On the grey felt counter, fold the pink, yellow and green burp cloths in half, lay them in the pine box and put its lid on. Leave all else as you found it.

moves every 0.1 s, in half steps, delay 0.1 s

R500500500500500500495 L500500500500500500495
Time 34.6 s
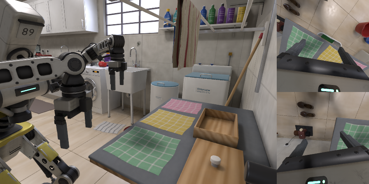C515 R455564355500600500523500597110e396520315 L476545438500600500523500597110e434502495

R494504510500510500500 L495508505500490500500
R489510526501526502496 L485522515498476501495
R484514538502534501500 L479530522499466502500
R483516542502538501495 L479532522499462502496
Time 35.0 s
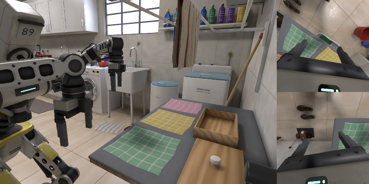C515 R454565358499600500536500593101e396519316 L473548440499600499511501599101e433503498

R482518540502538501500 L479532521499462502500
R484516540502538501496 L479532521499464502495
R484516540502538501500 L477530521499464502500e485502529
R484516540502538501495 L477530521499464502496
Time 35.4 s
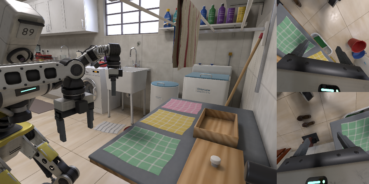C515 R450569367499600502561499579092e397519317 L469555445498600498483502599092e431505506

R482516540502538501500 L479532521499464502500
R482516540502538501496e505488511 L479532522501464502495
R484516540502536501500 L479532522501462502500
R484514540502536499495 L479530521498462501496
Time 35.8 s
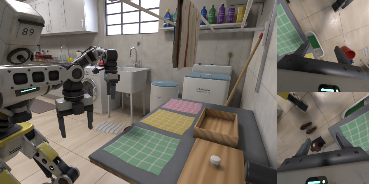C515 R446573376499600504581498559083e399518319 L464562450497600497456501590083e428506512

R484514540502538501500 L479532521499464502500
R484514540502538501496 L479532521499464502495
R482516540502538501500 L479532522499464502500
R482516540502538501495 L477530523499464502496
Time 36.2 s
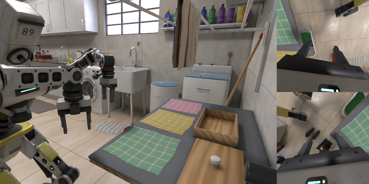C515 R443576385500600506594498534074e401517322 L459569454497600495433502574074e425509518

R484516540502538501500 L479530521499464502500e490528532
R484516538502538501496 L479532521499464502495e493538533
R484516540502538501500 L479532522499464502500e490538532
R484514540502538501495 L479530522501462502495
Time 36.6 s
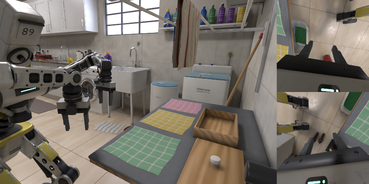C515 R439580394501600507600499505065e404515326 L454576459497600493415501553065e423515525

R482514540502536501500 L479532521501462502500
R482516540502536501500 L479532521498464501500e483538530
R487512529502528499500 L483522515498474501500
R495504512500514500500 L492510508
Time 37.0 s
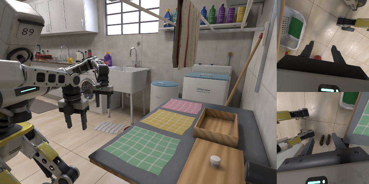C515 R435583402502600508598500478060e407513332 L450583464498600492404500527060e419522532

hold
hold
hold
Le504508499
Le507524502
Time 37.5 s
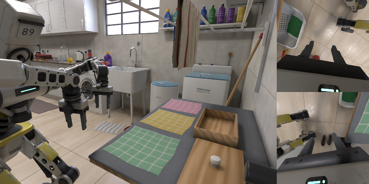C515 R435583403502600508597500475060e407513333 L449583464498600492403500525060e418523533

Le507532504
Le509534502
Le509536502
Le508534500
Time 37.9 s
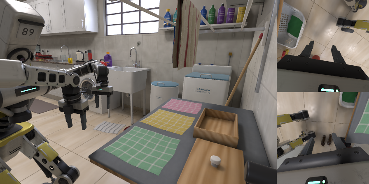C515 R435583403502600508597500475060e407513333 L449583464498600492403500526060e420529534

Le506530500
Le506526498
Re499494502 Le505528496
Le507528496
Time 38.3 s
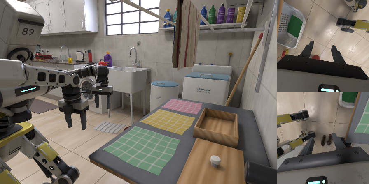C515 R435583403502600508597500475060e407513333 L449583464498600492403500525060e421536534

Le507528496
hold
hold
R500502500
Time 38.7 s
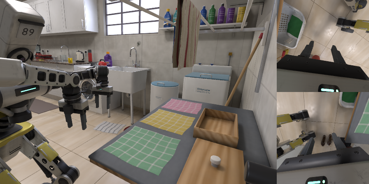C515 R435583403502600508597500475060e407512333 L449583464498600492403500525060e422541534

hold
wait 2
B500500503
L500500500500498500500 B500500510
B500500520
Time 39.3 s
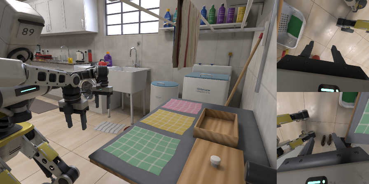C515 R435583403502600508597500475060e407512334 L449583464498600492403500525060e422541534

B500500530
R501500502 B500500538
B500500546
B500500554
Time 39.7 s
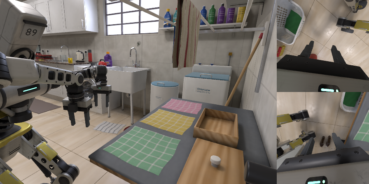C515 R436583411501600508599500483060e415512339 L446583473499600492401500516060e412541540

R500500500500498500500 L501500502 B500500561
B500500566
L498500501 B500500571
R499500502 B500500575
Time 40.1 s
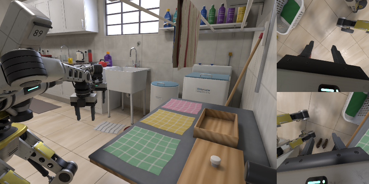C515 R438583427500600508600500502060e429512352 L435583489500600492400500498060e390541549

B500500578
B500500580
B500500580
B500500579
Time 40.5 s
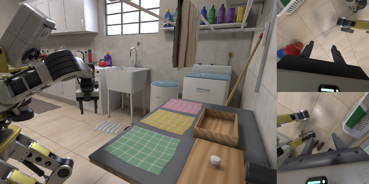C515 R434583448498600508597500526060e444512373 L417583508502600492403500474060e360541555

B500500578
B500500575
B500500570
B500500565
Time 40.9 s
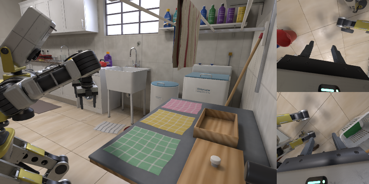C515 R427583467496600507588500548060e454512397 L396583521504600493412500452060e328541554

B500500560
R502500499 B500500553
B500500545
B500500537
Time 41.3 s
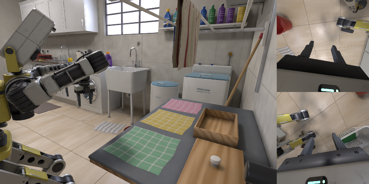C515 R418583480495600506577500564060e457512417 L377583528506600494423500437060e305541547

L502500499 B500500528
R499500498 B500500519
B500500509
R502500499 B502500502
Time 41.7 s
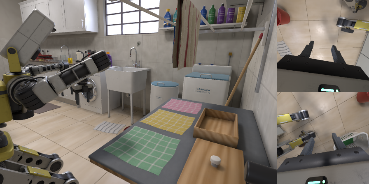C515 R412583486494600506571500570060e458512426 L368583530506600494429500430060e294541543

B509500500
R502500499500502500500 L502500501 B518500500
B528500500
B536500500
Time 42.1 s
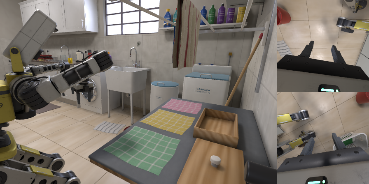C515 R415583489494600506571500570060e460512429 L370583533506600494429500430060e296541545

B543500500
B550500500
B556500500
B560500500
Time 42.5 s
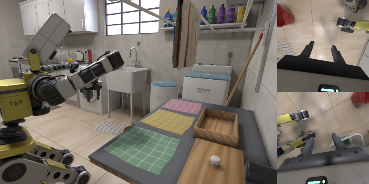C515 R428583502494600506571500570060e473512442 L383583546506600494429500430060e310541559

B564500500
B567500501
B568500501
B568500500
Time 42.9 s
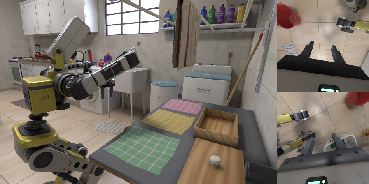C515 R448583522494600506571500570060e493512462 L403583566506600494429500430060e329541579

B568500500
B566500500
B562500500
B557500500
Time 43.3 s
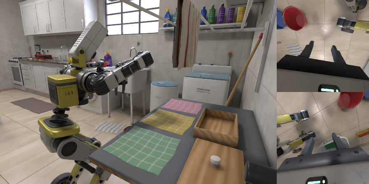C515 R469583544494600506571500570060e514512484 L424583587506600494429500430060e350541600

B552500500
B546500500
B538500500
B530500500
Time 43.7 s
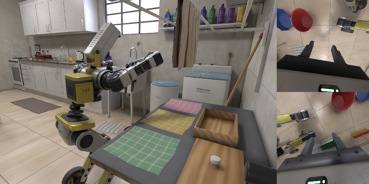C515 R485583560494600506571500570060e530512501 L440583604506600494429500430060e366541617

B522500500
B514500500
hold
hold
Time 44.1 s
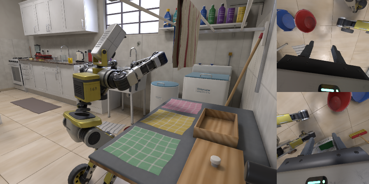C515 R492583568494600506571500570060e538512508 L448583612506600494429500430060e374541624

B500500500
B501500498
B502500492
B503500484
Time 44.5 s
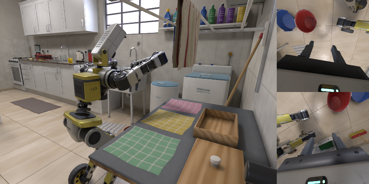C515 R492583568494600506571500570060e538512508 L448583612506600494429500430060e374541624

B504500477
B505500469
L502500499 B506500462
R502500499 B507500455
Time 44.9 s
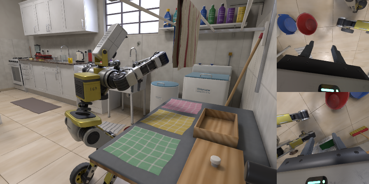C515 R497583564494600506576500565060e539512502 L456583611506600494424500435060e383541629

B508499448
B509499442
B509499437
B510500433
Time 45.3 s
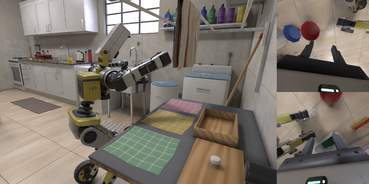C515 R509583555496600507585500552060e539512487 L475583608505600493415500447060e406541637

R499500498 B511500429
L502500499 B511499425
B511499422
B512499420
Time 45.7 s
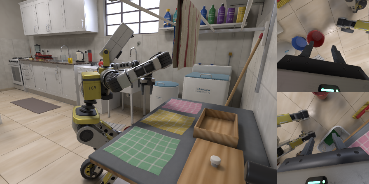C515 R521583540497600508594500533060e536512467 L499583599503600492406500467060e438541642

B512499419
B512499418
B512499418
B512499419
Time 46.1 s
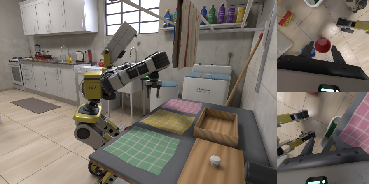C515 R530583520499600509600500508060e527512445 L524583582501600492400500491060e476541639

B512499421
B512499423
B511500426
B510500430
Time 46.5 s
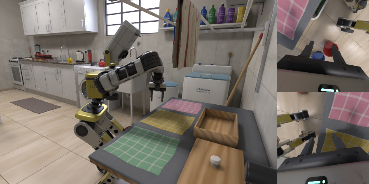C515 R535583498501600509599500484060e514512426 L544583560499600492401500516060e511541627

B510499435
B509499440
B508500445
L499500502 B507500451
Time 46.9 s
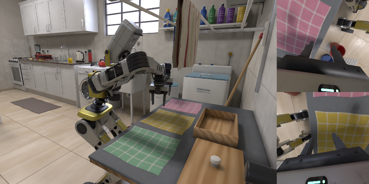C515 R535583480503600508593500464060e499512414 L556583539497600492406500535060e537541611

B507500458
B506500465
R501500502 B504500472
B503500480
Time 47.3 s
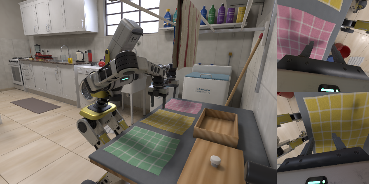C515 R532583468504600508588500452060e488512408 L562583524496600493412500547060e552541598

B502500488
L501500502
hold
hold
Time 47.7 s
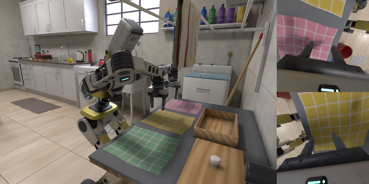C515 R531583465504600507586500448060e485512406 L563583519496600493414500551060e557541594

hold
hold
R533504530502500499500 L528504519
R568510558505500496497 L557510540502500499497
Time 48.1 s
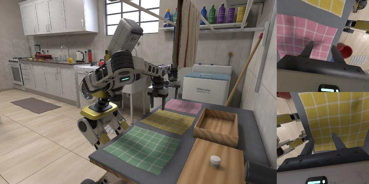C515 R532583466504600507586500448060e485512406 L563583520496600493414500551060e556541594

R580512571505500496500 L570514549
R579510567505500496500 L567512545501500498500
R579510567505500496500 L565510546
R580512569507500494497 L567510545501500498495
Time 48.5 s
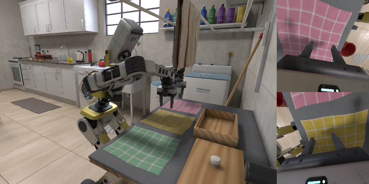C515 R549586481506599511586501449057e498517419 L578586530496600493414500551057e553543599

R580510569507500494500 L567510545504500499500
R580510569507500496500 L567512545
R580510569505498496500 L565512546
R574510564505500495500 L560510543501498498500
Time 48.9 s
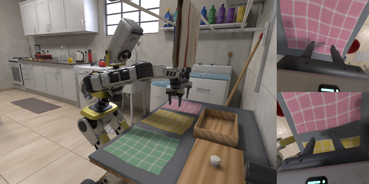C515 R567588496508598516586501449054e508524436 L593588540496600495414500551053e552544600

R546506539 L538506525
R516502512501500498497 L512502507
R502500499501500498497
R500500500
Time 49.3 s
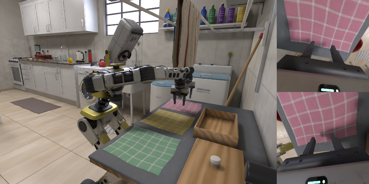C515 R574589503510598518586500449051e512530449 L599589545497600495414500550053e552544600

hold
hold
R495528497500498500500 L496528499
R493552496 L491554498
R495548497 L493550498
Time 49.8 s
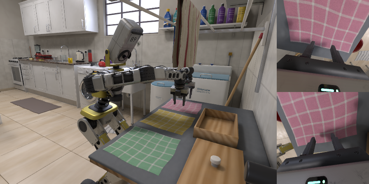C515 R574591503511598518586500449051e512531448 L599592545498600495414500550053e552545600

R498528499 L498530499
R499514498 L500514500
R499508498500500500490 L500508500500500500490
R501508498498500501490 L502508499500500500490
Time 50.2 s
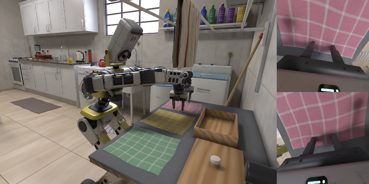C515 R573598502511598518586500449051e513534447 L598598545498600496414500550053e551546601

R501508498498500501490 L502508499500500500490
R503508497498500501490 L504508499500500500490
R505508496500500500490 L505508496500500500490
R505508496500500500490 L505508496498500501490
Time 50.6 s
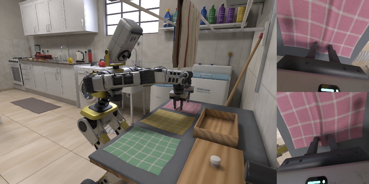C515 R573598502511598518586500450033e513534447 L598598545498600496413500550035e551546601

R507508496498500501490 L505508496498500501490
R505508496498500501490 L504508499500500500490
R505508496500500500490 L504508499500500500490
R503508497500500500493 L504508499500500500492
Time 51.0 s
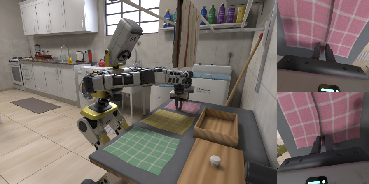C515 R574598502510598518586500449014e513534447 L599598544498600496413500550017e552546600

R503508497498500501493 L502508499500500500492
hold
hold
hold
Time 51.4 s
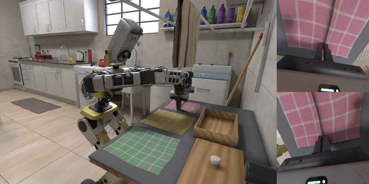C515 R574598502510598518586500450004e513534447 L599598544498600496413500550007e552546600

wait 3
R509480493492500486500e495466495 L506480498492502488500
R514454490484500473500 L511454495485502475500
R512436490481500470495 L512434492481500470495
R512436490481500470500 L514434492481500470500
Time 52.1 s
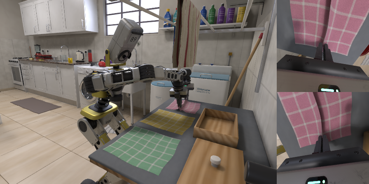C515 R576592501522597511586486450002e512528446 L600592543510599489414514550005e549545603

R518438489483500469500 L518440491481500470500
R523440487483500469500 L523440487481500470500
R532444481481500470500 L532444482483500469500
R539448476481500470500 L540448478483500469500
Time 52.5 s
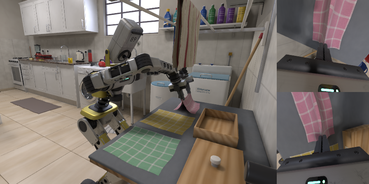C515 R580578498544590498579460454002e508515447 L605578541532591475421540546002e543544609

R542452473483500469500 L543450475481500470500
R537458477484500473500 L538458479484500471500
R512484492489500484500 L513484494491500484500
R484514509497500497500 L486516510
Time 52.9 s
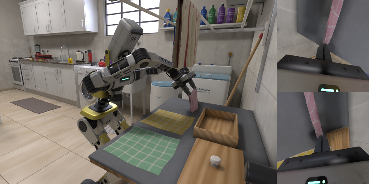C515 R588568493562578488569439460002e505509450 L613569536550579465432561540002e542543610

R464536521504500505500 L466536520504500507500
R457544525507500510500 L457544525508500512500
R453548526508500514500 L454548528508500512500
R454548528508500514500 L454550528508500512500
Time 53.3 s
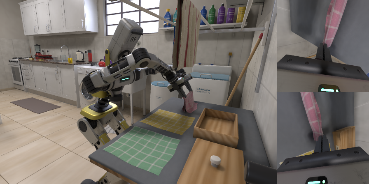C515 R580576498558581490571444459002e505509450 L605576541546583468429556542002e537543614

R454548528508500512500 L454548528508500512500
R454548528506500513500e505508509 L454548528508500512500
R453548526506500513500e507514504 L454548528506500513500e471504516
R454546528508500512500e512530492 L454548528506500513500
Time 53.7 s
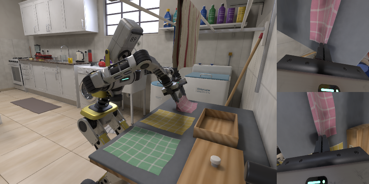C515 R570587504550586495576453456002e506511451 L595587547538588472424547544002e530543618

R456546527508500512500e514534492 L456546527508500512500
R459544524507500510500 L458544527508500512500
R473528516504500507500 L473526516504500507500
R489510505501500504512 L491510505503500503512
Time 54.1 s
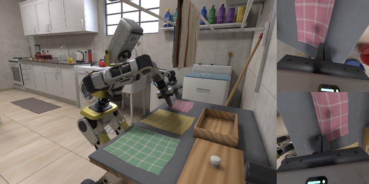C515 R561596509543590499580462454002e509517450 L586597552531592476420538546002e524543621

hold
hold
hold
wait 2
R497482503508500512511 L497482503508500514511
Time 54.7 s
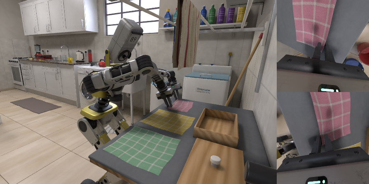C515 R560597509542591499580463453014e509517450 L586597552530593477420537547014e523543621

R492466500516500527518 L492466502516500527518
R486466479516502527500 L486466479514500527500
R478478458512502521503 L479476454510502520503
R470488432506502515500 L475486426506504513500
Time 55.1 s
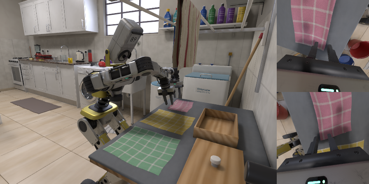C515 R558591506527596508584481450035e508518444 L583591550514598485415519549035e532543617

R465496412503504510504 L471496406503504510504
R464498404500504508500 L467500399503504510500
R464500402500504508503 L467498397502504508503
R462500403500504508500 L469498397500504506500e567500423
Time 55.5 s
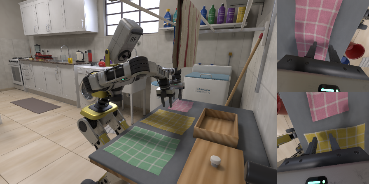C515 R551589487520598510584488448042e503517426 L577590529506599488416511553042e547544605

R462500403500504508503 L469500397500504506503e561496416
R464498404500504508500 L467498399500504508500
R464498404500504508504e440500436 L467498399500504508504
R463500405500504508500e435502439 L469498399500504506500
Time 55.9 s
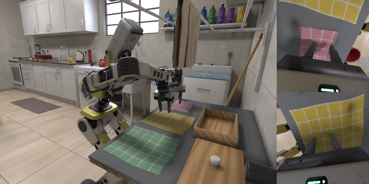C515 R543589466514598510583494445049e491518409 L570589507500599489417506555049e561544587

R464498404500504508503e434508444 L469500399500504506503
R464500402500504508500e433512448 L469500397500504508500
R466500410502504508500e436510456 L469498405500504508500
R478500446e462506475 L480498443
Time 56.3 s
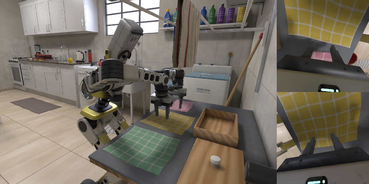C515 R535589445509599510582499442052e476519396 L563589484494599489418501558052e568545564

R493500483e490502494 L495500483500500500500
Re502500501
hold
L500500500
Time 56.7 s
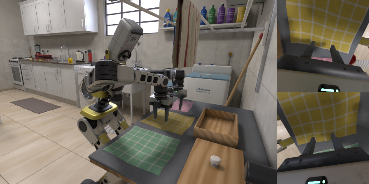C515 R533589440508599511581500442052e471520393 L562589480493599490418500558052e569544556

hold
R498514499 L498514501
R495542497 L497542503
R495552495 L497552503
R497540497 L499538502
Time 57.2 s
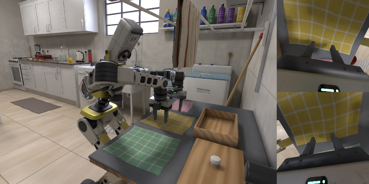C515 R532593440508599511581500442052e472522392 L561593480493599490418500558052e569546557

R500520500 L500520500
R500508500
R500506500500500500490 L502506499500500500490
R502506499501500502490 L502506499500500500490
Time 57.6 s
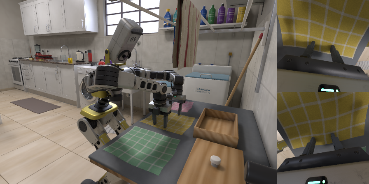C515 R532598439508599511581500442052e472524392 L561598480493599490418500558052e569549557

R503506497498500501490 L503506497500500500490
R503506497500500500490
R501506498500500500490 L505506496
R503506497500500500490
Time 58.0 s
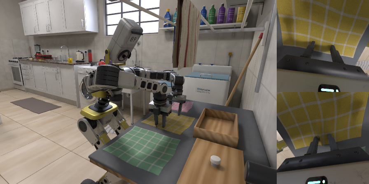C515 R532598439508599510581500442033e473524392 L561598480493599490418500558052e569549557

R503506497500500500490 L505506496500500500490
R503506497500500500490 L505506496500500500490
R503506497500500500492 L504506499500500500490
R503506497500500500493 L502506499498500501490
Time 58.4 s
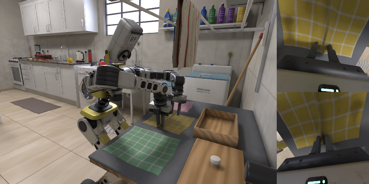C515 R533598439508599511581500442015e473525392 L562598479492599490419500558033e569549557

L502506499500500500490
L502506499500500500490
L502506499500500500492
L502506499500500500493
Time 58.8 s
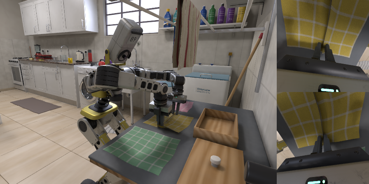C515 R533598439507599511581500442008e473525392 L562598479493599490419500558014e569549557

L502506499500498500495
hold
L504506499500500500500
hold
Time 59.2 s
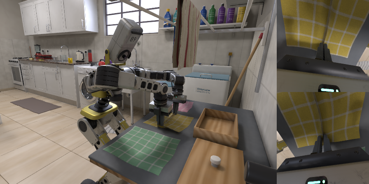C515 R533598439507599511581500442008e473525392 L562598479493599489418500558002e569549557

hold
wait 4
R509480493490500488500 L507478496492500488500
R511452488481500476500 L512452492482500474500
R510436491479500471495 L512436490477500471500
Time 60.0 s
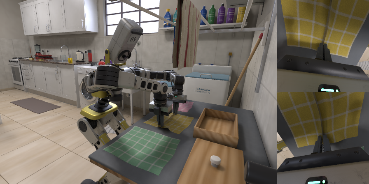C515 R533597438511599508581496442005e472523392 L562597479496599488418504558002e569548558

R512436490479500471500 L512438492479500471500
R517440487479500471500e477460508 L518440489479500471500
R522442483479500471500 L523440485480500472500
R531444477480500472500 L529444479480500472500
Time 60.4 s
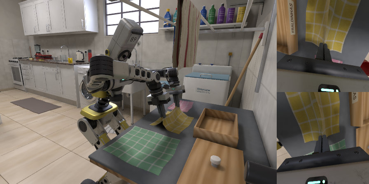C515 R536583436533594493577469445002e466515393 L566583477518594472423532555002e569543563

R538448473480500472500 L538448473479500471500
R539450470480500472500 L540452472480500472500
R534458474480500474500 L535458476482500474500e499488502
R510486491 L512484492489500484500e498494509
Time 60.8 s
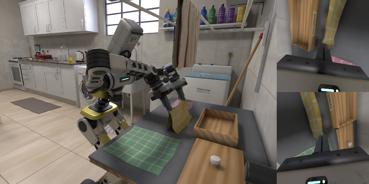C515 R544571431552583479568446451002e464510394 L573571472537583458432555548002e568540564

R484514511 L487514512498500499500
R469534523504500505500 L469536523504500507500
R460546528507500510500e506506500 L461546530507500510500
R457550531508500512500e508506500 L457548531509500510500
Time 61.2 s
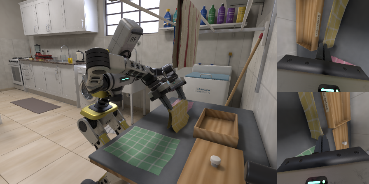C515 R542572432556580476566440454002e464510394 L572573473541580455434560546002e568540566

R455548533508500512500e510510499 L457548531510500512500
R455548531510500512500e510512497 L457548531510500512500
R457546531510500512500 L457548533510500512500
R457546531508500512500 L457548531508500512500
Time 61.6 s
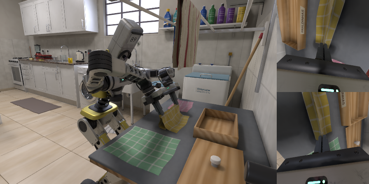C515 R533583438548586481570449450002e466512394 L562583480534585460430551550002e567543569

R457548531508500512500 L457548531508500512500
R457548531510500512500 L457546531510500512500
R460544528509500510500 L461544530509500510500
R476526517504500507500 L476528519506500507500
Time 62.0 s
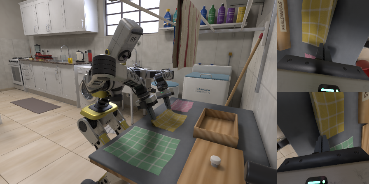C515 R523593445540591487574459447002e469516393 L553593486526590466426541553002e567548571

R491508507501500504512 L491510507501500504512
hold
L500498500500500500500
hold
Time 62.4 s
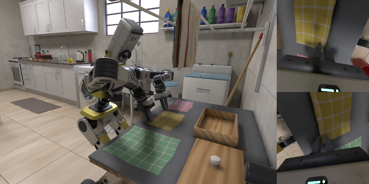C515 R520597448537592489576463446014e471518393 L549597489523592468424538554014e566549572

R500500500
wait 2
R496484501510500512511 L498484501510500512511
R492466500517500524518 L492466500519500524518
R486466481517500524500 L482466480518500526500
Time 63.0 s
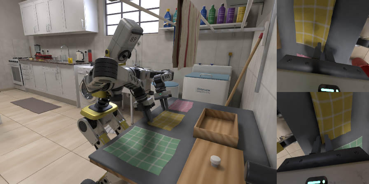C515 R519595448534594491577467445022e470518393 L549596489520594471423533554019e567548571

R479476456514500521503 L477478455514498519503e514480425
R473488427510498514500e412518467 L469488426510498512500e511484401
R468496407506498507504e398528469 L463496407505498509504
R465498400504498505500 L461500399504498505500
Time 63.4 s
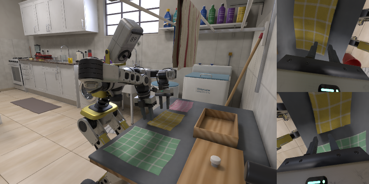C515 R515590438519598502581485443035e455519387 L544590480505598481419515557035e569544556

R465500398502498508503 L461498399504498505503
R465500398502498508500 L463498398504498505500
R465500400504496505504 L463500398502498506504
R465498400504496505500 L463500398502498506500
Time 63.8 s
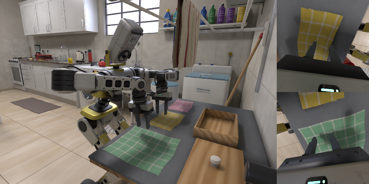C515 R508589416515599505582491444042e434528383 L536590457501599485417509556042e566543530

R467498399502498506503 L463498398502498506503
R467498399502498508500e466512505 L463498398502498506500
R467500399504498507503 L463500398501498504503
R467498399504498505500 L463500398503498503500
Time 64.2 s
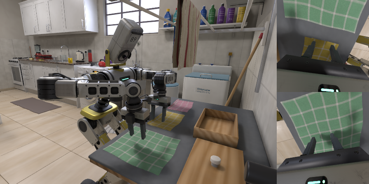C515 R500589394510599509584496445049e423533384 L528589435496599487416504555049e556543509

R467500405502498506500 L466498404503498503500
R479498441 L479498440
L494500479498500501500
hold
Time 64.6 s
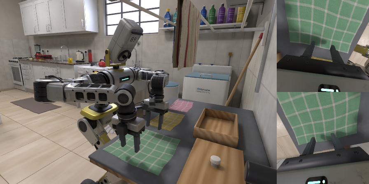C515 R494589375507599512584500446052e420536384 L520589416494599490416500554052e539541492

R502500501
hold
hold
R500530500 L501526504
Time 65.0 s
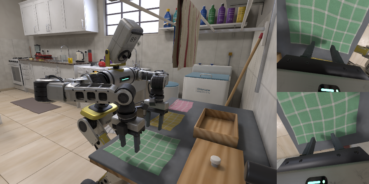C515 R494589375507599511584500446052e420535384 L521589416494599489416500554052e539542492

R498558499 L500550506
R498552499 L501548504
R498530501 L501530502
R500514500 L501514502
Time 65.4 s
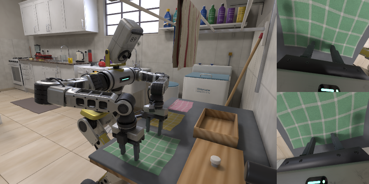C515 R494598375507599511584500446052e420537384 L521598417494599489416500554052e540546493

R500506500500500500490 L500504500500500500487
R500506500500500500490 L502504499
R501506498500500500490 L504504499500500500490
R503506497502500499490 L507504496500500500490
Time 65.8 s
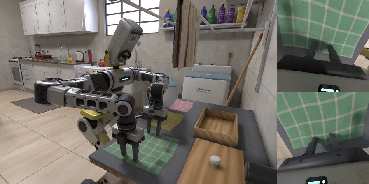C515 R494598375507599510584500446034e420537384 L520598417493599489416500554032e540546493

R503506497502500499490 L507504496500500500490
R503506497500500500490 L505504496499500498490
R501506498500500500490 L504504499499500498490
R503506497500500500490 L504504499500500500490
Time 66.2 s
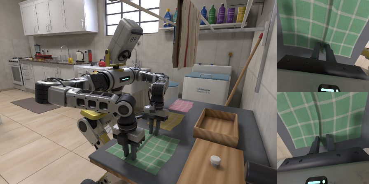C515 R495598375507599511584500446015e421537384 L521598417493599489416500554013e540546493

R503506497500500500492 L505504496500498500494
R501506498500500500493 L505504496500498500495
hold
L502504499
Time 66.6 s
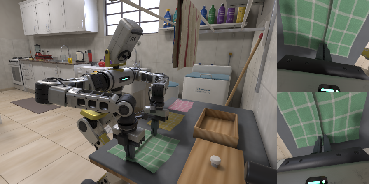C515 R495598375507599511584500446007e421537384 L521598416493599489415500553002e540546493

hold
hold
hold
hold
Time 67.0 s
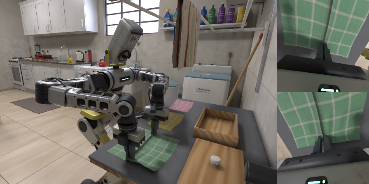C515 R495598375507599511584500446007e421537384 L521598416493599489415500553002e540546493

hold
R503502497499500498500 L504500499499500498500
R507480494492500488500 L507478496492500488500
R512454490483500476500 L512452492485500475500
R512438492481500470495 L510436493481500470500
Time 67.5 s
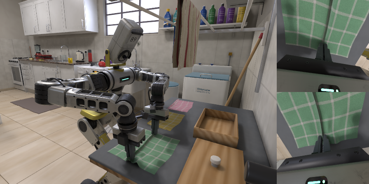C515 R495597374510599509584496446005e419538384 L522597416497599487415505553002e541545493

R512436492481500470500 L512436492481500470500
R517440487481500470500 L518440491481500470500
R523442485481500470500 L523442487481500470500
R531446479481500470500 L532444481481502470500
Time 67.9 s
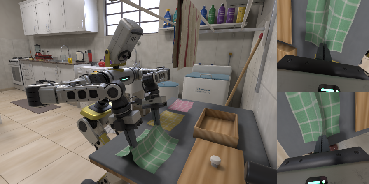C515 R499583372532594494580469449002e410541387 L525583414519594473420531551002e543535496

R539448475481500470500 L539448475481502470500
R540450472481500470500 L542452473482500472500
R535458476482500474500 L535458478482500474500
R512484492489500484500 L513484494
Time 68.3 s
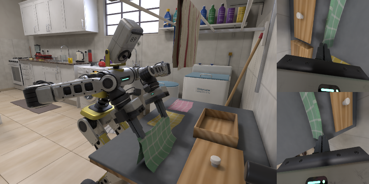C515 R506571367553583482571445455002e408542388 L533571409539583460430555545002e542527497

R486514508497500497500 L486514510499500498500
R466536520504500507500 L469534521504498505500
R456546527507500510500 L458546527507500510500
R454548530508500512500e472528518 L456548529508500512500
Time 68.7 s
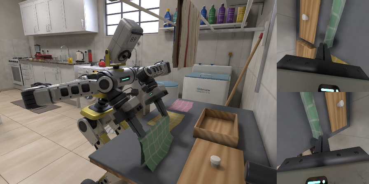C515 R505573368557580479568441457002e404545390 L532572410543580457432560543002e542527497

R454548530508500512500e476532519 L454548530508500512500
R456546529508500512500e476524517 L454548530510500512500
R456546529508500512500e472518520 L454548530510500512500
R454550528510500514500e475526522 L456548529508500512500
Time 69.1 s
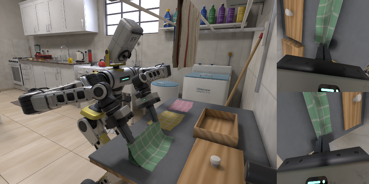C515 R495583374550585484573449454002e398551394 L522583417536585462427551546002e543531497

R456546527508500512500e475520522 L456546529508500512500
R456548529508500512500e476520524 L456548529508500512500
R458544528508500512500 L458544528507500510500
R475524515 L474526518506500507500
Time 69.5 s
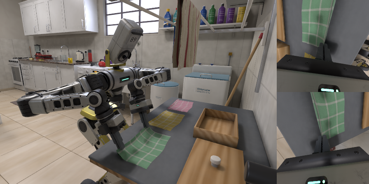C515 R485594380541591489577459451002e392556399 L512593423527590467423541549002e543537496

R489510505501500504512 L491510507503500503512
hold
hold
R502500499
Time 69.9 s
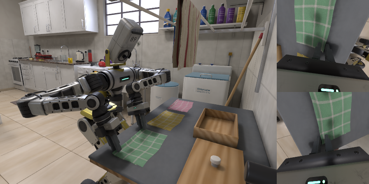C515 R481597383538592491578463451014e390557401 L509597425524592469422537550014e543539495

hold
hold
hold
R497484503510502514511 L496482501508500512511
R494466508518502526517 L494466508515500525516
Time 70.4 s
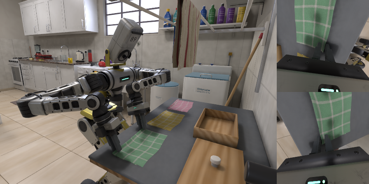C515 R482597382538592491578463450014e390557401 L509597425524592469422537550014e543539495

R508466527515500525500 L508468527515500525500
R524476547511498516500 L522478548511500518500
R541488570507498509500 L539488570507498510500
R553498585 L551496583503498503503
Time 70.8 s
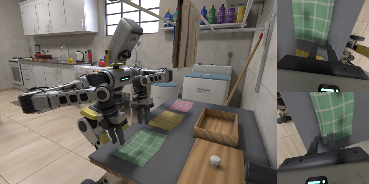C515 R483591388523597501583481447031e400548393 L510590431509597479417519553030e548538500

R559500591501500502500 L555500590e561512584
R557500592501500502503 L555500592502500501500e554512589
R557500592 L557502592e548506595
R557500592502498499500e601440482 L557500592
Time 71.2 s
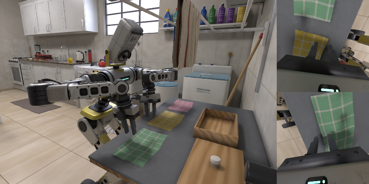C515 R495590408520598502584484447034e415538385 L522590450507598480416517552033e561540518

R559500591e612440491 L555500592501498502500
R559500591e621448503 L555500590501498502503
R559500591e625456515 L557500590
R557498592502500501504e622460526 L557500590
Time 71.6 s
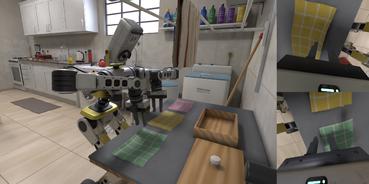C515 R508590428520598502584484448034e440526383 L534590471506598480416516552036e569541542

R557498592e619466537 L555500590502498501500
R559500591502498499500e615474546 L555500592
R559500589e609482556 L557498592
R557500592e601486563 L557500590502500499503
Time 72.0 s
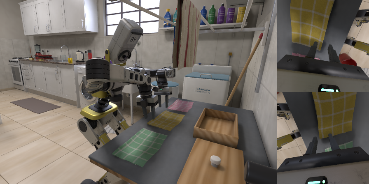C515 R520590448519598503584486448038e467518392 L546590491506598481415515551036e567542569

R557500592 L555500590
R559498591501498502503 L555500590502498501500
R559498589 L555500592
R557500590 L557500592502498499503
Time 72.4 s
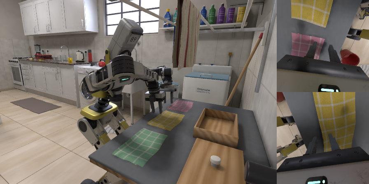C515 R533590469518598504585486449041e488516407 L558589511505598481415514551039e557543593

R557500592 L557498590
R559500589502498499500e553508585 L557498590501500502500
R559500589 L555500592501500502500
R557500590502500499503 L555500592
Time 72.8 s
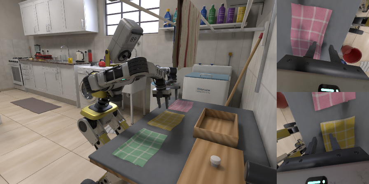C515 R546590489517598504585487449041e502518425 L570589531505598482414513550042e543544609

R557500592 L557500590502500499500
R555500584502498499500 L553500583502500501503
R533500551 L532500553
R511498516
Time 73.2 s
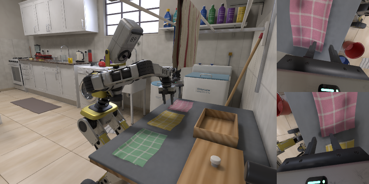C515 R558590509516599505586488450044e510523446 L582589551504598482414512550045e534543615

hold
R501500498
hold
hold
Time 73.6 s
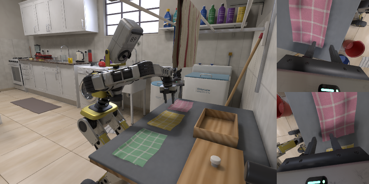C515 R559590511517598505586488450044e511524448 L583589553504598483414512550045e533543616

hold
R501524496505498509506 L503528497505498509505
R502546491509498516500 L506552492511496516500
R502544493508498512500 L504550493508498512500
R499528498 L501530498
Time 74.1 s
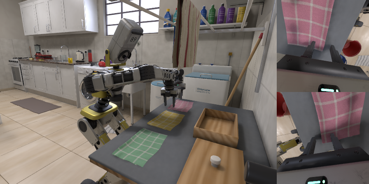C515 R560596510509599509587496451050e512528447 L584596552497599487413504549050e537544613

R500512500500500500500 L501512502
R500504500500500500483 L500504500500500500483
L499504502
R498506501500500500478 L499504502500500500468
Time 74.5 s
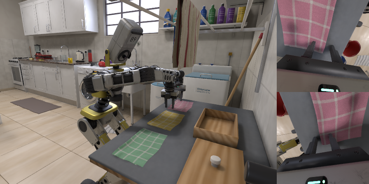C515 R560598510509599510587497451033e512531447 L584598552496599487413503549035e538544613

R497506503
R495506504499500502491 L496506501501500502491
R495506504501500502491 L494506502501500502491
R498506501 L496506501
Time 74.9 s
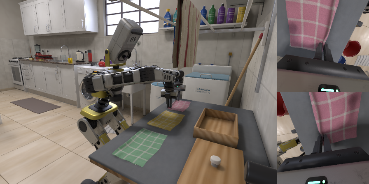C515 R559598510509599510587497451008e512531447 L584598552497599487413503549008e538544613

hold
hold
R498504501 L496502501
R498498501 L498498501
R500484500 L500484500500500500495
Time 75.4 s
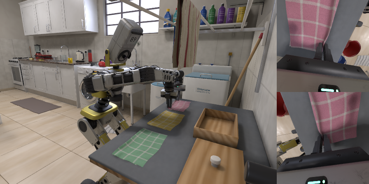C515 R559598510509599510587497451008e512531447 L584598552497599487413503549007e537544613

R504472499500500500495 L504472499
R504478499500500500494 L504478499500500500494
L502492499
hold
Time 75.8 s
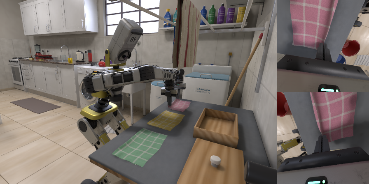C515 R559594510509599510587497451002e512529447 L584594552496599487413503549002e538544613

hold
hold
R500500500
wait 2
R520476488492500488500 L520476488492500486500
R539452476484500473500 L539452476484500473500
R544442473481500468500 L545442475482500468500
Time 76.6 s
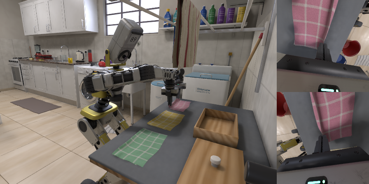C515 R561592509512599508587493451002e512527447 L586592551500599485413508549002e538544613

R544444473481500468500 L545444477482500468500
R546446472481500468500 L547446474481500468500
R548448472482500468500 L548446472481500468500
R550452471482500468500 L550450471482500468500
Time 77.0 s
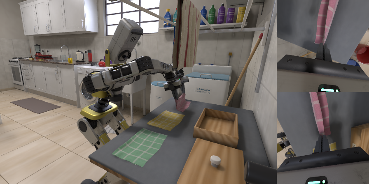C515 R571580503536593494582466454002e509517449 L596580546524593472418535546002e536543614

R551454469482500468500 L551454469482500468500
R545460462483500469500 L545460460483500469500
R534466453485500475500 L534468451485500475500
R513476436489502482500 L516476437489502482500
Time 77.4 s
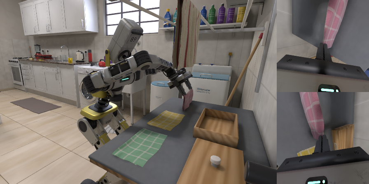C515 R582570496557580483571442460002e506511450 L607570538544580461429559540002e537543613

R495486423492502488500e475470449 L497484424492502488500e532496474
R481492410e468470432 L481492410e542492465
R469496405499502498500 L471496404499500496500
R466500402499502498500 L468500401499502498500
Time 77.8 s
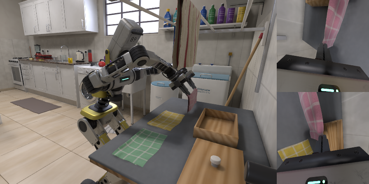C515 R582566480564573478564432464002e501505440 L607566522552573455436568537002e544542608

R466500402 L468500401499502498500
R466500402498502501500 L468500401499502498500
R466498402498504501500e447492432 L468498401498502499500
R475498405e448496440 L477498405498502499500
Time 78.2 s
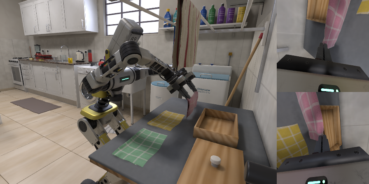C515 R574566458565572477563432463002e491502422 L600566500552572455437568537002e556542594

R489498410499502498500e454504447 L488498408499502498500e539488418
R506496413 L506496413499502498500
R522494417 L525492418
R543494423 L543494425
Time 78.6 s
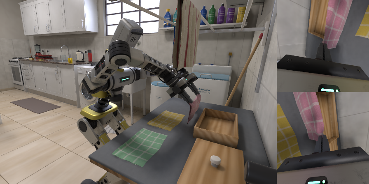C515 R572565437565572476562431463002e481503410 L598565480552571454439569538002e565539576

R559492429 L559492429
R572490432 L573490434
R579490434 L580490436
R581490435 L581490435
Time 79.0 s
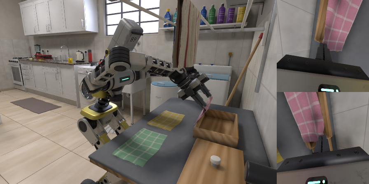C515 R584563421565572475562431462002e484509407 L610563464552572454438569538002e569539559

R580488438 L582490437
R575490443 L577488443
R569490449 L571488449
R551492461 L554490462
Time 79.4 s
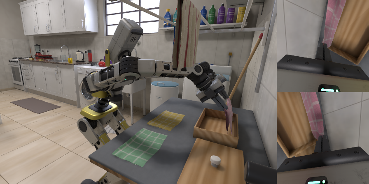C515 R601561408565572476562431462002e494519412 L627561450552572453438569538002e568537539

R526498482 L526496482
R508498498
hold
hold
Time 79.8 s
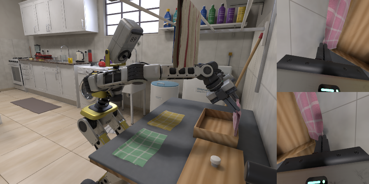C515 R608560402565572475562431463002e500524417 L634560445552571453439570537002e565536528

hold
hold
hold
hold
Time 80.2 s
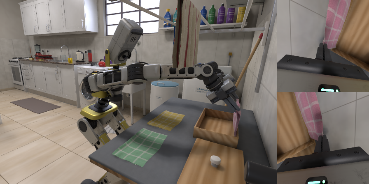C515 R608560402565572475562431463002e500524417 L634560445552571453439570537002e565536529

hold
hold
hold
hold
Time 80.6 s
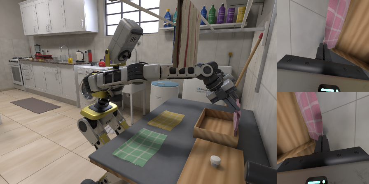C515 R608560402565572475562431463002e500524417 L634560445552571453439570537002e565536529

hold
hold
hold
hold
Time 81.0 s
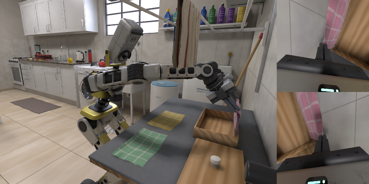C515 R608560402565572475562431463002e500524417 L634560445552571453439570537002e565536529

hold
hold
hold
R496534501503500503500 L498532501503500503500
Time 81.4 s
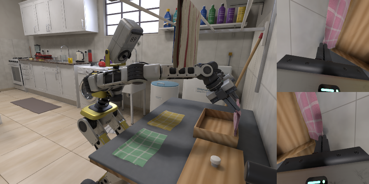C515 R608560403565572475562431463002e500524417 L634560445552571453439570537002e565536529

R489566505505502509500 L493564504507500509500
R479574512508502514500 L480572512508500514500
R465558522512500520500 L465558522512500520500
R456550527514500521500 L456550527514500521500
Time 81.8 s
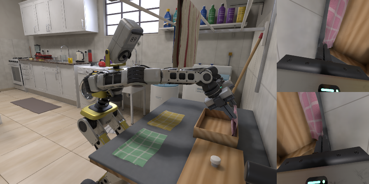C515 R606571404561576477565436460002e500528416 L632571446548576456435564540002e566540529

R454548530515500523500 L454550528515500523500
R452548530515500523500e493498490 L454548530515500523500
R452548530515500523500 L452548530513500523500
R452546528515500523500 L452548530513500523500
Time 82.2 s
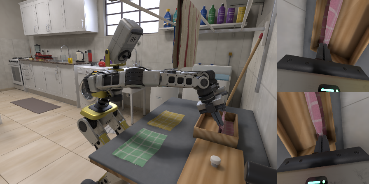C515 R596582410547587486575452454002e498528413 L622582452534587465425548546002e567543533

R454548530515500523500 L454548528515500523500
R460542526512500521500 L459542524514500521500
R468536519511500518500 L469536521511500518500
R482520511507500510500 L483520513507500510500
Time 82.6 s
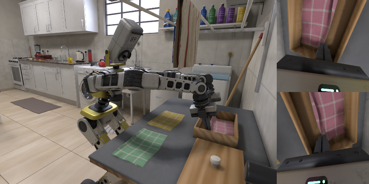C515 R586592416532595496581470450002e497531411 L612592458519595474419530550002e568546536

R493506504502500506511 L495506504504500505511
R497500503 L496500501
R497500503502500501500 L496500501501500502500
R496500501502500501500 L497500503501500502500
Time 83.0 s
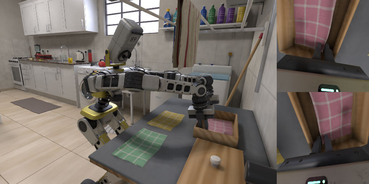C515 R583595418526596498583476449013e498532411 L610595460514596477417524551013e568547535

hold
hold
hold
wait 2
R500458500 L499458498
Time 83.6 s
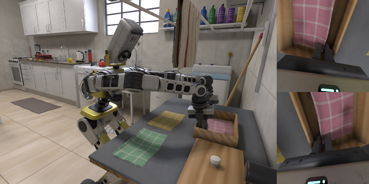C515 R583595418526597499583477449013e498532410 L609595460513597477417523551013e568547536

R497420503500500500504 L496420501500500500504
R477420513500500500500 L476422511501502502500
R455452523501502504508 L456452521503502503509
R435478533 L436478531
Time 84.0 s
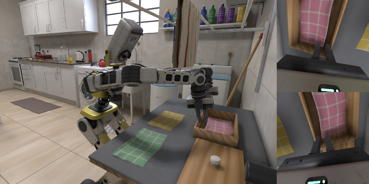C515 R579581420526597499583478449023e495525410 L606581462512597477417522551023e568542537

R418496540503502503504 L422496539503502503505
R411506544503502503500 L414510541
R413512543503502503504e450476471 L413514539502502506504
R413518543504502505500e454478478 L414516541502504506500
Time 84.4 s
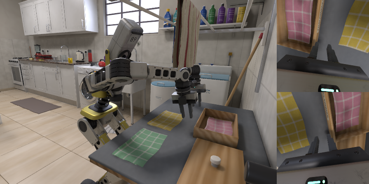C515 R562580429524597500582480447032e484519401 L588581469510597479417520553032e569542549

R413520543504504505504 L416520540504504505504
R413520543504504505500 L416522540
R413518543503502503504 L413520539504502505504e498504536
R413520543502502506500e479496491 L415520539504504505500e497502532
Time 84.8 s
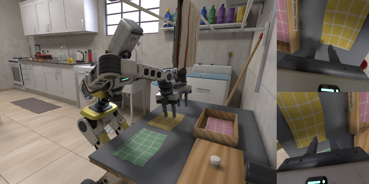C515 R542584438521598502581484444040e474515397 L570584478507598480418517555040e569544559

R413520543502502506504e474490491 L416520540504504505504
R413520543503502503500e476490494 L416522540
R418518540503502503500e480492495 L421520537501502504500
R451512524 L452512522501502504500
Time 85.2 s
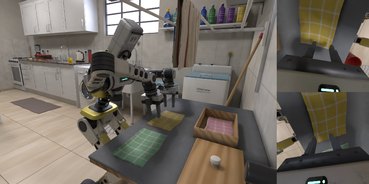C515 R523589447518598503581486443044e468513394 L551589487504598482419514557044e568545565

R484504509 L486504508
hold
hold
R502526499507496510506 L497524503507496509506
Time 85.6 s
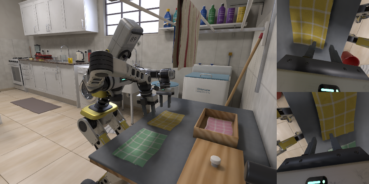C515 R519589449518598503581487443044e467512394 L547590489503598482419513557044e568546567

R504550499511492518500 L493548506511492516500
R504548499508494512500 L497546503508494512500
R501528502 L498528501504498505500
R498512501 L498512501
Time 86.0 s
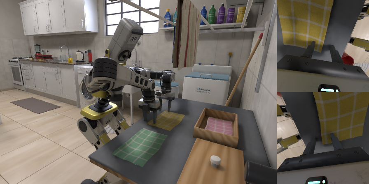C515 R519598449509599509584498445050e470518393 L547598490495599488416503554050e568550566

R500504500500500500484 L500504500500500500483
hold
R498504501500500500475 L501504502500500500475
R494506502 L497504503
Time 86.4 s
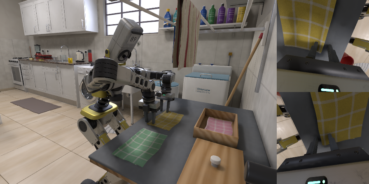C515 R520598449510599509584497445020e471519393 L547598489496599488416503555020e568550566

R494506502502500501491 L495504504500500500482
R495506504502500501483
L497506503
R496506501
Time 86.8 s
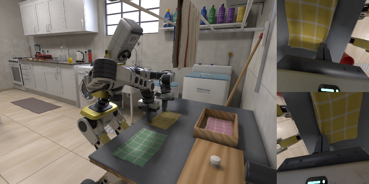C515 R519598450510599509584497445002e470519393 L546598490496599487416504554002e568550566

hold
R498504501 L497502503
R498498501 L497496503
R499484498 L500484500
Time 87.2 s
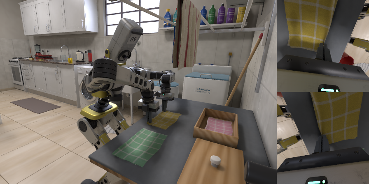C515 R519598450510599509584497445002e470519393 L546598490496599487416504555002e568550566

R503472497 L503472497
R504478499 L504478499
R502492499 L502492499
hold
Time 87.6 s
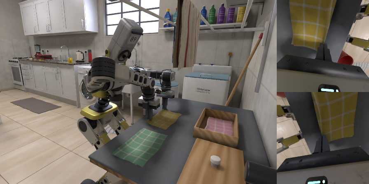C515 R519594450509599510584497445002e469517392 L546594490496599487416503555002e568548566

hold
R517476487490500488500 L520476488492500488500
R537452475482500474500e482462511 L537452477482500474500
R544442471479500469500 L544442473479500469500
R543444469479500469500 L544444473481500468500
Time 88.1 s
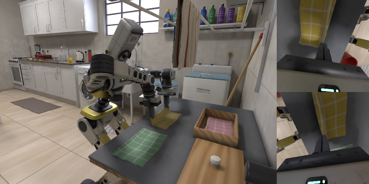C515 R523589447519598503583486446002e467513394 L550589487505598481417514554002e568546566

R545446469479500469500 L548444470481500468500
R547448468479500469500 L548446470479500469500
R549452467479500469500 L550450469479500469500e499482502
R550454465479500469500 L553454466479500469500e498484501
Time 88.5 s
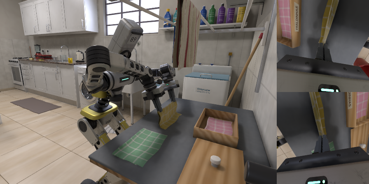C515 R533577440541590488576459450002e463507395 L560577481528590467424542550002e568542566

R557460465482500472500 L557460467481500470500
R565466467485500475500 L565466471485498475500
R579474471488498480500e527496513 L574474477488498480500
R589484475490498488500 L582484481492498488500
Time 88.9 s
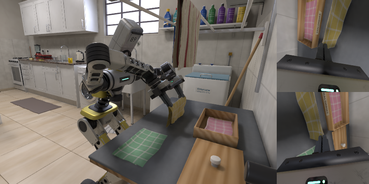C515 R546568433560577477565437458002e464506397 L573567474546577455435563542002e568539566

R596490471494498493500 L589490477494496493500
R595494463497498497500 L593492468
R593494455499498498500 L592492457499498498500
R592492451e542520517 L591492453
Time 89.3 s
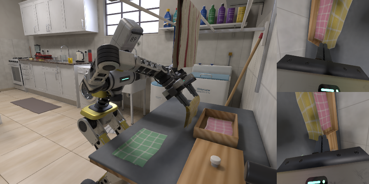C515 R566565426564572474562431462002e473508400 L592564468551572453438569538002e568541564

R591490447e545520520 L592492449499500498500
R590490445499500498500e550528521 L591490447
R590492445e555534526 L591490447
R590492445e557540534 L589490448
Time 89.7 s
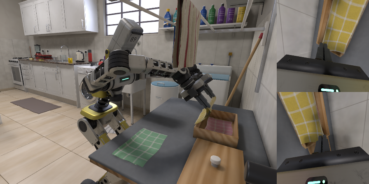C515 R586562416565572475562431462002e484513404 L612562458552571453439569538002e569540552

R581492450e559542539 L582490452
R572492455 L573492456
R556494463 L557494465
R529500479 L531498483
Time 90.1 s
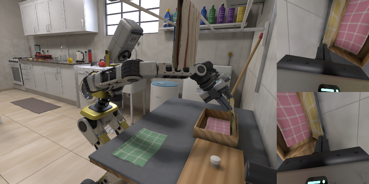C515 R604560405565572475562431462002e497522413 L630560447552571453439569538002e567538534

hold
hold
hold
L500502500
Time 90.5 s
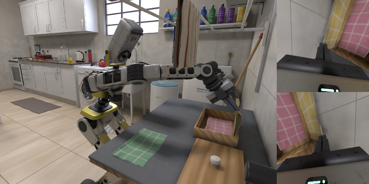C515 R608560403566571475561430463002e500525417 L634560445552571453439570538002e565537528

hold
hold
hold
hold
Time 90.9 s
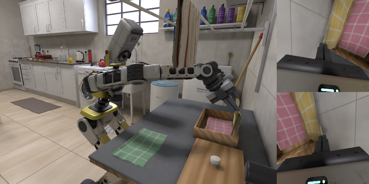C515 R608560403565571475561430463002e500525417 L634560445552571453439570538002e565537528

hold
hold
hold
hold
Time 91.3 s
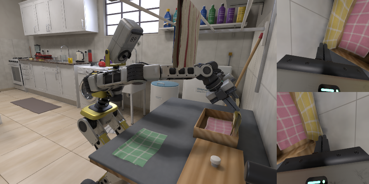C515 R608560403565571475561430462002e500525417 L634560445552571453439570538002e565537528

hold
hold
hold
hold
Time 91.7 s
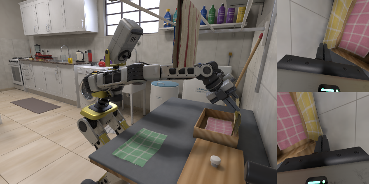C515 R608561403565571475561430462002e500525417 L634560445552571453439570538002e565537528

hold
hold
hold
hold
R496530501504500505500 L497532503504500505500
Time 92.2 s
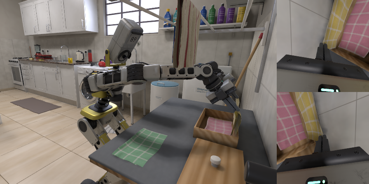C515 R608561403565571475561431462002e500525417 L634560445552571453439570538002e565537528

R488560503507500510500 L491564507507500510500
R477568513509500516500 L479570514511498516500
R462556521512500520500 L465556522511498518500
R456548527512500521500 L456550529514500521500
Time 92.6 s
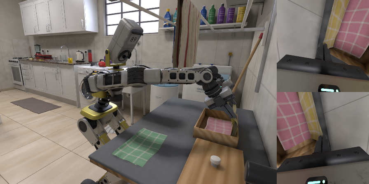C515 R606570404560577478566437459002e500528415 L632570446547577456434563541002e566541529

R454548528513500523500 L454552530515500523500
R452550528513500523500 L455550531515500523500
R452548530515500523500 L453550532515500523500
R452548528515500525500 L453550532515500523500
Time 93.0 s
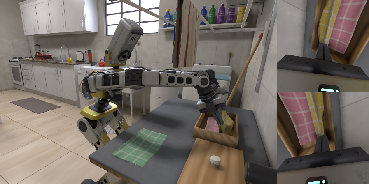C515 R596581410547587486575452454002e498529412 L622581452534587464425548546002e567544533

R452548528515500525500 L454550530515500523500
R457544525512500521500 L460544526515500523500
R466536520509500518500 L467534522514500519500
R480520512505500511500 L481520514
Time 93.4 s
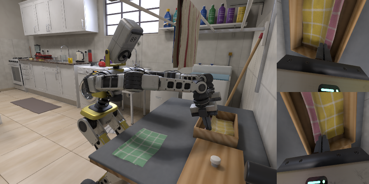C515 R586591416532595496581470450002e497532410 L612591458519595473419530550002e567547535

R491506505504500505511 L493508506503500503511
R494500502 L497502505501500504500
R497500503501500504500 L495500504501500504500
R497500505
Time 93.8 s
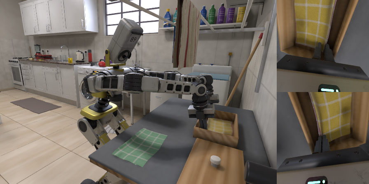C515 R583594417527596499583476449002e497533409 L610594460513596477417524551013e567548535

hold
R500500500
hold
hold
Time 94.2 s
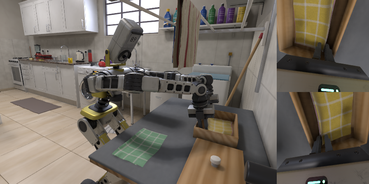C515 R583594418526597499583477449013e497533410 L609594460513596477417523551013e568548536

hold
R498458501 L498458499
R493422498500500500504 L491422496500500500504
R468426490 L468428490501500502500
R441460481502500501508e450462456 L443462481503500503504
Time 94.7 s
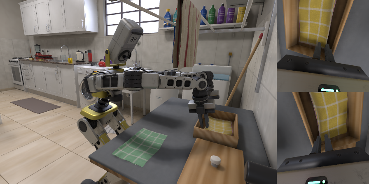C515 R582585417526597499583477449013e496529410 L608585460513596477417524551017e567544535

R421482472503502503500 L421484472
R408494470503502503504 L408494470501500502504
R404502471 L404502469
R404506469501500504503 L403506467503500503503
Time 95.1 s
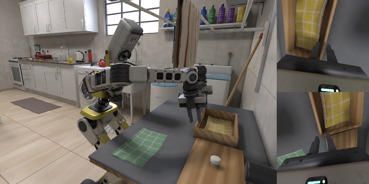C515 R566579412525597500583479448025e482523398 L592580454511597478417521551025e567542534

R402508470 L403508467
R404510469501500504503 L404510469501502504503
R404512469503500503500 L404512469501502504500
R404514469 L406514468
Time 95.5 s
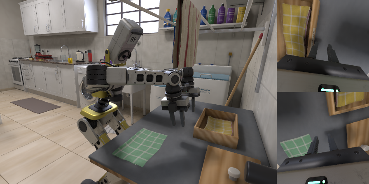C515 R545581405523597501583481448031e462523388 L571581447510597479417519552031e566542529

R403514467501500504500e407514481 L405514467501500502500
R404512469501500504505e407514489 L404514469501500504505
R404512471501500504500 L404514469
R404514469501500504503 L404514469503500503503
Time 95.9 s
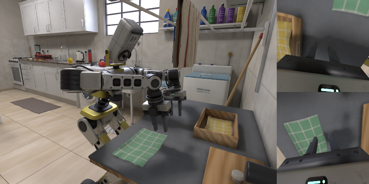C515 R524583398521598502583483448036e441527383 L550584440508598480416517552036e562543520

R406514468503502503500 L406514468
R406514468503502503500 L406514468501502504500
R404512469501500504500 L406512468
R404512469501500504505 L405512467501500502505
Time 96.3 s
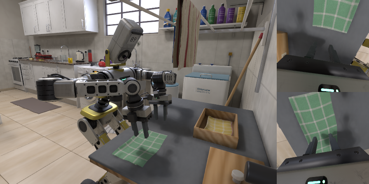C515 R503587391520598503583485447039e420536384 L529587433506598482416515553039e555544508

R404514469501500504500 L405514467501500502500
R411514473501500504500 L411514471501500504500
R446508484 L445508482
hold
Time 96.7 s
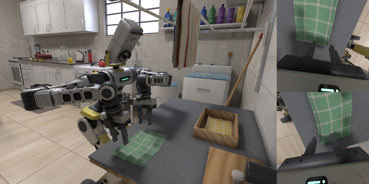C515 R482589385518598504584487447044e402547391 L509590426504598483416513553044e544545496

hold
R502500499
hold
hold
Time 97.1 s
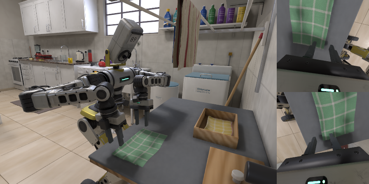C515 R480590384517598504584488447044e400548392 L507590425503598482416512553044e543545495

R506524498507500509506 L502522499507500509506
R510548497511498516500 L504544499511498516500
R508546498508498512500 L503542497508498512500
R502528499 L500526500
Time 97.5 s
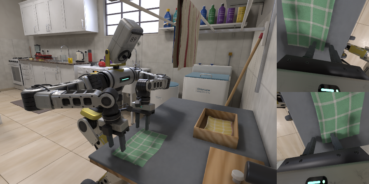C515 R481596384510599509585496447050e404546390 L507596425497599487415504552044e543548495

R498512501 L498512501
R500504500500500500484 L500504500500500500490
R498504501 L498504501
R498504501500500500468 L498504501500500500479
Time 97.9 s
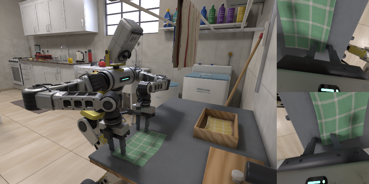C515 R481598384509599509585497447035e405545390 L507598425496599487415503552034e543550495

L497504503
R495504504501500502492 L497504503502500499491
R495506504501500502492 L497506503502500499491
R496506501502500499495 L498506501500500500495
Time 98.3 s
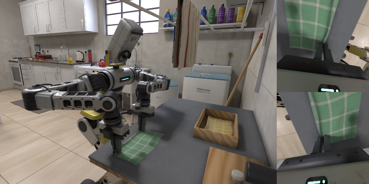C515 R481598384509599509585497447009e405545390 L507598425496599488415503552008e543550495

hold
hold
R498502501 L500502500
R500496500 L502496499
R501484498 L504484499
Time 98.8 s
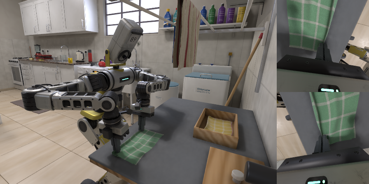C515 R481598384510599510585497448002e404546390 L506598425496599487415503552002e543550495

R503472497 L505472496
R503478497 L503478497
hold
hold
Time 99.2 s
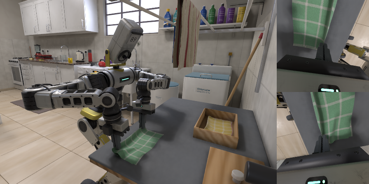C515 R481594384509599510585497447002e405545390 L507594425496599487415503552002e543548495

hold
R518476489490500488500 L520476488492500486500
R537452477482500474500 L539450476484500473500
R544442473481500468500 L544440473481500468500
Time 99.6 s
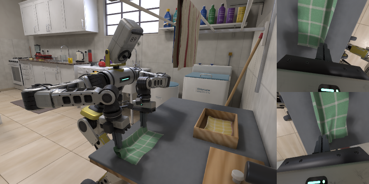C515 R484590382516599505585489448002e405545390 L510590423503599483415511552002e543546495

R546444470481500468500 L546444472481500468500
R548446470479500469500 L548446472480500466500
R548448470479500469500 L550446471478500467500
R549450467480500466500 L551448469479500469500
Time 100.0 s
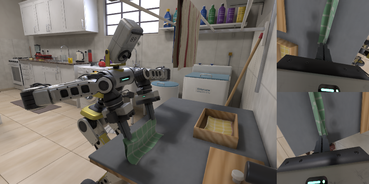C515 R494578376539592491579462452002e403545390 L520578417527591469422539548002e543536495

R553454468481500468500 L554454470481500470500
R557460480482500472500 L557462480484500471500
R562468497485500475500 L562468497485500475500
R565478523489500482500 L565476525489500482500
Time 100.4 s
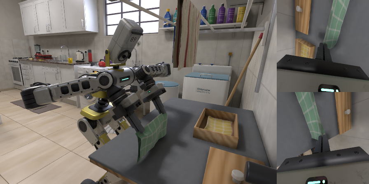C515 R506568371558578479567439459002e404544390 L532569412545578457433562542002e543529497

R567488547493500490500 L567486547493500491500
R570494565e557458480 L570494565497500497500
R571498573e571446480 L571498575499500498500
R570496578499500498500 L570500580
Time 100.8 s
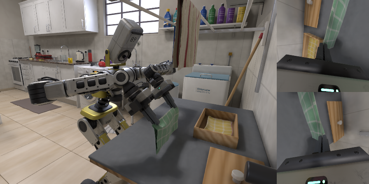C515 R522566382564573476563433461002e414538386 L547565423550573453438568539002e553527509

R570500580499500498500 L570500580
R572500579 L570500580501498498500
R572500579e602454502 L572498579
R572500577499500498500e603454512 L572498579
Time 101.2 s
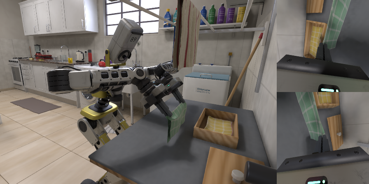C515 R537566400564573475563432462002e433527383 L563565441552572454438569538002e564528529

R571498575 L570498580500500500500
R573498569499500498500 L572498571
R577498557 L577498559499498498500
R580496540 L580496540
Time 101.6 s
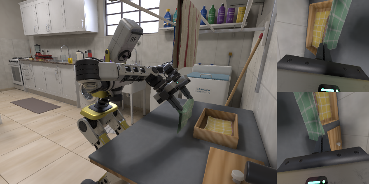C515 R553565416565572475562431462002e456519387 L579565457552572453438569538002e568530550

R583494520 L583494522
R587494498499500498500e563496532 L587492500
R590492481 L590492481
R593490463 L592490466
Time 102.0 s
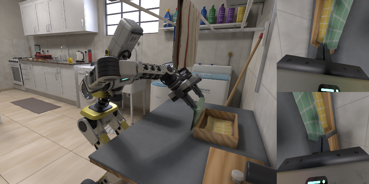C515 R572564419565571475561431462002e473517395 L597564461552572454438569538002e568533558

R595490452 L594488457
R596488450 L595488454
R596488450 L595490454
R585490455 L586490457
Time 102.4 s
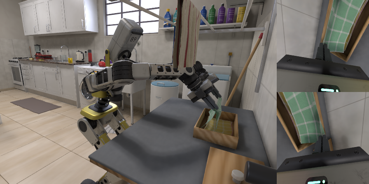C515 R593562411565572475561431462002e486521403 L618561452552572454438569538002e568533547

R573490458 L575490462
R561490464 L558490469
R533496478 L531496483
L509498493
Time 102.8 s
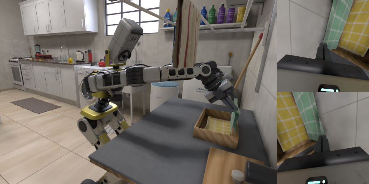C515 R608561404565572475562431462002e499527415 L633560445552572454438569538002e566534531

L499498498
hold
hold
hold
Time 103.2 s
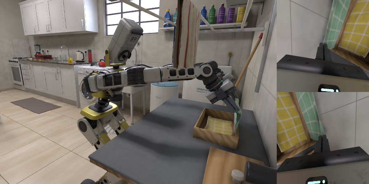C515 R608561403565571475561430462002e500528416 L634560445552571454439569538002e565534529

R499500496
hold
hold
R499500498
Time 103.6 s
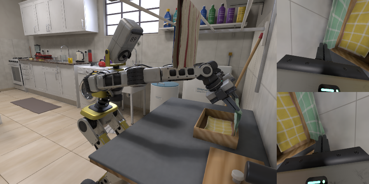C515 R608560403566571475561430462002e500528416 L633560445552571453439569538002e565534529

hold
hold
hold
hold
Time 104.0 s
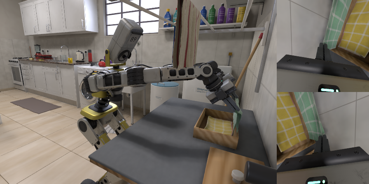C515 R608560403566571475561430462002e500528416 L633560445552571453439569538002e565534529

hold
hold
hold
hold
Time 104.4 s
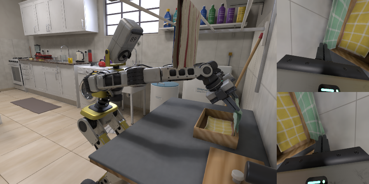C515 R608560403566571475561430462002e500528416 L633560445552571453439569538002e565534529

hold
hold
hold
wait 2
R494528502504500505500 L497532503504500505500
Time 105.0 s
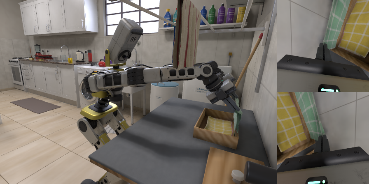C515 R608560403566571475561430462002e500528416 L633560445552571453439569538002e565534529

R487556506507500510500 L491562507507500510500
R477564513509500518500 L479566514509500516500
R462552521512500520500 L465552522512500520500
R456546527512500521500 L458548528514500521500
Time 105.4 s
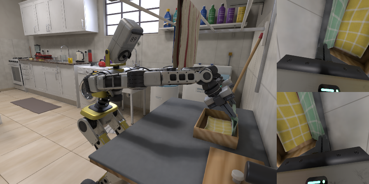C515 R606570404560577478566437459002e500531415 L631570446547577456434563540002e566537530

R453548526515502523500 L456548529515500523500
R454548530515502523500 L454548530515500523500
R454546528513500523500 L454546530515500523500
R454546528513500523500 L454546530515500523500
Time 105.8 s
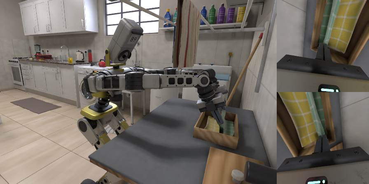C515 R596580410546588487575453453002e498532411 L621580452533587465425547546002e567540533

R456546527514500521500 L454546530512500521500
R459540524514500519500 L460542526512500520500
R468532519511500518500 L469534521511500518500
R482520511505500511500 L482520511507500510500
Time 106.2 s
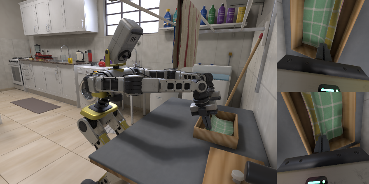C515 R586590416532595496581470450002e497535409 L612590458519594473419530550002e568543536

R492508502501500504511 L493506504504500505511
R496500501501500504500 L497500503
R496498501 L497498503502500501500
hold
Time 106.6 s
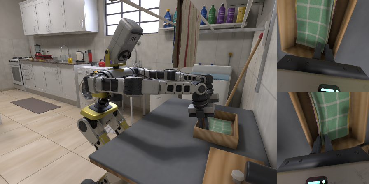C515 R583592417527596499583477449013e497537409 L609593460514596477417524551013e568544536

L498498499501500502500
R500500500 L499500498
hold
hold
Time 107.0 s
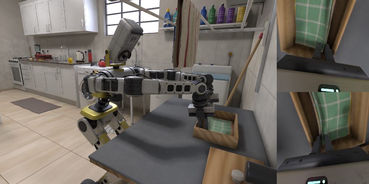C515 R583592418526597499583477449013e497536409 L609592460512597477417523551013e568544535

hold
hold
hold
R501500502
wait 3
R500460500 L501458502
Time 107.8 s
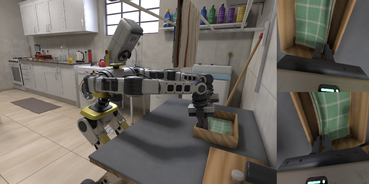C515 R583592418526597499583477449013e497536409 L609592460512597477417523551013e568544535

R499424496498496501503 L499424504500500500503
R494432485492488500500 L493432512499500498500
R489468474488480501507 L491470521501498498505
R485490463484474502500 L492492529
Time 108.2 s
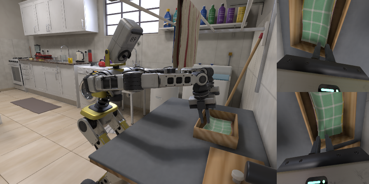C515 R583581417526596497585476453016e497531410 L608581461513596477417523551016e568538536

R485498461480470502504 L488500532501498498503
R484500459479470500500e480486481 L488504532503498497500
R484500459479470500504 L488506532503500497503
R484502459480470502500 L488506532502500499500
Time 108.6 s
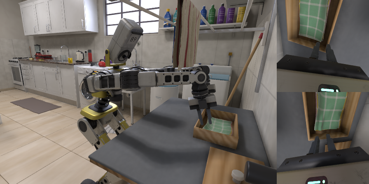C515 R580580408527596489593471476024e493529406 L606580468515597479417524550022e569538545

R484502459480470502504 L488506532502498499503
R484502459479470500500 L488506532501498498500
R484500459479470500504 L488504532501498498503
R485500461480470502500 L488504532
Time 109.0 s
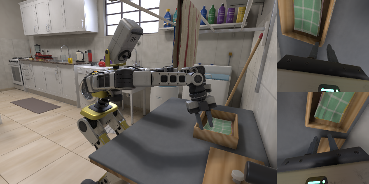C515 R576580399530593481595470503032e488528401 L603581475517596480417525549028e569539553

R485502461480470502504 L488504532504498499503
R484502459480472502500 L488504532503498497500
R484500459481472499504 L488504532501500498504
R484500459481470499500 L488506532501500498500
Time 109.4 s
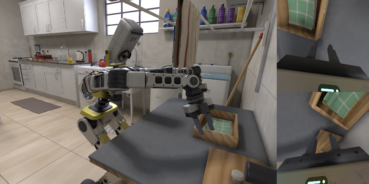C515 R573580390535590474592473529040e482528397 L601582482519596482417526549034e569539560

R484502459480470502504 L488506532501498498503
R484502459480470502500 L488504532504498499500
R485500461480470502504 L488504532504498499503
R484500459479470500500 L488504530
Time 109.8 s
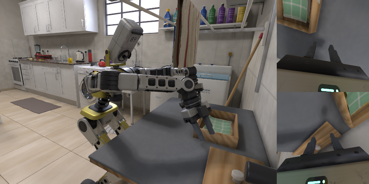C515 R569580381541586469582480553048e475528392 L598583489521596484417526549041e568540567

R484502459479470500504 L488506532501498498503
R484502459480470502500 L488504532
R485502461480470502504 L488504532501500498503
R484500459479470500500 L488504532501498498500
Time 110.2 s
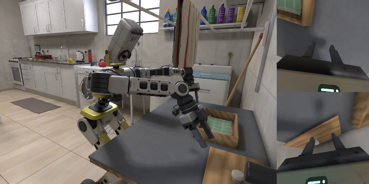C515 R566581372548581466568490573056e467530388 L595584496523596485417527548047e566540574

R485502463481472499500 L488504530
R492502477490484501500 L493504521502500499500
R498500492
R499500498500500500500
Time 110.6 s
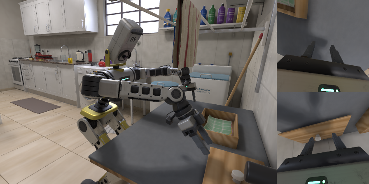C515 R563581365555577466553500585060e461531385 L593585502524596486417528547050e564541580

hold
R503500495
R517506472497500497500
R531514448496498493500
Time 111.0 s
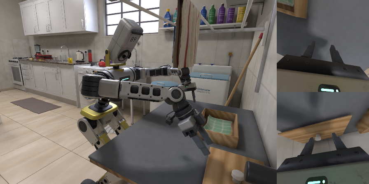C515 R563581364555577466553500585060e461531385 L593585502524596486417528548050e564541580

R536518436496498493500
R536516436496498493500
R538522443496498493500
R541530453496498495496
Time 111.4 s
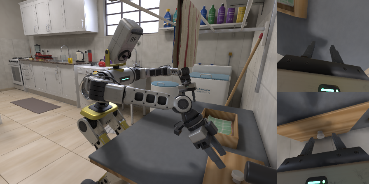C515 R570584351559573465551500586060e468536387 L593585502524596486417528548050e564541580

R538536466
R531534479
R520520488
hold
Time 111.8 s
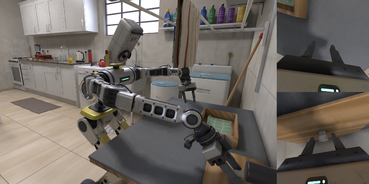C515 R578591344561571464551500586056e480544393 L593585502524596486417528548050e564541580

R500500500
R498500501500500500490
R500500500
hold
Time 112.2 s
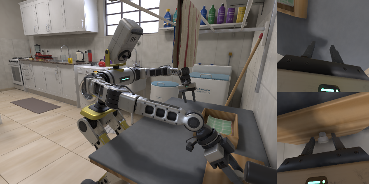C515 R579592343561571464551500586051e481545394 L593585502524596486417528548050e564541580

hold
R500500500500500500460
R500500500500500500460
R500500500500500500490
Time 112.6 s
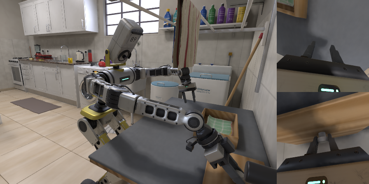C515 R579592343561571464551500586031e481545394 L593585502524596486417528548050e564541580

R500500500500500500490
R500500500500500500490
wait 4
R500460500
R500418500
R500394500
R502406508
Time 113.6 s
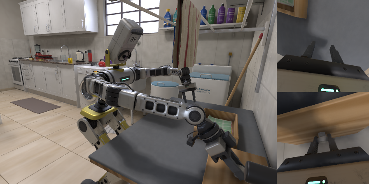C515 R579584343561571464551500586031e481541394 L593585502524596486417528548050e564541580

R516442543
R530480583499502498500
R537502600e507472509 L500500500
R537502600 Le499492502
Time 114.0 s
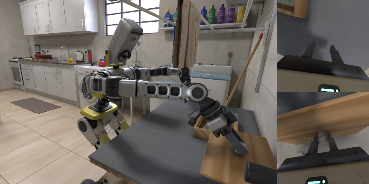C515 R582571352560571464551500586031e480533394 L593585502524596486417528548050e564541580

R537500600
R537502602
R537500602
R535502600500500500500
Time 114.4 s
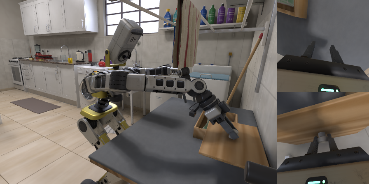C515 R591572374561571464552500586031e485529399 L593585502524596486417528548050e564540580

R535502600
R537502602
R537500600
R537500600
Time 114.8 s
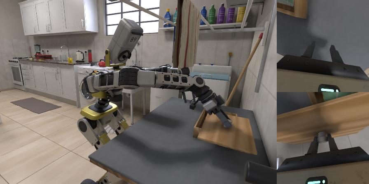C515 R598573397560571463552500586031e494527408 L593585502524596486417528548050e564540580

R535502600
R535502600500502500500
R537502600
R533502595
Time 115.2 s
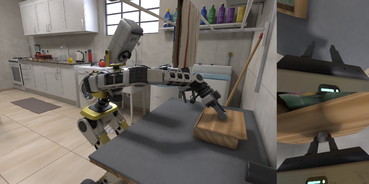C515 R606573419560571463552500585031e503528421 L593585502524596486417528548050e564540580

R521500559
hold
R499498498
hold
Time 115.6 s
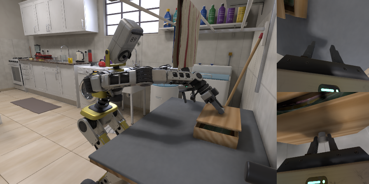C515 R611574432560571463553500585031e509530432 L593585502524596486417528548050e564540580

R500496500499500498500
R498496499499498488500
R496500499499498482500
R496510499501498487500
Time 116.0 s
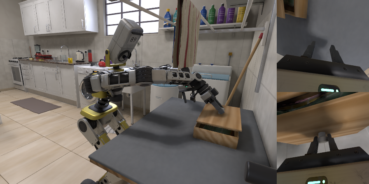C515 R611574432563568463552498585031e508529430 L593585502524596486417528548050e564540580

R498516501
R491512498
R484504496
R484498496
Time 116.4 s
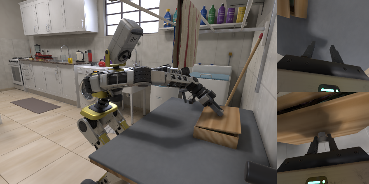C515 R610577432567565464551495586031e506529426 L593585502524596486417528548050e564540580

R487500498
R491506498499500504500
R495514497501502510500
R498520499499502513500
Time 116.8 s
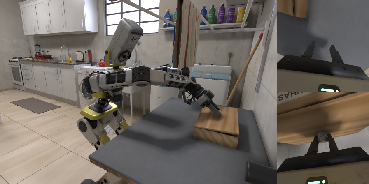C515 R607577431567565464551496586031e505528424 L593585502524596486417528548050e564540580

R498518499499500513500
R498512501500500508500
hold
hold
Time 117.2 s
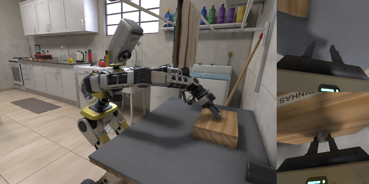C515 R607580431561570463552500586031e507530427 L593585502524596486417528548050e564540580

hold
R498502499501500502524
hold
hold
hold
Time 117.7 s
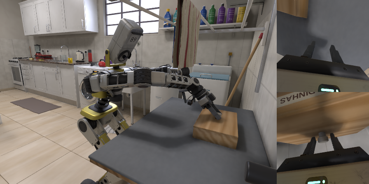C515 R607580431561571463552500586055e507530427 L593585502524596486417528548050e564540580

R490488507500500500505
R472466518
R457454525500500500505
R447460525
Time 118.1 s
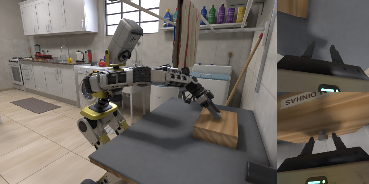C515 R604577432561570463552500586060e505527425 L593585502524596486417528548050e564540580

R435476519
R422494512e460458461
R413508508
R406516506
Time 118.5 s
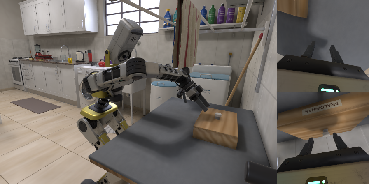C515 R590571437561570463551500586065e498517418 L593585502524596486417528548050e564539580

R402520505500500500504
R402518505
R402518505501502502505
R404520504
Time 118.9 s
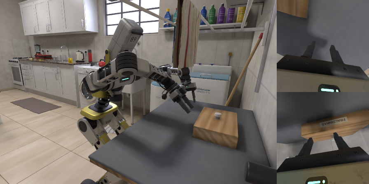C515 R569575438562570463551500586069e488513409 L593585502524596486417528548050e564539580

R426516504
R465508502
R492504500
hold
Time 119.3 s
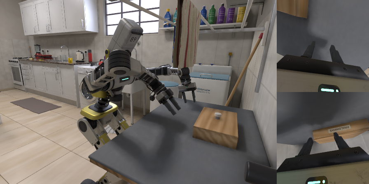C515 R554577439561570463552500586070e482511404 L593585502524596486417528548050e564539580

hold
hold
hold
hold
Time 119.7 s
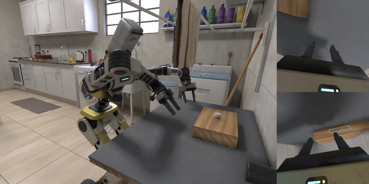C515 R554577439560571463552500585070e482511404 L593585502524596486417528548050e564539580

hold
hold
hold
hold
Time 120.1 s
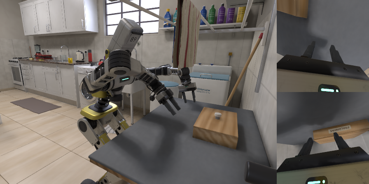C515 R554577439560571463552500585070e482512404 L593585502524596486417528548050e564539580

done
